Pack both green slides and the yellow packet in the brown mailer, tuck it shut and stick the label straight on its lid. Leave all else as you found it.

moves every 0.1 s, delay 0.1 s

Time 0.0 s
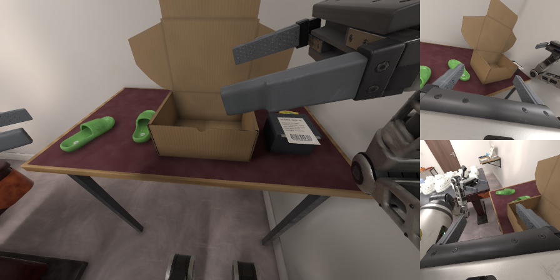C542 R505511291407533518518497598110e586558291 L430531296567512573574485435110e405594238

hold
R500497500 L500497500
R500491500e500491500 L500491500e500491500
R500483500e500483499 L500483500e501483500
R500477500e500477500 L500477500e499477500
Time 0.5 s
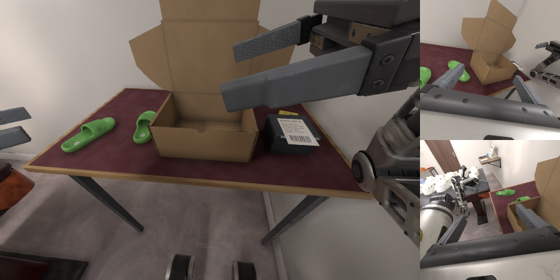C542 R505510291407533518518497598110e586558292 L430531296567512573574485435110e405594238

R500475500e500474502 L500474500e495476502
R500476500e500476502 L500476500e496477501
R500479500e500479501 L500479500e499479500
R500481500e500481499 L500481500e502481500
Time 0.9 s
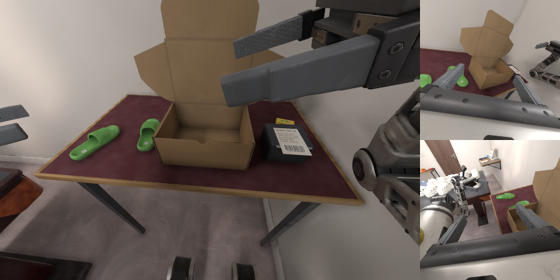C542 R505509291407533518518497598110e586557292 L430529296567512573574485435110e403593239

R500481500e500481499 L500481500e502480500
R500483500e500484498 L500484500e505482498
R500490500e500491497 L500490500e507489497
hold
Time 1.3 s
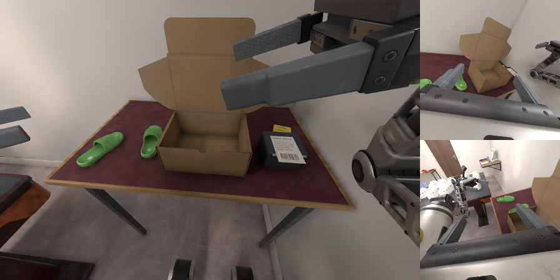C542 R505510291407533518518497598110e586558292 L430531296567512573574485435110e404594239

hold
hold
hold
hold
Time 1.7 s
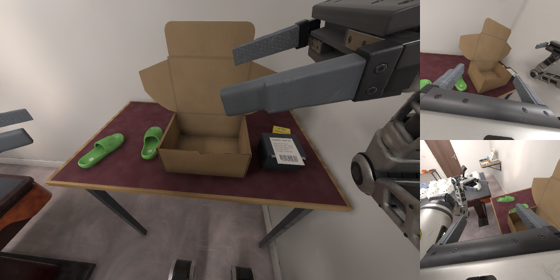C542 R505511291407533518518497598110e586558291 L430531296567512573574485435110e406594238

B495500500
B482500500
B467500500
B459500500
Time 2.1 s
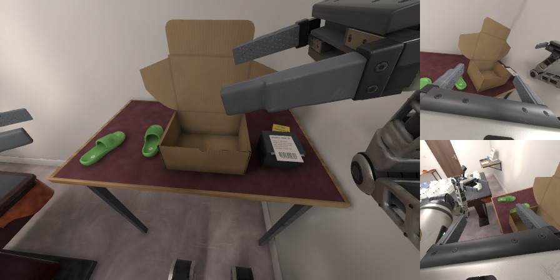C542 R505511291407533518518497598110e586558293 L430531296567512573574485435110e405594239

B461500501
B474500501
hold
hold
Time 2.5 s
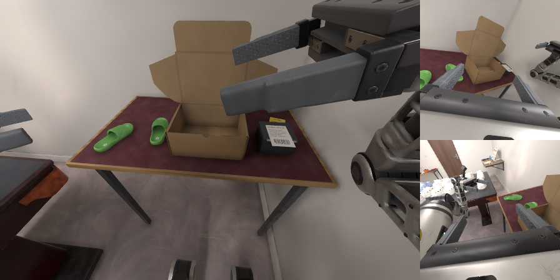C542 R505511291407533518518496598110e586558293 L430531296567511573574485435110e405594239

hold
hold
hold
hold
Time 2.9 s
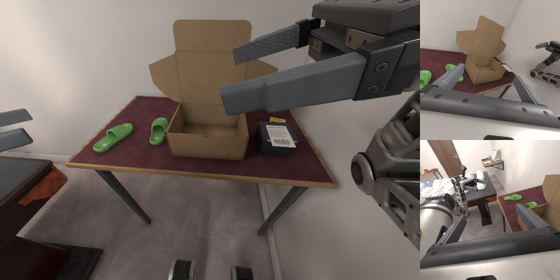C542 R505511291407533518518497598110e586558292 L430531296567512573574485435110e405594238

R498502507499503502482 L498492501501502497483
R495505517499507504500 L496482503503505493500
R491510532498512507500 L493467507505510488500
R488514544497517510500 L491455508506515483500
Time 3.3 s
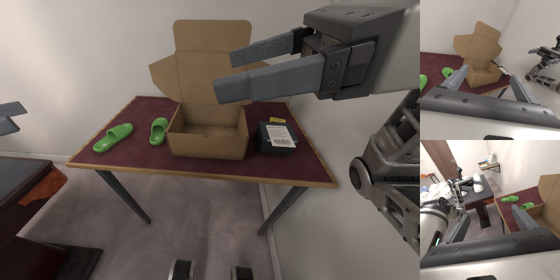C542 R504512296408529524525499597092e586560291 L428526297571505570569482430093e404593240

R486517551497520512500e487532487 L489447509505517479500
R486517553497521513500e481532487 L488444511504517477500
R490518553497522512500 L488446515503515476500
R495520551497522510500e491520487 L490450519501511475500
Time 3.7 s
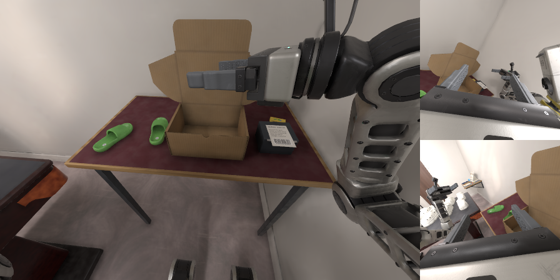C542 R498520318414516549551510585092e581572285 L424503301583476550543470415093e395585252

R501522548497522509500e492517488 L494455525498506474500
R507523545496523507500e486518489 L497460530496503473500
R515526542493524505500e481517490 L500465537496499472500
R521528539491525504500e482515491 L502470542497495471500
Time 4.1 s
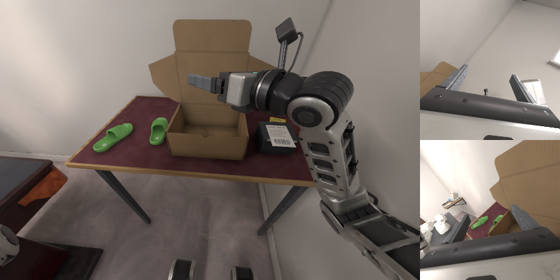C542 R499529338434511574574521564092e576581280 L421485313573448544520455413093e394580262

R528530535489525503500e484512493 L505476544498493472500
R534531532487526502500e485509495 L506482545499491475500
R539532530486527502500e486506497 L507490544499490481500
R541533527485527503500e487504499 L507498542498490487500
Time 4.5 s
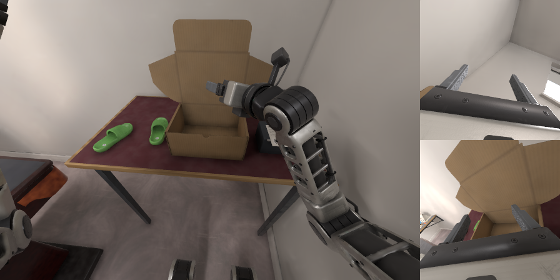C542 R512542353465523591591533527092e569586277 L423475332544427552511447416093e396579268

R540532524486526504500e488502501 L507507538497490493500e462463485
R538530522487524504500e488499503 L507514534495490497500e452446477
R539527520487523503500 L506524532490489502500e457440476
R542524518486521502500 L502535537484486506500e470442483
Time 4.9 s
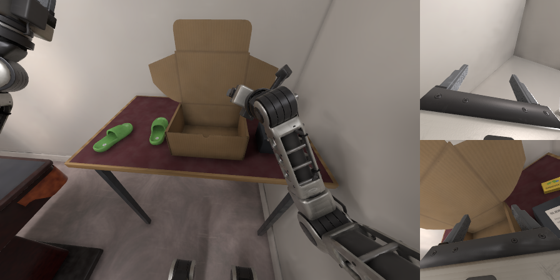C542 R529556363497541591591539485092e564587277 L426478348529427561517441421093e384565265

R546518514485517499500 L502542536481485511500
R548513509485511496500 L502547533478485514500
R551506504484504493500 L503550529477486516500
R553500500483499491500 L504552525476487517500
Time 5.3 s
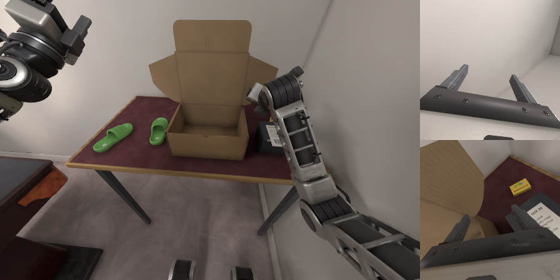C542 R549564368517560578586530458092e565583281 L427497362523452585543427447093e374543259

R552496499482494490500e526478512 L506552521476488518500
R551495498481491490500e526476511 L507552517475489519500
R543500504482491493500e523476510 L509553512475491520500
R534508512484492497500e522473509 L511552508475493521500
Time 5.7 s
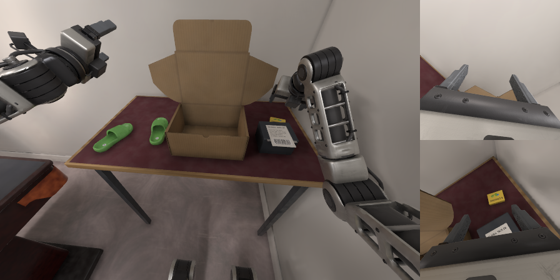C542 R571562368521576562592506462092e576573286 L429518371514490599569430483093e375538263

R522518521486495500500e519471509 L512551504475495522500
R515524527487497503500e507470514 L512550500474497522500
R510526530488499504500 L511549498475499520500
R507525530489499504500 L511547498476501518500
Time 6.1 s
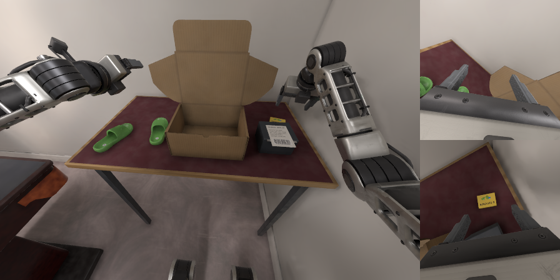C542 R580570378515588545595500468092e583561291 L434540372504530595588454511093e378539271

R504521524491499503500 L511546497475503517500
R503515516494499502500 L511546497474504516500
R501509510 L512546496474505515500
R500504505500500500500 L512544495475506513500
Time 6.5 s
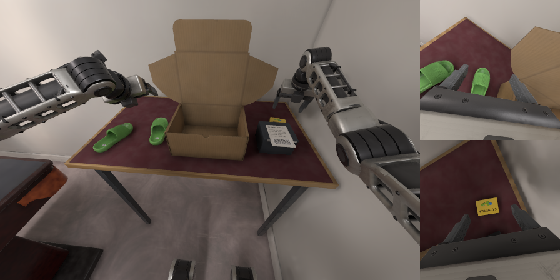C542 R582578386511593534595500469092e577549298 L439560371497563578597483518093e385540282

R499501502500500500500 L510537495479506509500
L506525497485505506500
L503514499491503503500
hold
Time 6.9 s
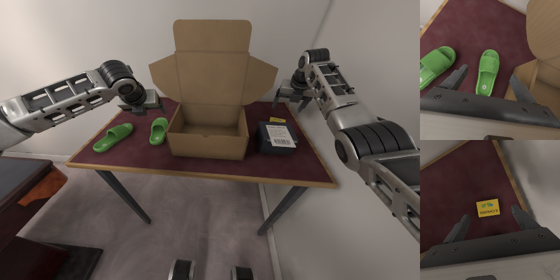C542 R582579387511593534595500469092e575547299 L442574369493581558599500512093e392542290

L501501499
hold
hold
L499504503
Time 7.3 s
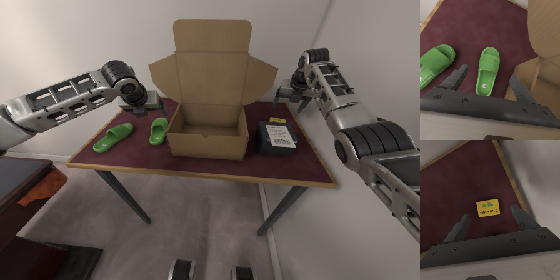C542 R582579387511593534595500469092e575547299 L443575369493582557599500512093e393542291

L499509505
L499517509
L499523513
L498527516
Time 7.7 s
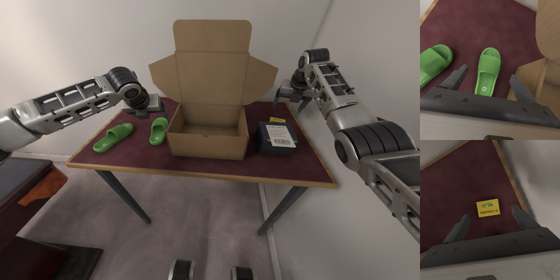C542 R582579387511593534595500469092e575547299 L442580372493582557599500512093e394543291

L498529516
L498526514
L498523512
L499519511
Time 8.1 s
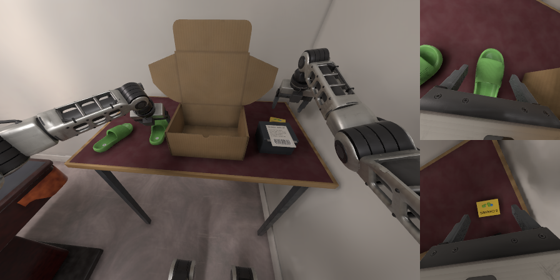C542 R582579387511593534595500469092e575547299 L441591378493582557599500512093e397548293

L499517509
L500511506
L499506504
L499503502
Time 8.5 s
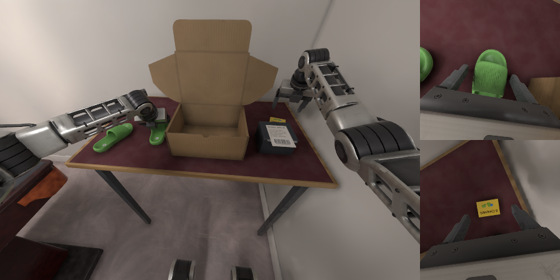C542 R582579387511593534595500469092e575547299 L441597382493582557599500512093e399550294

hold
hold
L500500500500500500474
hold
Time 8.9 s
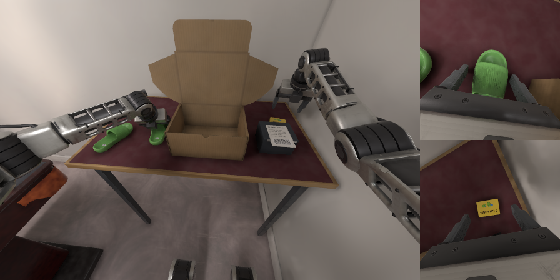C542 R582579387511593534595500469092e575547299 L441598382493582557599500512093e400551294

hold
hold
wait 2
L501491500
L502481499
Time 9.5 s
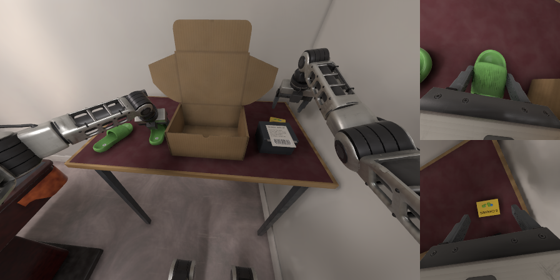C542 R582579387511593534595500469092e575547299 L441598382493582557599500512072e400551294

L505469494500502500500
L510461488500505500500
L515456484500507500500
L518456483499507499500e496482501
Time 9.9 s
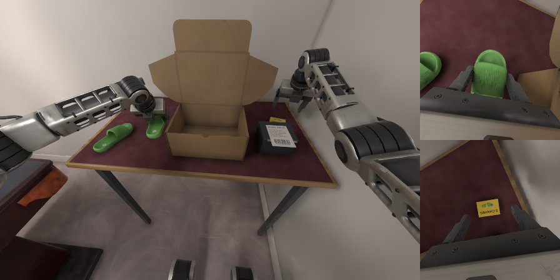C542 R582579387511593534595500469092e575547299 L444584379496582558600500507072e398546294

L522460484499507499500e500482504
L527466485500506500500
L534475487500505500500
L540482490500504500500
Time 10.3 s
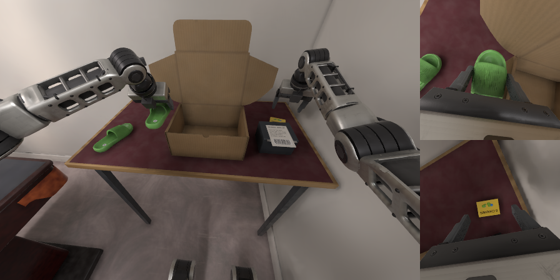C542 R582579387511593534595500469092e575547299 L455568372502582557600499498072e398540296

L545490494
L549497496500501500500
L552500496500501500500
L553501496
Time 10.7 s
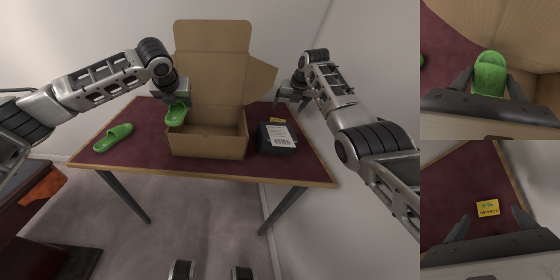C542 R582579387511593534595500469092e575547299 L474564369504582557600499495072e409538304

L553501496500502500500
L552500497
L550500497
L546501496500501500500
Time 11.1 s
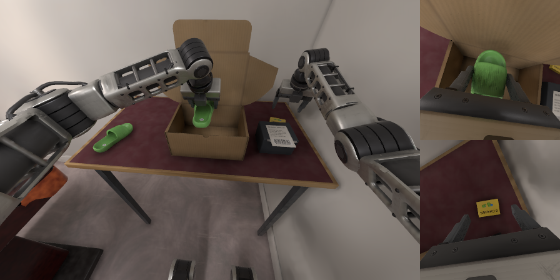C542 R582579387511593534595500469092e575547299 L497564368504582557600500493072e427537311

L534500497
L521500498
L509500500
L503500500
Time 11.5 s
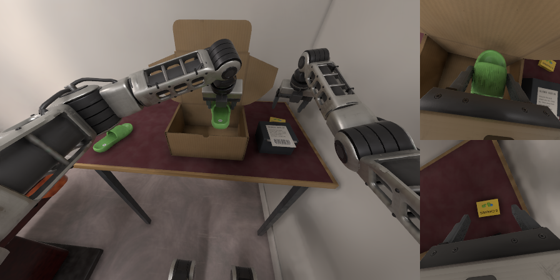C542 R582579387511593534595500469092e575547299 L510565367505582557600500492072e440536313

hold
hold
L501506503500501500500
L501514505
L501524505500501500500
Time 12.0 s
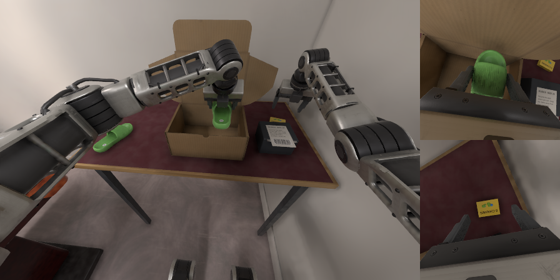C542 R582579387511593534595500469092e575547299 L510565367505582557600500492072e441537313

L501532503
L501537501
L500538500
L500537500
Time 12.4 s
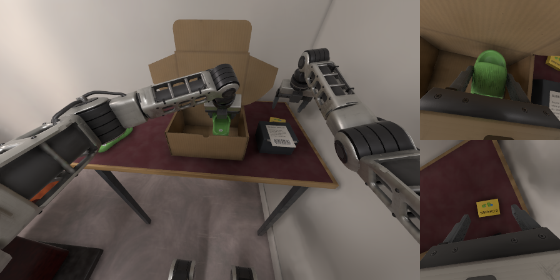C542 R582579387511593534595500469092e575547299 L511578369506582557600500491072e441543312

L500534500
L500528500
L500522500
L500515500
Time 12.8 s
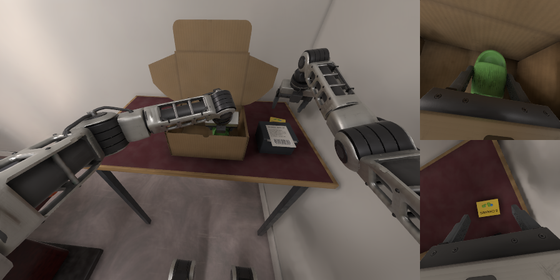C542 R582579387511593534595500469092e575547299 L511593369505582557600500491072e441550310

L500508500500500501517
L500504500
hold
hold
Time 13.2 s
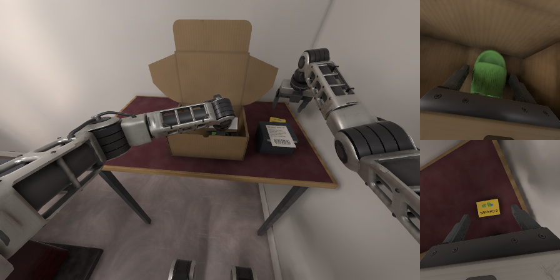C542 R582579387511593534595500469092e575547299 L511597369505582557600500491089e441552310

hold
hold
L500493499
L500485499
L500472498
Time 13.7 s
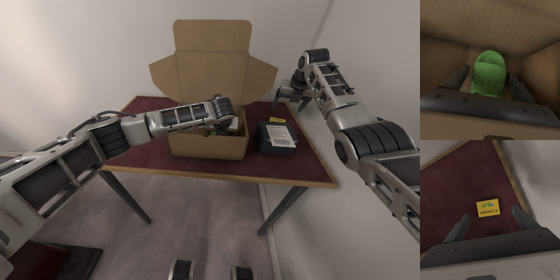C542 R582579387511593534595500469092e575547299 L511595369505582557600500491089e441552310

L500461498
L499454497
L496454497
L487460498
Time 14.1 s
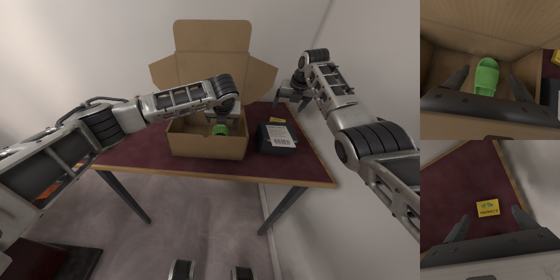C542 R582579387511593534595500469092e575547299 L511579367505582557600500491089e441545312

L476470498e477483500
L463481498
L453490498499500500500
L448494498
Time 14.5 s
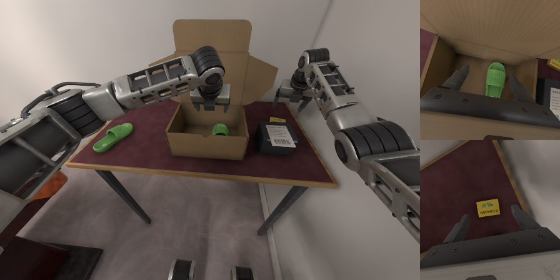C542 R582579387511593534595500469092e575547299 L498567366505582557600500491089e432538312

L447495498
L447496498499500500500
L447498497499500500514
L448499497499500500500
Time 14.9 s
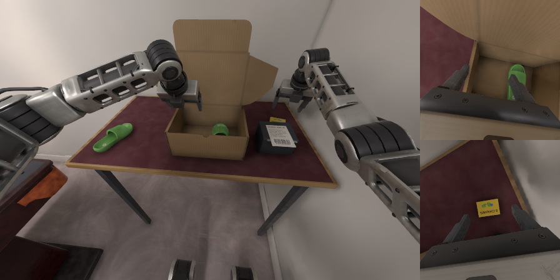C542 R582579387511593534595500469092e575547299 L475565365505583556600500490089e412538305

L448501497
L448502496498500500500
L447503496
L447505496499500501500
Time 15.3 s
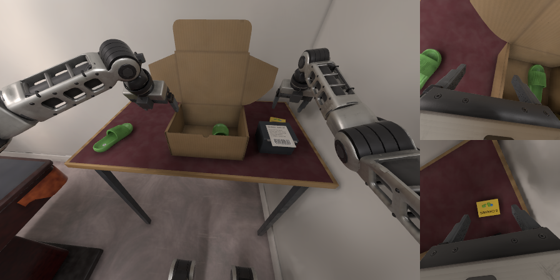C542 R582579387511593534595500469092e575547299 L453565364506584554600500490103e396538294

L447506495499500501500
L448508495498500500500
L448508496
L448509496498500500500
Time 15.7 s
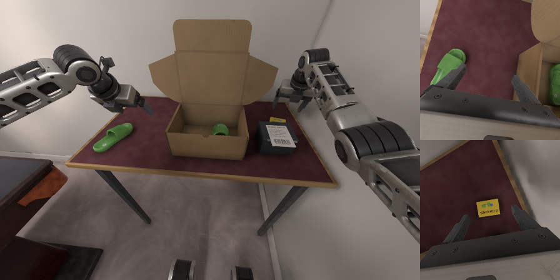C542 R582579387511593534595500469092e575547299 L430568362506585553600500490103e383538280

L448509496
L451509496499500501500
L455509496499500501500
L466507497
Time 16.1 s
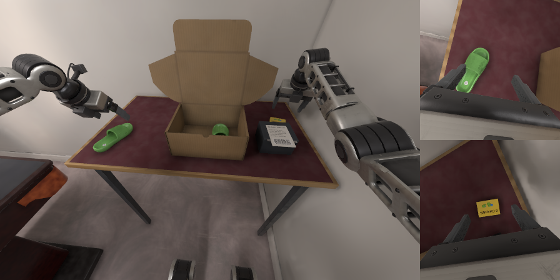C542 R582579387511593534595500469092e575547299 L409572360505586551599500490103e376536268

L479505498499500500500
L490502499
L497500500
hold
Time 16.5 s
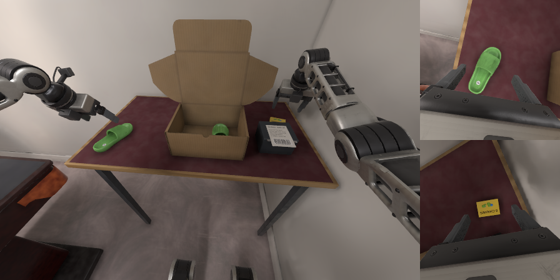C542 R582579387511593534595500469092e575547299 L401574359505586550599500490103e375535263

hold
hold
L500504502
L501510505
L501518509500501500500
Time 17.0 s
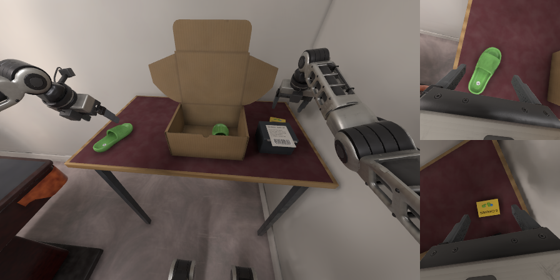C542 R582579387511593534595500469092e575547299 L401575360505586550599500490103e375535264

L501525512
L501529513
L501529514e506507512
L501527513e506506511
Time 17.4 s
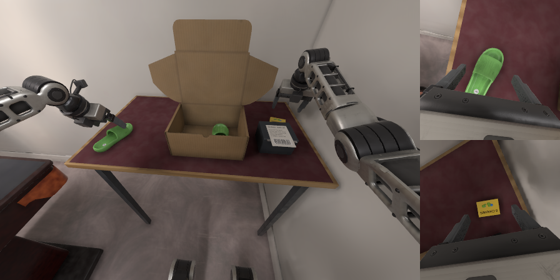C542 R582579387511593534595500469092e575547299 L401586365506586550599500489103e376538267

L501524512
L501521510
L501517508
L501511505
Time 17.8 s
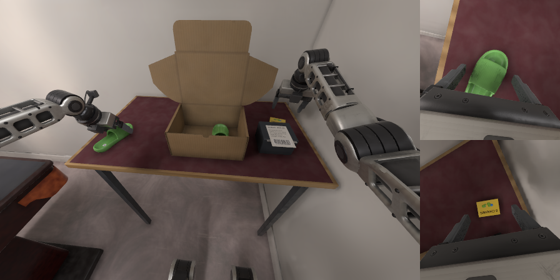C542 R582579387511593534595500469092e575547299 L402596369506586550599500489103e379542272

L500507503
L500503502
hold
hold
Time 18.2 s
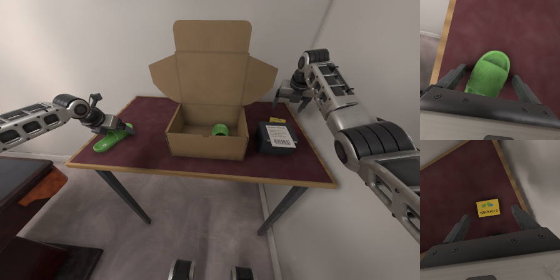C542 R582579387511593534595500469092e575547299 L402599371506586550599500489103e380543274

L500499500500500500466
L500500500
hold
hold
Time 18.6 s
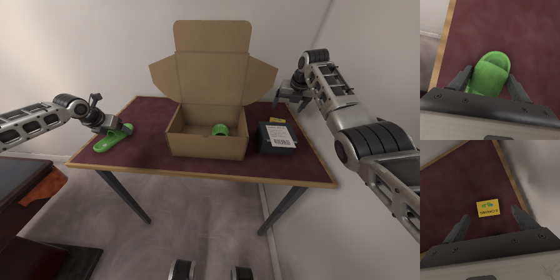C542 R582579387511593534595500469092e575547299 L402598371506586550599500489076e380543274

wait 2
L500492500500500500504
L503483499
L515476499
L529475499500498500500
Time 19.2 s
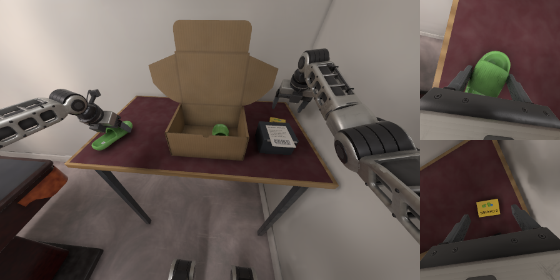C542 R582579387511593534595500469092e575547299 L403594370505586550599500489076e380543274

L540475499500497500500
L545476499500497500500
L548477499500497500500
L548477499500497500500
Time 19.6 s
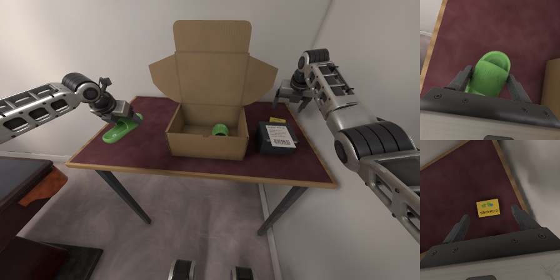C542 R582579387511593534595500469092e575547299 L420583370504586551600500493076e383542278

L548477498500497500500e518496524
L548477498500497500500e520493525
L548478498500497500500
L548478498500497500500
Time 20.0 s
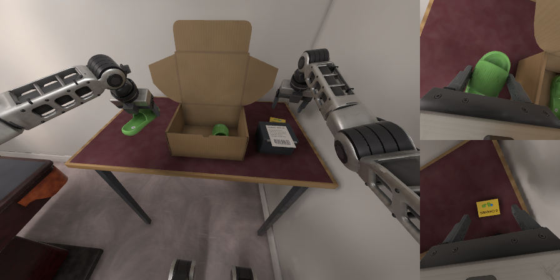C542 R582579387511593534595500469092e575547299 L441573369501586551600500498076e390540289

L548481498500497499500
L549484499500496500500
L550490499500496500500
L551494499500497500500
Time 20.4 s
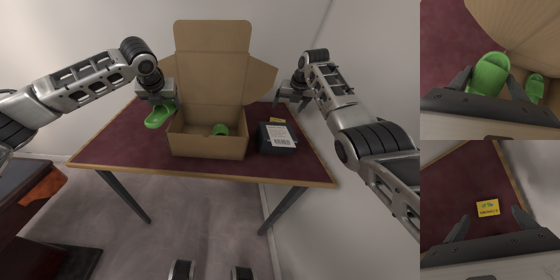C542 R582579387511593534595500469092e575547299 L462566369498586551600500503076e403537300

L549498500500497500500
L546500500500497500500
L534501500500497500500
L521500500
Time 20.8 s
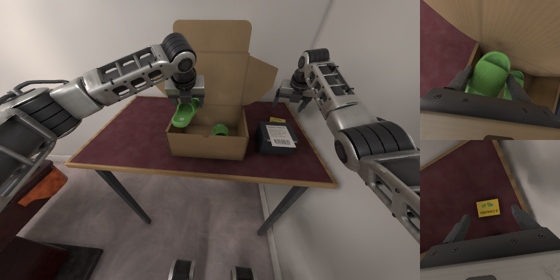C542 R582579387511593534595500469092e575547299 L482565369496586550600500508076e420536309

L509500500
L503500500
hold
hold
R500504500500500500496 L499506502500499500506
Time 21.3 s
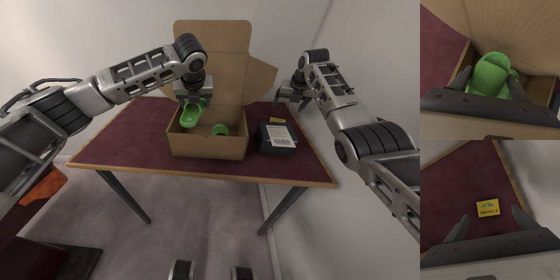C542 R582579387511593534595500469092e575547299 L486565369495586551600500509076e426536310

R499510501501501500500 L499514505
R497520503501502499496 L499524505
R495527504502502499500 L499532503
R495529504502502499497 L499537501
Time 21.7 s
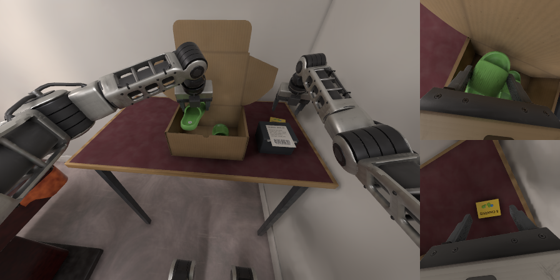C542 R581583388512593535595500468084e575549299 L486571370495586550600500510076e426539310

R498527504 L500538500
R500523505501501500500 L501536500
R501519505 L500534500
R501513504 L500528500
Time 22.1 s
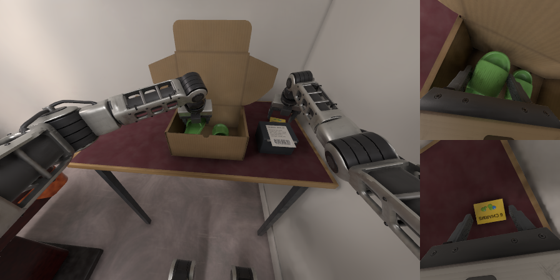C542 R580595390513592536594500466081e573553298 L485587371495586550600500510076e425546309

R501507502500500500496 L500522500
R500503501 L500515500
R500501501500500500496 L500508500500499500512
L500504500
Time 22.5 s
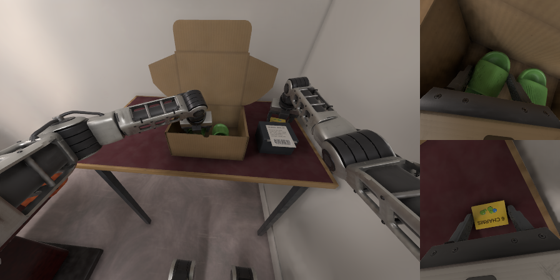C542 R581599391513592536594500466077e571552299 L485597371495586551600500510076e425551308

R500500500500500500496
hold
R500500499500500500496
hold
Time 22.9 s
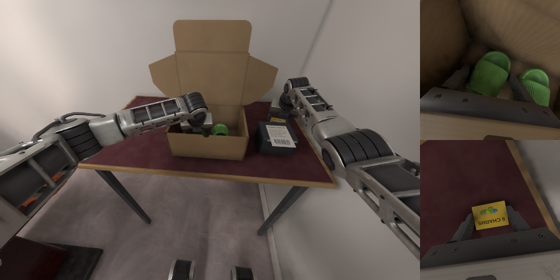C542 R581599391513592536594500466070e571552299 L485598371494586551599500511088e426551308

R500500500500500500496
hold
hold
R499492499 L500493499
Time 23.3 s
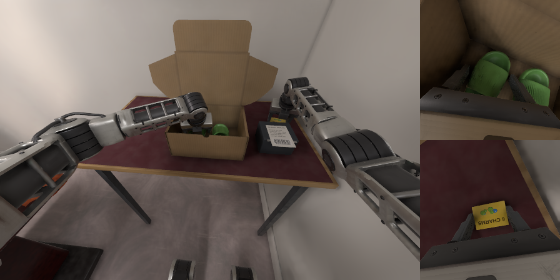C542 R581599391513592536594500466069e571552299 L486598371494586550599500511088e426551308

R498482498500499500500 L500485499e497490502
R492473491501496500500 L500473499
R485467483502492500500 L500464498
R479465475503488499500 L500456497500500499500
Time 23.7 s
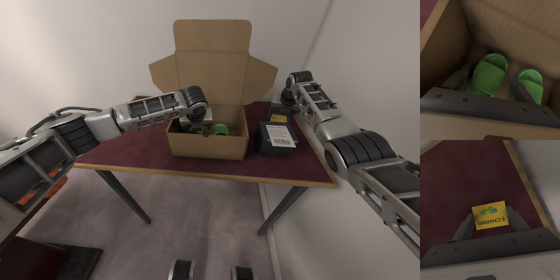C542 R579592389513592538595500468069e573554297 L485591370494586551599500511088e425548308

R475462472503486499500 L499453497500499498500
R472464472503487500500e521504490 L494455499500495494500
R468467475503488500500e524493493 L487458500500491487500
R463473479503489500500e519488497 L478462500499484479500
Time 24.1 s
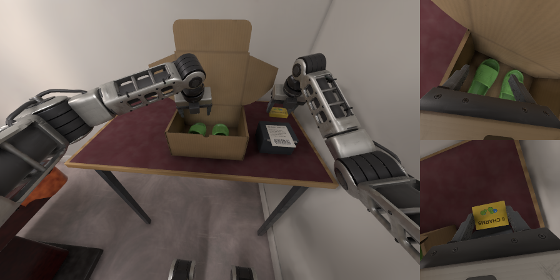C542 R569576378506589544599500486069e581561292 L485572369497586551599496513088e423540309

R458477484504491500500e509488501 L472466501498479472500
R455483489505494500500 L468470502496476469500
R451488493505496500500 L465472503494475469496
R447491497506498500500 L463473504493475469500
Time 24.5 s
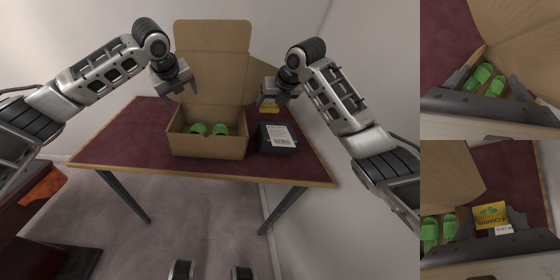C542 R552566371501586551600500498069e585557292 L473557370515585550583461541088e411539305

R445493500507500500500 L462475505492475468500
R445494500507500500500 L463476506489476468496
R445495500505500499500 L465477507487477468500
R446498497500502500500 L469480508485478469496
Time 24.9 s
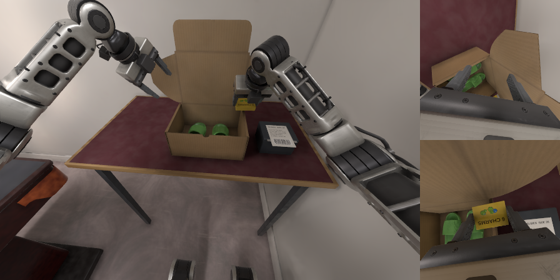C542 R529563370500581558600500500069e574556297 L457545372536579549537440571080e400541297

R447502492495503501500 L473484510483479469500
R451508489490504501500 L479487514481479469496
R457514488488504501500 L484489516480480470500
R470522491490503501500 L488491517479482472496e506496505
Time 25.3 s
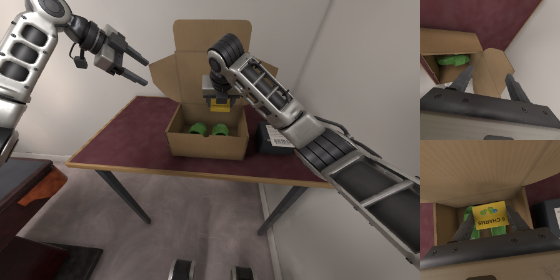C542 R506564367502585553600500496069e556552301 L446538376556569545484455588072e397542295

R484528496494502501500 L490493516479484474500
R494533501 L493495513483489480496
R498535503499500500500e497518494 L496497508489493488500
R500530502 L498499504495497494496
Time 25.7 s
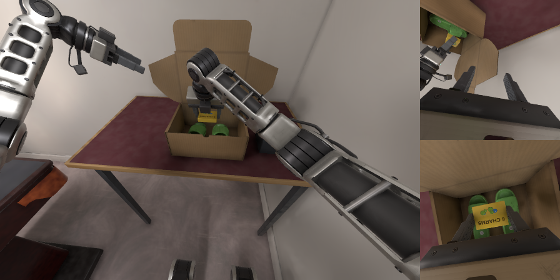C542 R497575365503590544600500492069e547554299 L441535382571558541454494588064e400540298

R500524501 L499500501
R501516501 L500500500500500500496
R501510500500500500513
R500504500 L500500500500500501496
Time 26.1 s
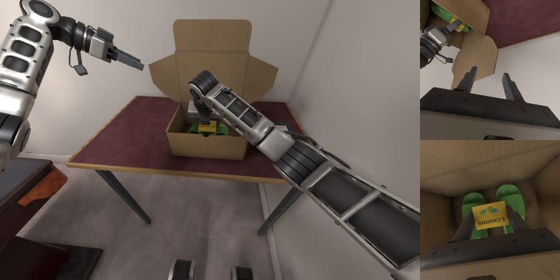C542 R497586366503590544600500492069e547559297 L440534383573556540451501587056e401539298

hold
R500500500
hold
hold
R500493499
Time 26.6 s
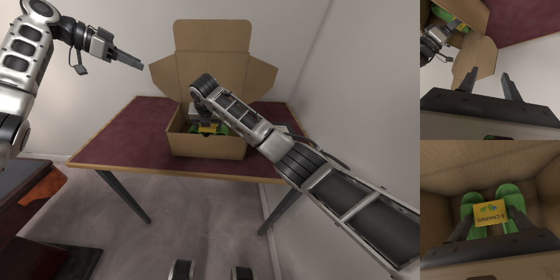C542 R497587366503590544600500492082e548560297 L440534383572556540451500587052e401539299

R500484499
R500469498500501500500
R502460497500502502500
R512459499502507508500
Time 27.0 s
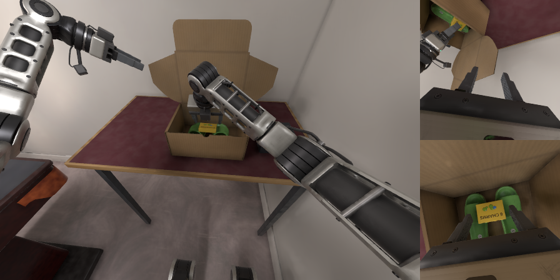C542 R497577365503590544600500491082e547557298 L440534383572556540451500587052e401539299

R524465503505514515500
R535472506505521523500
R542477507504525529470
R545480506503527532500
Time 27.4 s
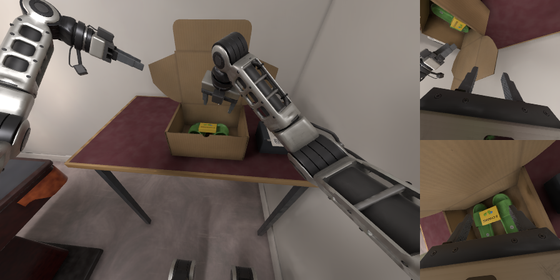C542 R509563366491586550591527469082e555556299 L440534383572556540451500587052e401539299

R545480503501527533500e521524487
R545479499499527533500e515522487
R545479497497526534500e511518488
R544479497495525535500
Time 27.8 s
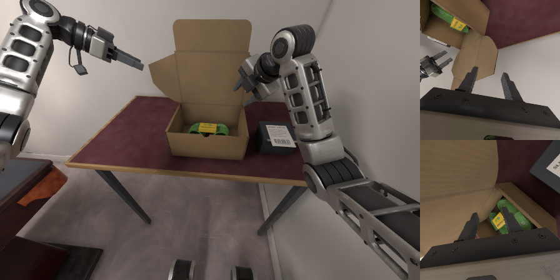C542 R528554367472576558549563440052e565566294 L440534383572556540451500587052e401539299

R543479497493524535500
R539480499489524536500
R535481502486524536500e503495503
R529481507483523535500e512488505
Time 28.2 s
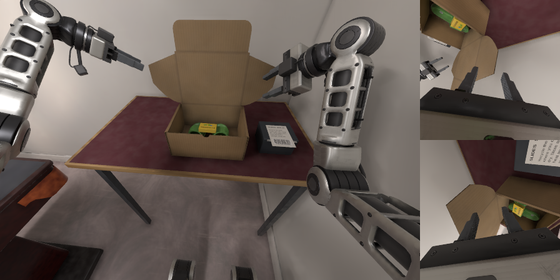C542 R546545366456565562487564424052e567570291 L440535383572556540451500587052e401539299

R525481510481523534500e513484506
R521482512479523533500
R516484513479521530500
R510489510484515522500
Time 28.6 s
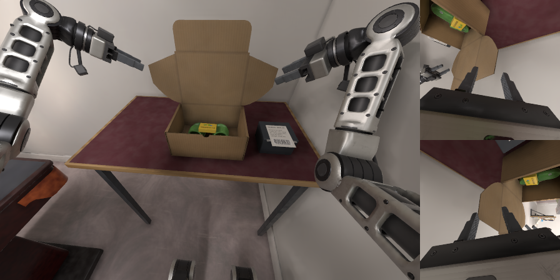C542 R556538371446558561438522424052e571563294 L440535383572556540451500587052e401539299

R506493506490510514500
R503497503495505507500
hold
R500500500
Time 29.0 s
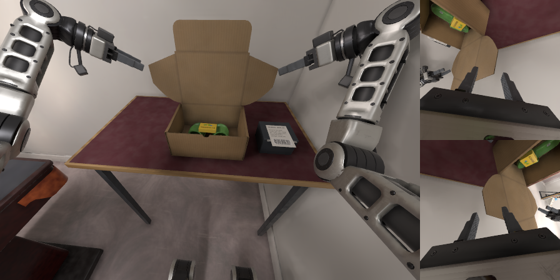C542 R559535373443556560427499431052e570558297 L440535383572556540451500587052e401539299

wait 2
R498502502501500500500 L502502501
R495505505502500501500 L506505503
R490509510503500503500 L512509507
R487512514504500504500 L517513510
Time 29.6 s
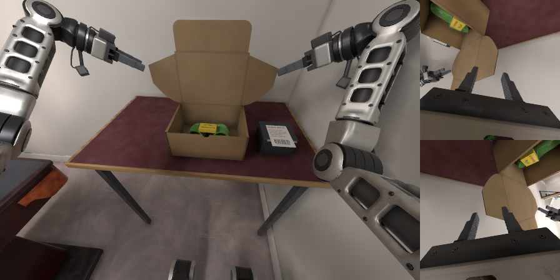C542 R558536374442554561427500431052e569559297 L442535384572556540451500587052e402540299

R485514517505500505500 L520516511
R484514516505500505489 L520516511500500500484
R487510509504500504500 L514510506
R491505500503501502491 L508505499500500500497
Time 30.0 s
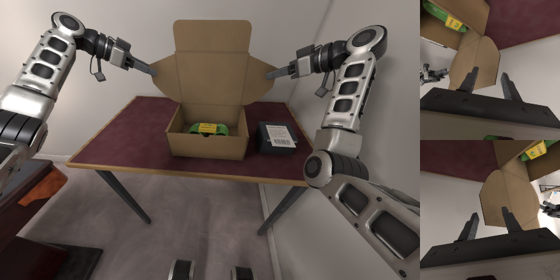C542 R552541380439546564428500431048e565564295 L449542388572556540451500587037e406542301

R494501492 L504501491
R494501487500500500493 L502501487500499500493
R493500485 L503500485500496500500
R491500484500501500492 L503500485500492500495
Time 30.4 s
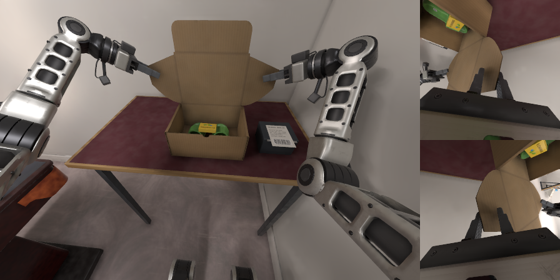C542 R549543378439544566427500432032e562568293 L452543386572556541451500587027e405545300

R491500485500506500500 L504500485500487499500
R491500487500511500497 L505500486500482499500
R490500489500516500500 L507500487500478500500
R490500489500520500500e476516488 L509500487500476500500
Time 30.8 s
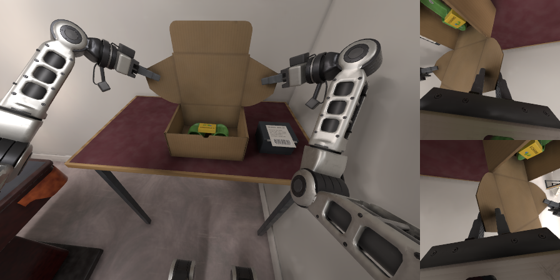C542 R545543372445544571421500438023e558574290 L453543380563556554435500576023e397550292

R488500490500523500500 L510500488500476500500
R487499491500524500500 L511500488500476500500
R486499492500523501500e486510489 L513500489500477500500
R485500492500522501497e492507492 L514500490500478500497
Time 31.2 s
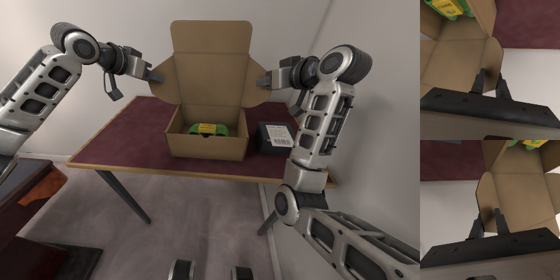C542 R541543368470544585406500466023e548580284 L457543374540556572413500549022e394550289

R484500494500519500500e494504496 L515500492500481500500
R482500496500516500495e496500499 L516500494500483500494
R482500497500515500500e498497502 L517500495500485500500
R484500498500513500500e499495504 L516499496500486500500
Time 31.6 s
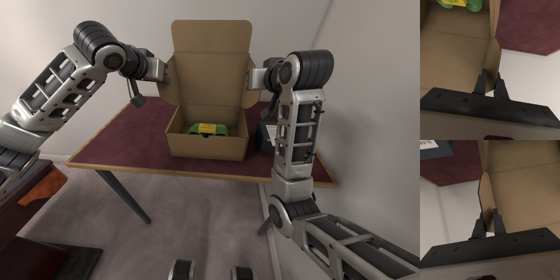C542 R534543365495544590400500494015e546582282 L463543370519556581403500522016e401551295

R487501499500510500500e496495504 L512500498500489500500
R492500500500508500500 L509500499500492500500
R495500500
hold
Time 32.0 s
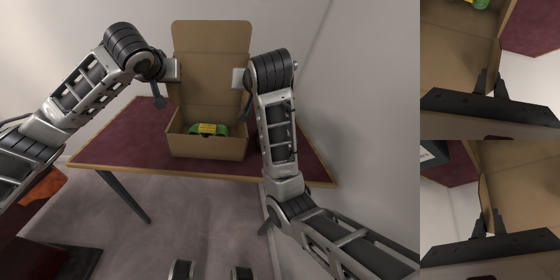C542 R529543364510544589401500511015e544580283 L469543369505556583400500506016e409551301

hold
R499501498500500500495 L500501498500500500495
R499503495 L500502496
R499503493500500500497 L500502494
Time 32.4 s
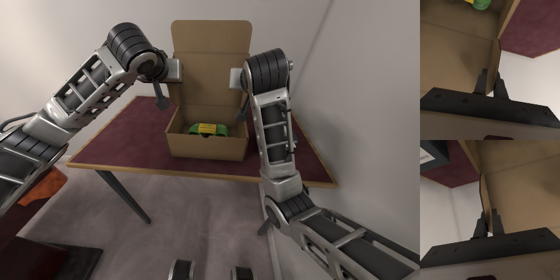C542 R528543364511544589401500512010e543580283 L469543368504556583400500505011e409551301

R500503494 L500502494500500500497
R500502497500500500497 L500502496
R500501498 L500502498500500500497
R500503497501500500500 L500504497499500500500
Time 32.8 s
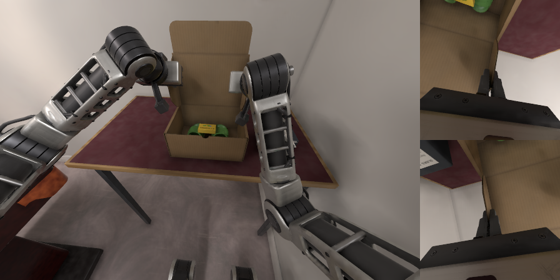C542 R528544362511543590401500512003e544582282 L469544367504555583400500505003e409551300

R499506494502500500500 L500507493e497499498
R499511490504500499500 L500512488497500500500
R499516487506500499504 L499517485
R499519486506500499500 L499521484496501501504
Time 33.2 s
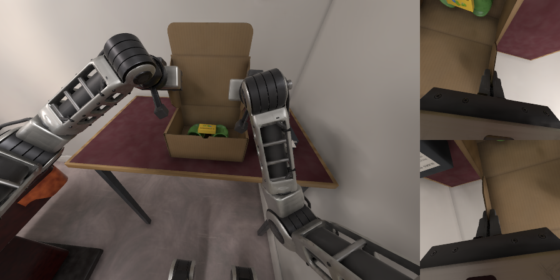C542 R528546358511536592401500512003e545586278 L468547363504556583400501504003e407552299

R499521487505500499500 L499522485495501501500
R499522488505499499500 L499523487494501501500
R499523490505499499500 L499524488495501501500
R500524491505499498500 L499525490496501502500
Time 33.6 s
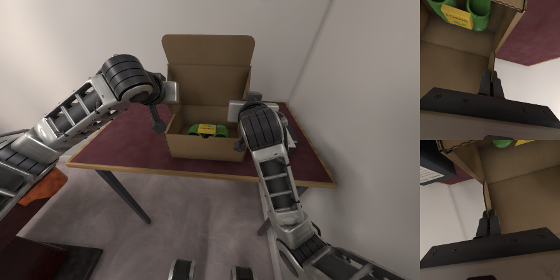C542 R528553353511525596401499511003e550595267 L468555357505559581400501505003e404556296

R500524493506498498500 L499525491496502502500
R500525494506498499500 L498526493496502502500
R500525496505498499500 L498525494495502502500
R500520498504498499500e515505482 L499521496496502501500
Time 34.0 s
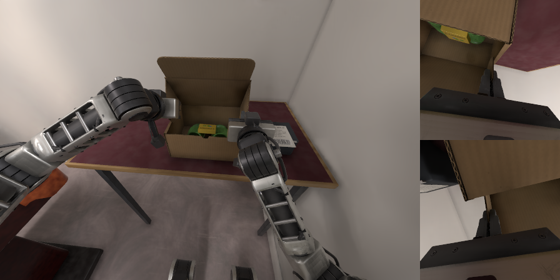C542 R528562349509514599400500509003e557601254 L467564353506561579400501508003e401560292

R500515499502499500500 L500515498
R500510500 L500509500497501500500
hold
hold
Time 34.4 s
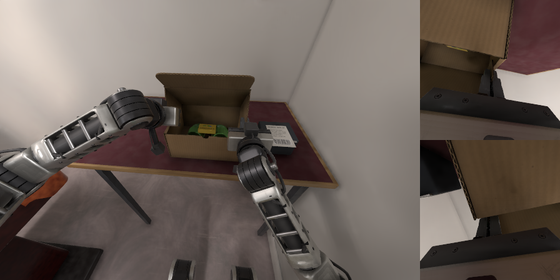C542 R528566348508509599400500508003e561602248 L467568352507563577400500509003e399561289

hold
L501502501499500500525
hold
L500501501
hold
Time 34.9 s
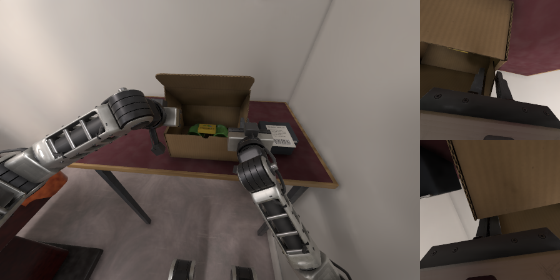C542 R528566348508509599400500508003e561602248 L467569352507564577400500509028e400561289

L499497498
L499494494
L499489487
L498482479500501500500
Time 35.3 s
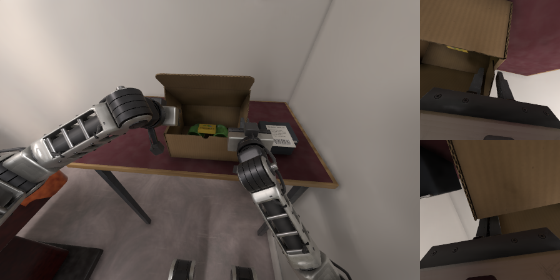C542 R528566348508509599400500508003e561602248 L467568351507564576400500509028e399561289

L496473477499506504500e492482503
L494464479498514511500
L493457484498523517500
L494453488498531522500
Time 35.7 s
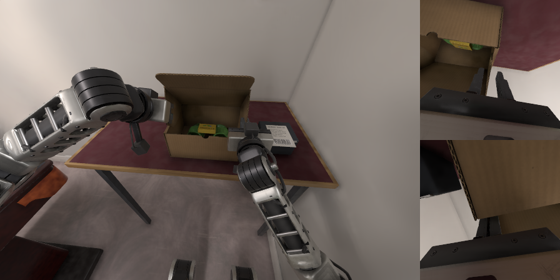C542 R528566348508509599400500508003e561602248 L465556342510566575402493519028e396554291

L497452492499535524500
L505453495501536524500
L515455497504536523534e510466514
Re500499500 L525457500507535522500e514460514
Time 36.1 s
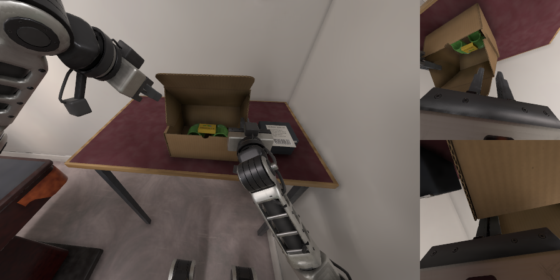C542 R528566348508509599400500508003e561602248 L464536338521572567430464561028e395539293

L532461503508534520500e521462516
L536465505509533520500e529470519
L538473509508531519500e531476518
L539485514507527518500e534482517
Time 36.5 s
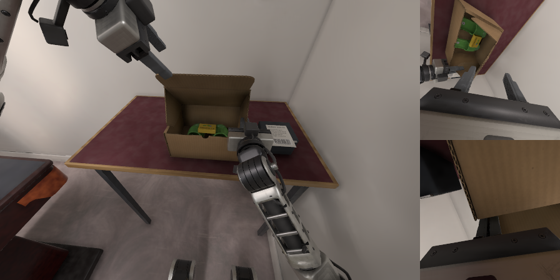C542 R528566348508509599400500508003e561602248 L477519338531573561482442579062e404524301

L538499520505523517500e534488515
L538510525502519516500
L534518523501514514500
L526521514501510511500
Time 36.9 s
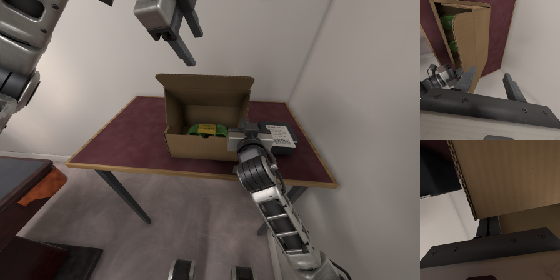C542 R528566348508509599400500508003e561602248 L493517346532578554525438574062e419518307

L515521502500507507500
L505521491
L500523486
L498524487
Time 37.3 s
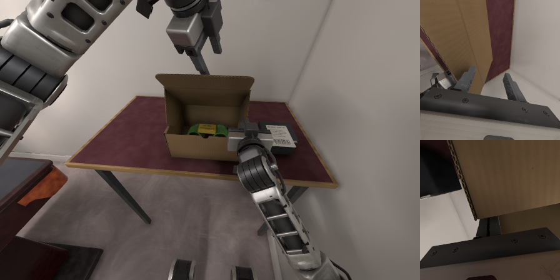C542 R528566348508509599400500508003e561602248 L501525348529581551541442570062e425519310

L498528492498497501500
L497531499495493503500
L497531506492488504500
L496529511491483504500
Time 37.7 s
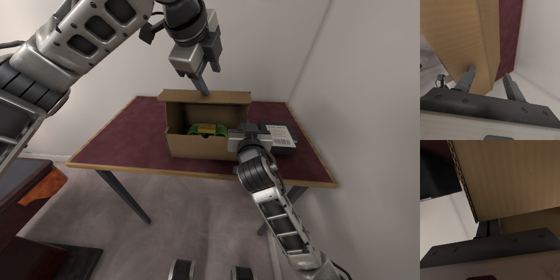C542 R528567348508510599400500508003e561602248 L500535344526583550538444574061e423524310

L496526514491481503500
L495523515492481503500e511494502
L496519517492483502500e509491501
L496514518494486501500
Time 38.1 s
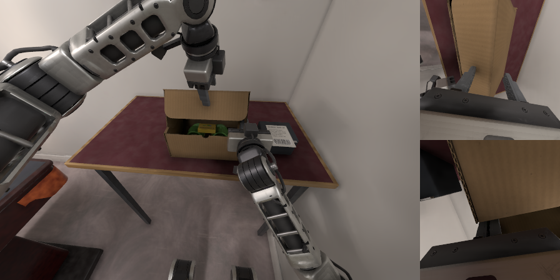C542 R528567348508511599400500508003e561602248 L499545349510590543520456588062e429524311

L497511517496491500500
L499507514498495500500
L500504510
L500502506
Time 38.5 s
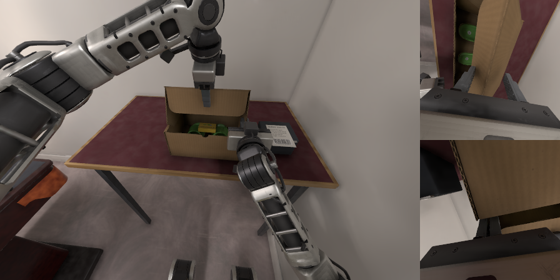C542 R528566348509511599400500509003e560602248 L498549354503593536508463593063e433523312

hold
hold
R499501499501499500490 L499501501501500500486
R499501499501499500521 L499502499502500500500
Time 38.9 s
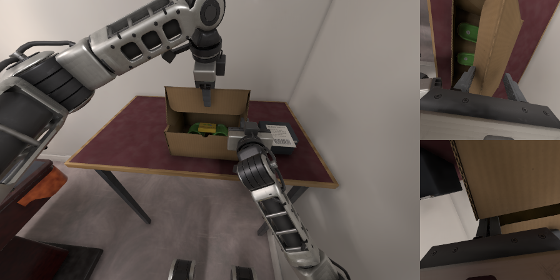C542 R528566348509511599400500509003e560602249 L498549355503593536508464593062e433523312

R499501499 L499502497503500500500
R499501498500498501500 L499503495503500499500
R499500494497498501500 L500503496502501499500
R500500489492499501500 L500503497
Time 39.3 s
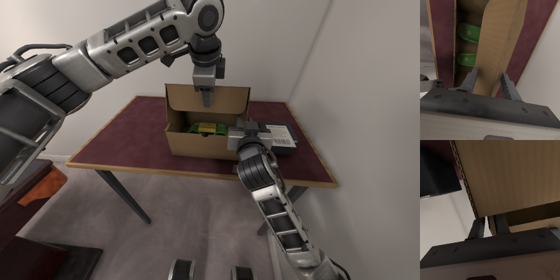C542 R528566348508512599400500508024e560602248 L498550353504592539509461591050e432524312

R499498480485500501500 L500502499501500500500
R499497471479499501500 L500501499
R502496468477498501500
R509495472478497501506
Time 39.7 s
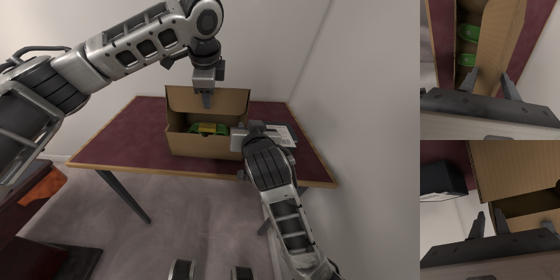C542 R528565338506535594400500507024e556602251 L498550353504591540509459591050e431524312

R523494485486494499500
R535492499494490495500 L500501500500500500500
R535485512499486486500e536488522 L500505497504500500500
R525475522500481477500 L500511494509500499500
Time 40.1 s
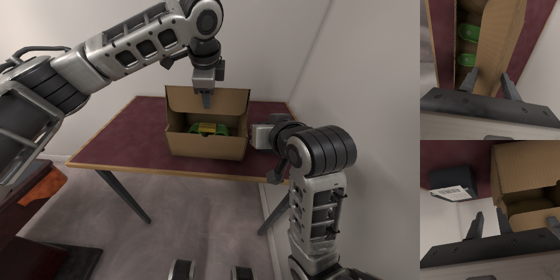C542 R538562334499550587400506495030e555599258 L498550353504591541509459591050e431524312

R513469530500477469500 L499517492513500499500
R504468534501475464470 L499521492516500498500
R493473536500473463500 L499524492517500498500
R484479537498471464500 L499524493517500498500
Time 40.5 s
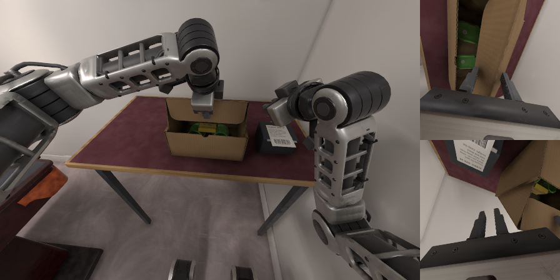C542 R543549347492551585421549463004e571587276 L498557349506580559508440580050e425529311

R477484539497470466500 L499522494513500499500
R474487539497469467500 L499520495506500499500
R473490537498468468500 L499514496493500501500
R475491533499470471500 L499506496480500502500
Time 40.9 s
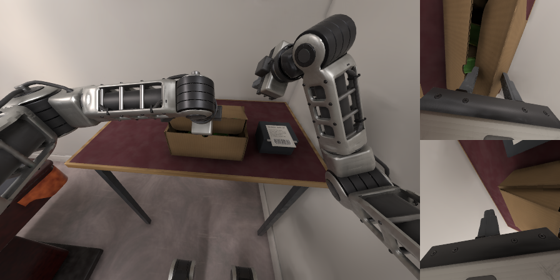C542 R534542363484561577477574437000e577567290 L497566346507571570507429570050e422535309

R481493525500477479500 L499502495474500503500
R487496516500485487500 L499501494473500503515
R493499508500492494500 L499501492477500502500
L499503491482500501500e507495502
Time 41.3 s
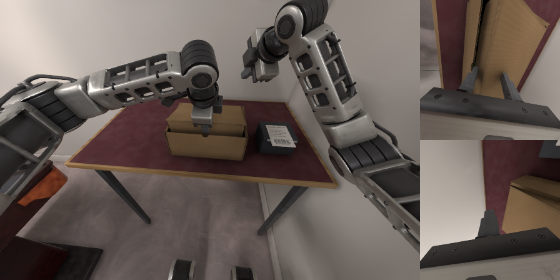C542 R527539372480567571517574435000e575553297 L497567344504591541509458590063e425534310

L500508492489500501500e504499501
L500513494494500501500
L500516495
L499515497
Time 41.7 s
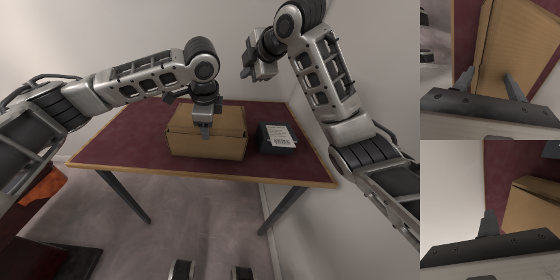C542 R526539372479567571518574436000e575553298 L497570341503596528510472595066e427534311

L499511499
hold
L500494499
L501482498500500500500
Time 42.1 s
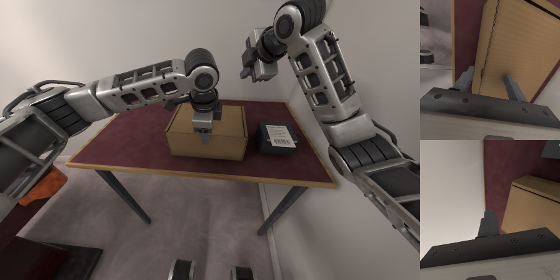C542 R526539372479567571518574436000e575553298 L497574340503596528510472595065e426536311

L506473496504502499500
L513474493509505498465
L524485489515509497500
L533497485520513495500
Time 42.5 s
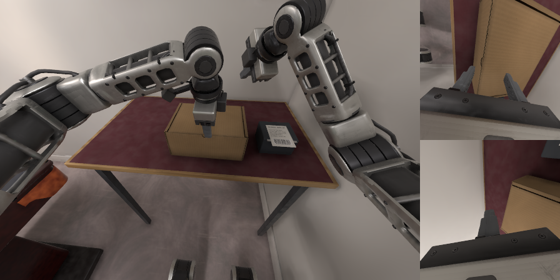C542 R526539372479567571518574436000e575553297 L501564338506593536514463592052e427532311

L537503482523514493500
L538504482523514492500
L538506484522514490500
L538508487522513489500
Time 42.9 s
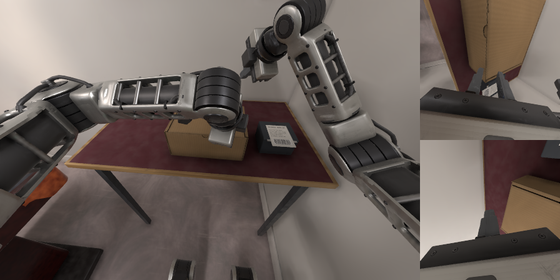C542 R526539372479567571518574436000e575553298 L517565331525575562525434570030e432534312

L537511491522512488500
L536513493521511487500
L535516496521510485500
L534518498521509485500e513528495
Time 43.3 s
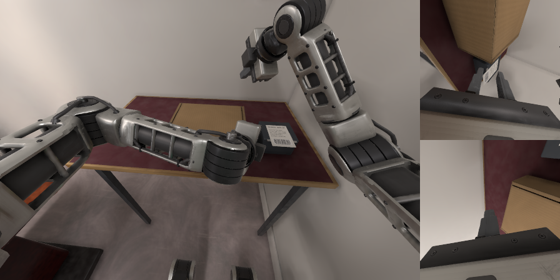C542 R526539372479567571518574436000e575553298 L532570327548546575521411541030e438542312

L532518499520509485500
L529516499518508486500
L521513499513506490500
L513508500508503494500
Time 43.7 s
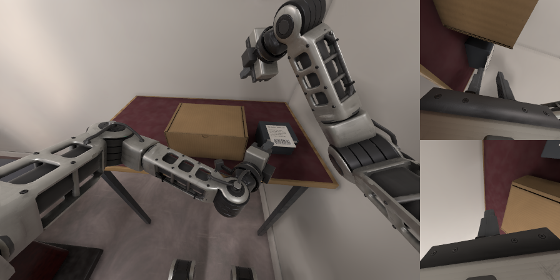C542 R526539372479567571518574436000e575553297 L546578326563514576505401514030e444555309

L506503501504501497500
hold
hold
hold
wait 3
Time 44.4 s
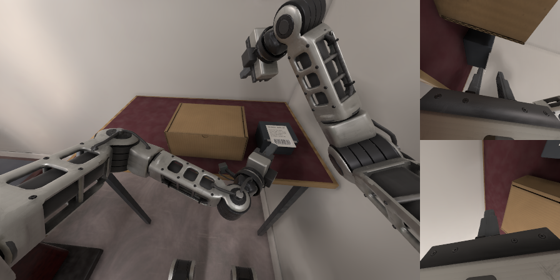C542 R526539372479567571518574436000e575553297 L548579326565507576501400509030e446559308

L499500501
hold
L500500500
hold
L501500501
L504502504
L508504509
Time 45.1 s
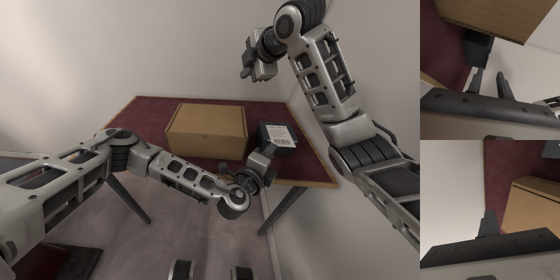C542 R526539372479567571518574436000e575553297 L548579327565507576501400509030e446559308

L512505513
L514505515
L513504514e510496501
L510503512
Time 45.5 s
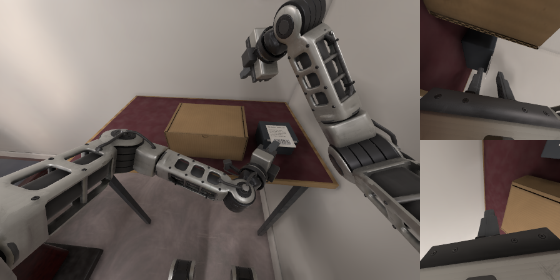C542 R526539372479567571518574436000e575553297 L552581332565507576501400509030e449559307

L507502509
L504501505
hold
hold
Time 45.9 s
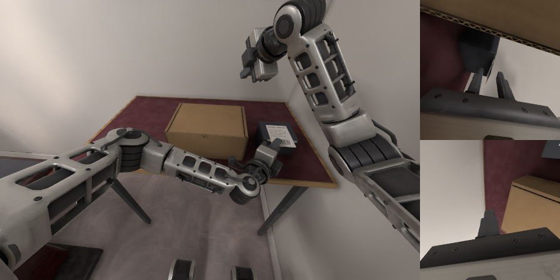C542 R526539372479567571518574436000e575553297 L556582335565507576501400509030e452558307

L500500500500500500470
hold
hold
hold
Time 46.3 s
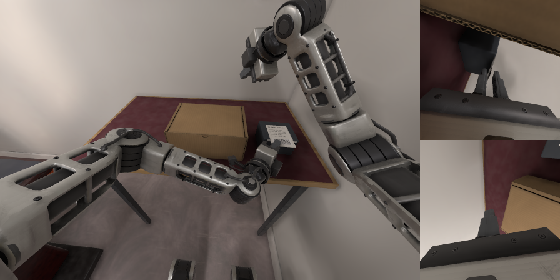C542 R526539372479567571518574436000e575553297 L556582336565507576501400508001e452558307

hold
hold
L500499500
L500495500
L500486500
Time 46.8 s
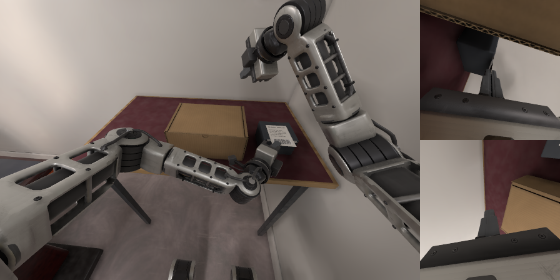C542 R526539372479567571518574436000e575553297 L556581336565507576501400508000e452558307

L500478500
L500468499
L499461500e497476508
L495458501e494473508
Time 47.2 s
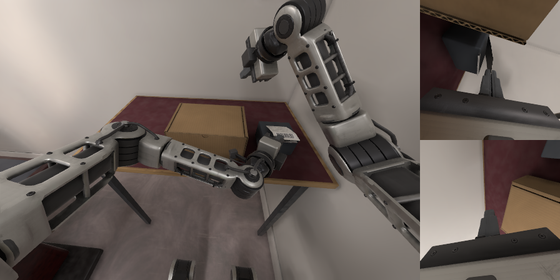C542 R526539372479567571518574436000e575553297 L556572336565507576501400509000e451554309

L489461503e487474507
L476472506e474480505
L464483509500501500500
L454492511
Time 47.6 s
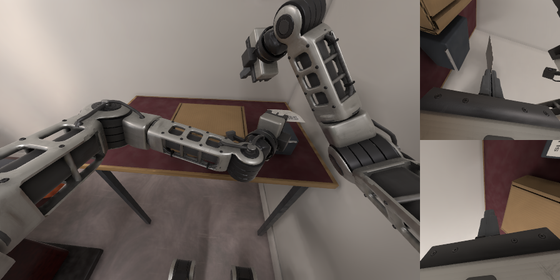C542 R526539372479567571518574436000e575553298 L550557337565507576501400509000e445543312

L448496512
L446498512e443494487
L447498513e444490483
L447498513500501499500e446491477
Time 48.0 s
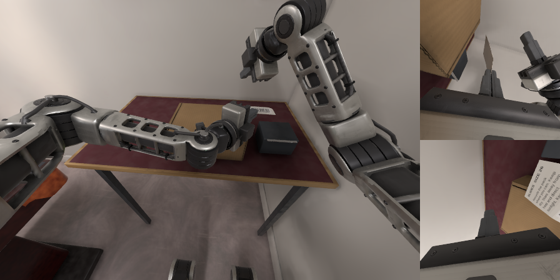C542 R526539372479567571518574436000e575553297 L529554342566507575501400509000e422540309

L446499513
L446499513
L449500512
L459506510498500501500
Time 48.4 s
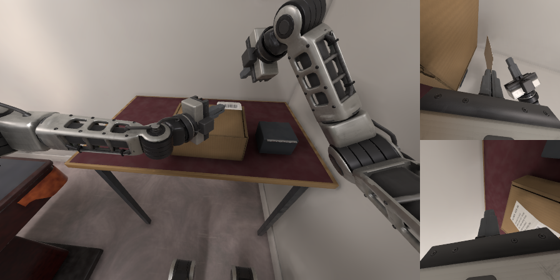C542 R526539372479567571518574436000e575553297 L506553347567507574500400509000e399537297

L471514508496501501500
L485522505493500501500
L495524501490500501500e500496500
L500520499489500501500e501492503
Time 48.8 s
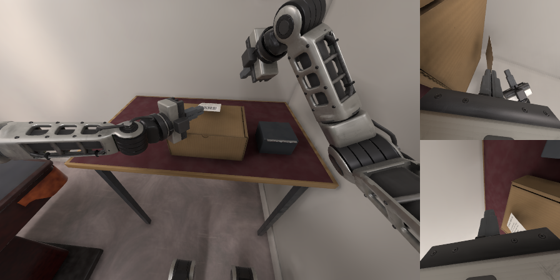C542 R526539372479567571518574436000e575553297 L493559350567512573501401514000e389538287

L500513499491500501500
L500507499494500501500
L500502500
hold
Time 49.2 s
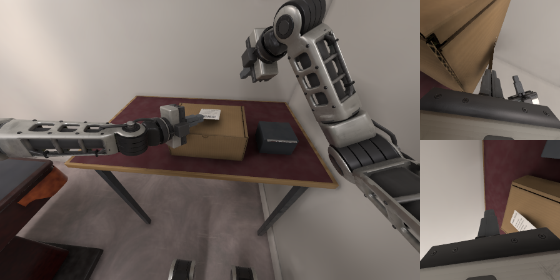C542 R526539372479567571518574436000e575553297 L492565350567522571503404527000e389535288

hold
hold
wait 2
L501500500
hold
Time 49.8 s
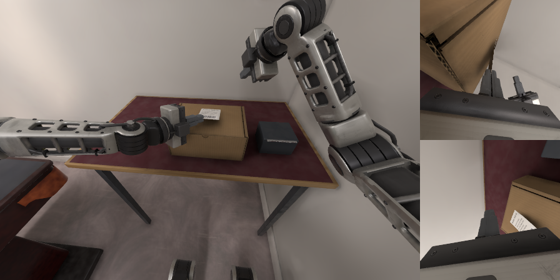C542 R526539372479567571518574436000e575553297 L492565350567522571503404528000e389535288

hold
hold
R494505500499499499500
R488511500498497499500
R477519499497494499500
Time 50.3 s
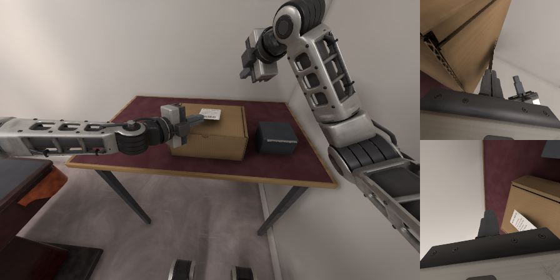C542 R526540372479567571519574435000e574553298 L493565350567522571503404528000e390535289

R469527498496492499500
R462533498495491498500
R460535498495491498500e477511500
R462535498495491498500e477511499
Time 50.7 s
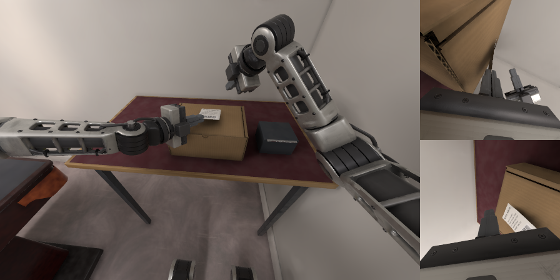C542 R513551372473572564527570434000e569556298 L493565350567522571503404528000e390535289

R466534498496492498500
R479531498497495498500
R491527499
R498520500
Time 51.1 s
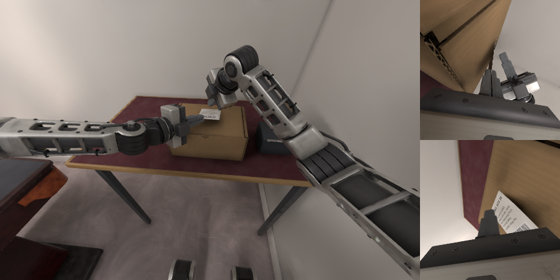C542 R499565371469577556537564433000e561561297 L493565350567522571503404528000e390535289

R500514500
R500509500
R501508500
R501507500499500500500
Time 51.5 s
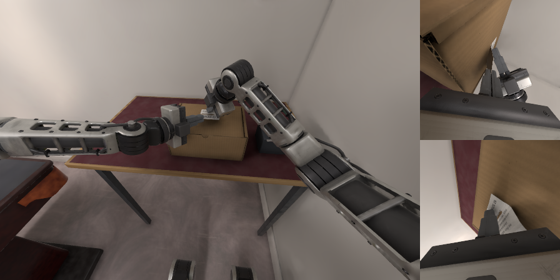C542 R499571371469576557537565433000e561564296 L493565350567523571503404528000e390535289

hold
hold
L500499499500500500516
hold
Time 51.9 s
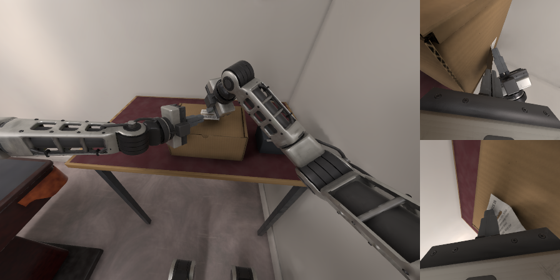C542 R499571371468576557537565434000e561564295 L493565350567523571503404528000e390535289

hold
hold
L499500500
L496499496
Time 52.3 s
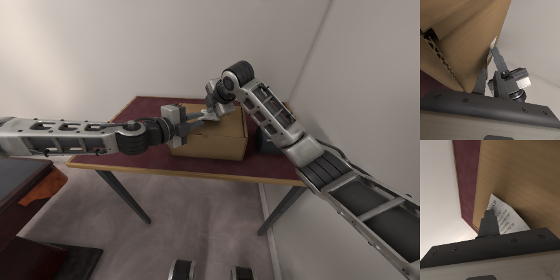C542 R499571371468576557537565434000e561564295 L493565350567523571503404528016e390535289

L492497492
R501503500 L484493491499500501500
R501499500 L478489491497500503540
R500496495 L472486497495500505540
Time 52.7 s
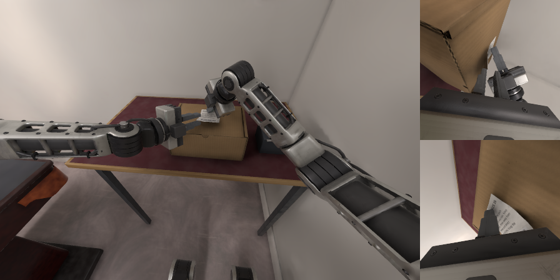C542 R499571371468576557537565434000e561564295 L489564347566523571504404528016e386533285

R500493489 L470484503493500506530
R499494486 L470483506493500507500e488471477
R499498484 L472484506493500507500e491474479
R498501483 L474485505493500506500e494476481
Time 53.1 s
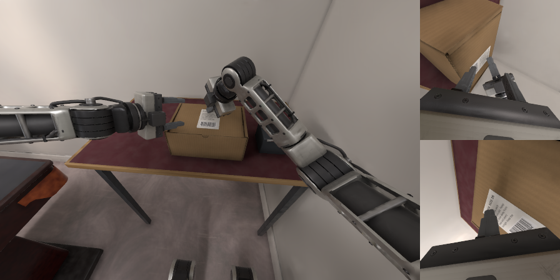C542 R498569367469577556537564433000e562564295 L477557347564535569512408536060e380522275

R498504486 L477486504494500505500e496480484
R499509493 L482489503496500504500e497489488
R500511498 L489493502497500503500e498497494
R500509500 L496497501e499499498
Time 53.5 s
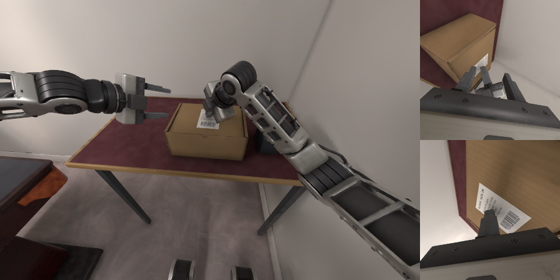C542 R498570362469577556537564433000e563567294 L467551349561545565518412544060e378514268

R500507500
hold
R500505500
R500501500
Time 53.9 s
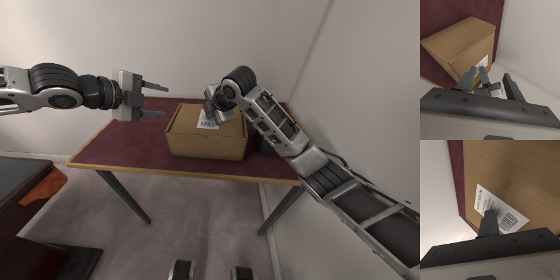C542 R498571362468576557537565434000e563568293 L466550349560547565519413545060e378514267

R500497497
R499493489 L500500500
R498493482
R498498478
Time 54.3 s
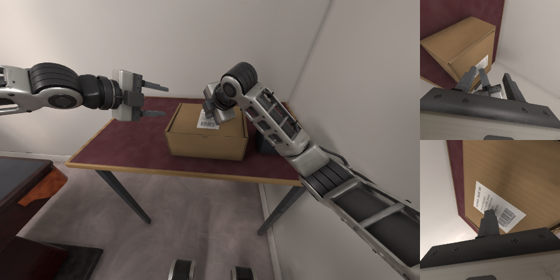C542 R498569358469576556537564433000e563568293 L466550349560547565519413545060e378514267

R498504481
R498509489
R499511497
R500508500
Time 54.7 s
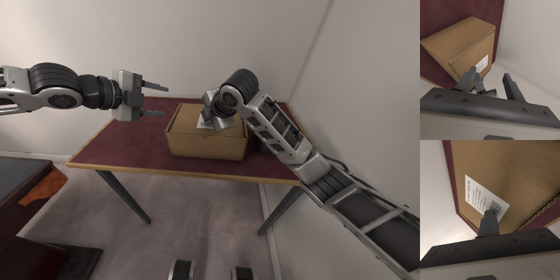C542 R497571352469576556537564433000e565571291 L466550349560547565519413545060e378514267

R500507500
hold
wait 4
L499501501
hold
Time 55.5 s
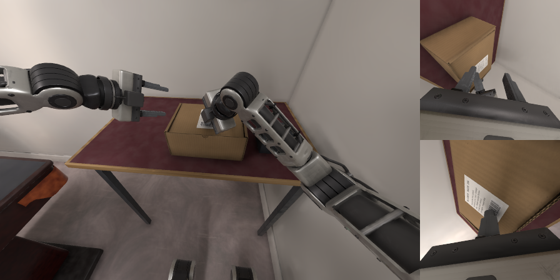C542 R497571352468576557537565434000e565572291 L466550349560547565519413545060e378514267

L499501501
hold
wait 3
R500496500
R502485501
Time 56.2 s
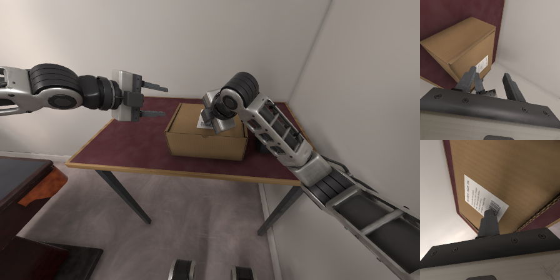C542 R497571352468576557537565434000e565572291 L465551349560547565519413545060e378514267

R509470501
R518463500500500500540
R530465500500500500540
R539471501500500500540e519489502
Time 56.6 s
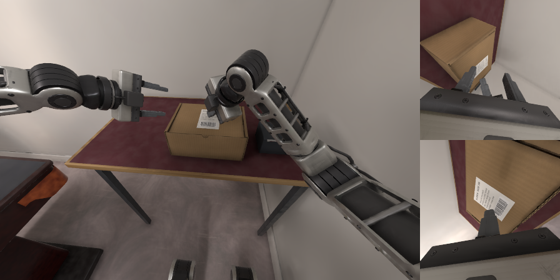C542 R501561352469576556537564433008e566566294 L465551349560547565519413545060e378514267

R541475500500500500521
R538478500e525487499
R528484500e525485499
R518490501e517489499
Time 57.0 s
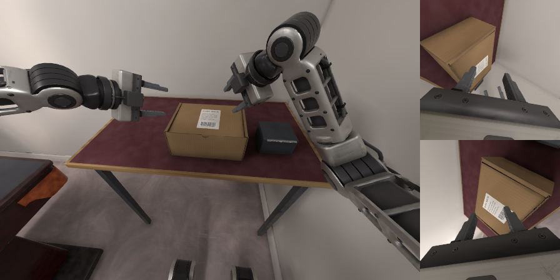C542 R517550352469576556537564433060e575561294 L465550349560547565519413545060e378514267

R508496501e507495500
hold
R500500500
hold
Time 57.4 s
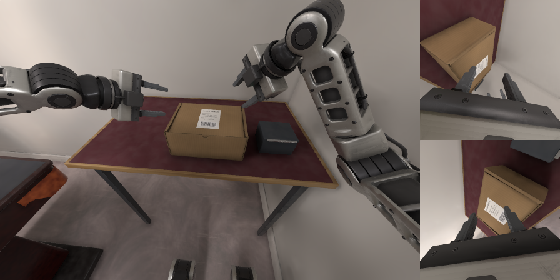C542 R522547352469577556537564433060e580558294 L465550349560547565519413545060e378514267

hold
hold
hold
hold
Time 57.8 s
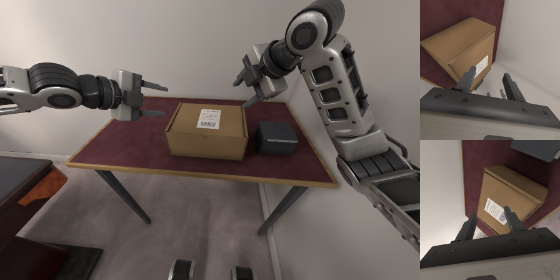C542 R522546352469577556537564433060e580558294 L465550349560547565519413545060e378514267

hold
hold
hold
hold
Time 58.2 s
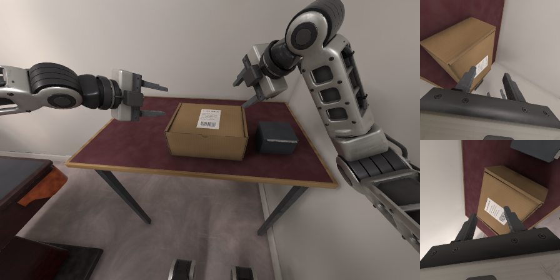C542 R522546352469576556537564433060e580558294 L465550349560547565519413545060e378514267

done
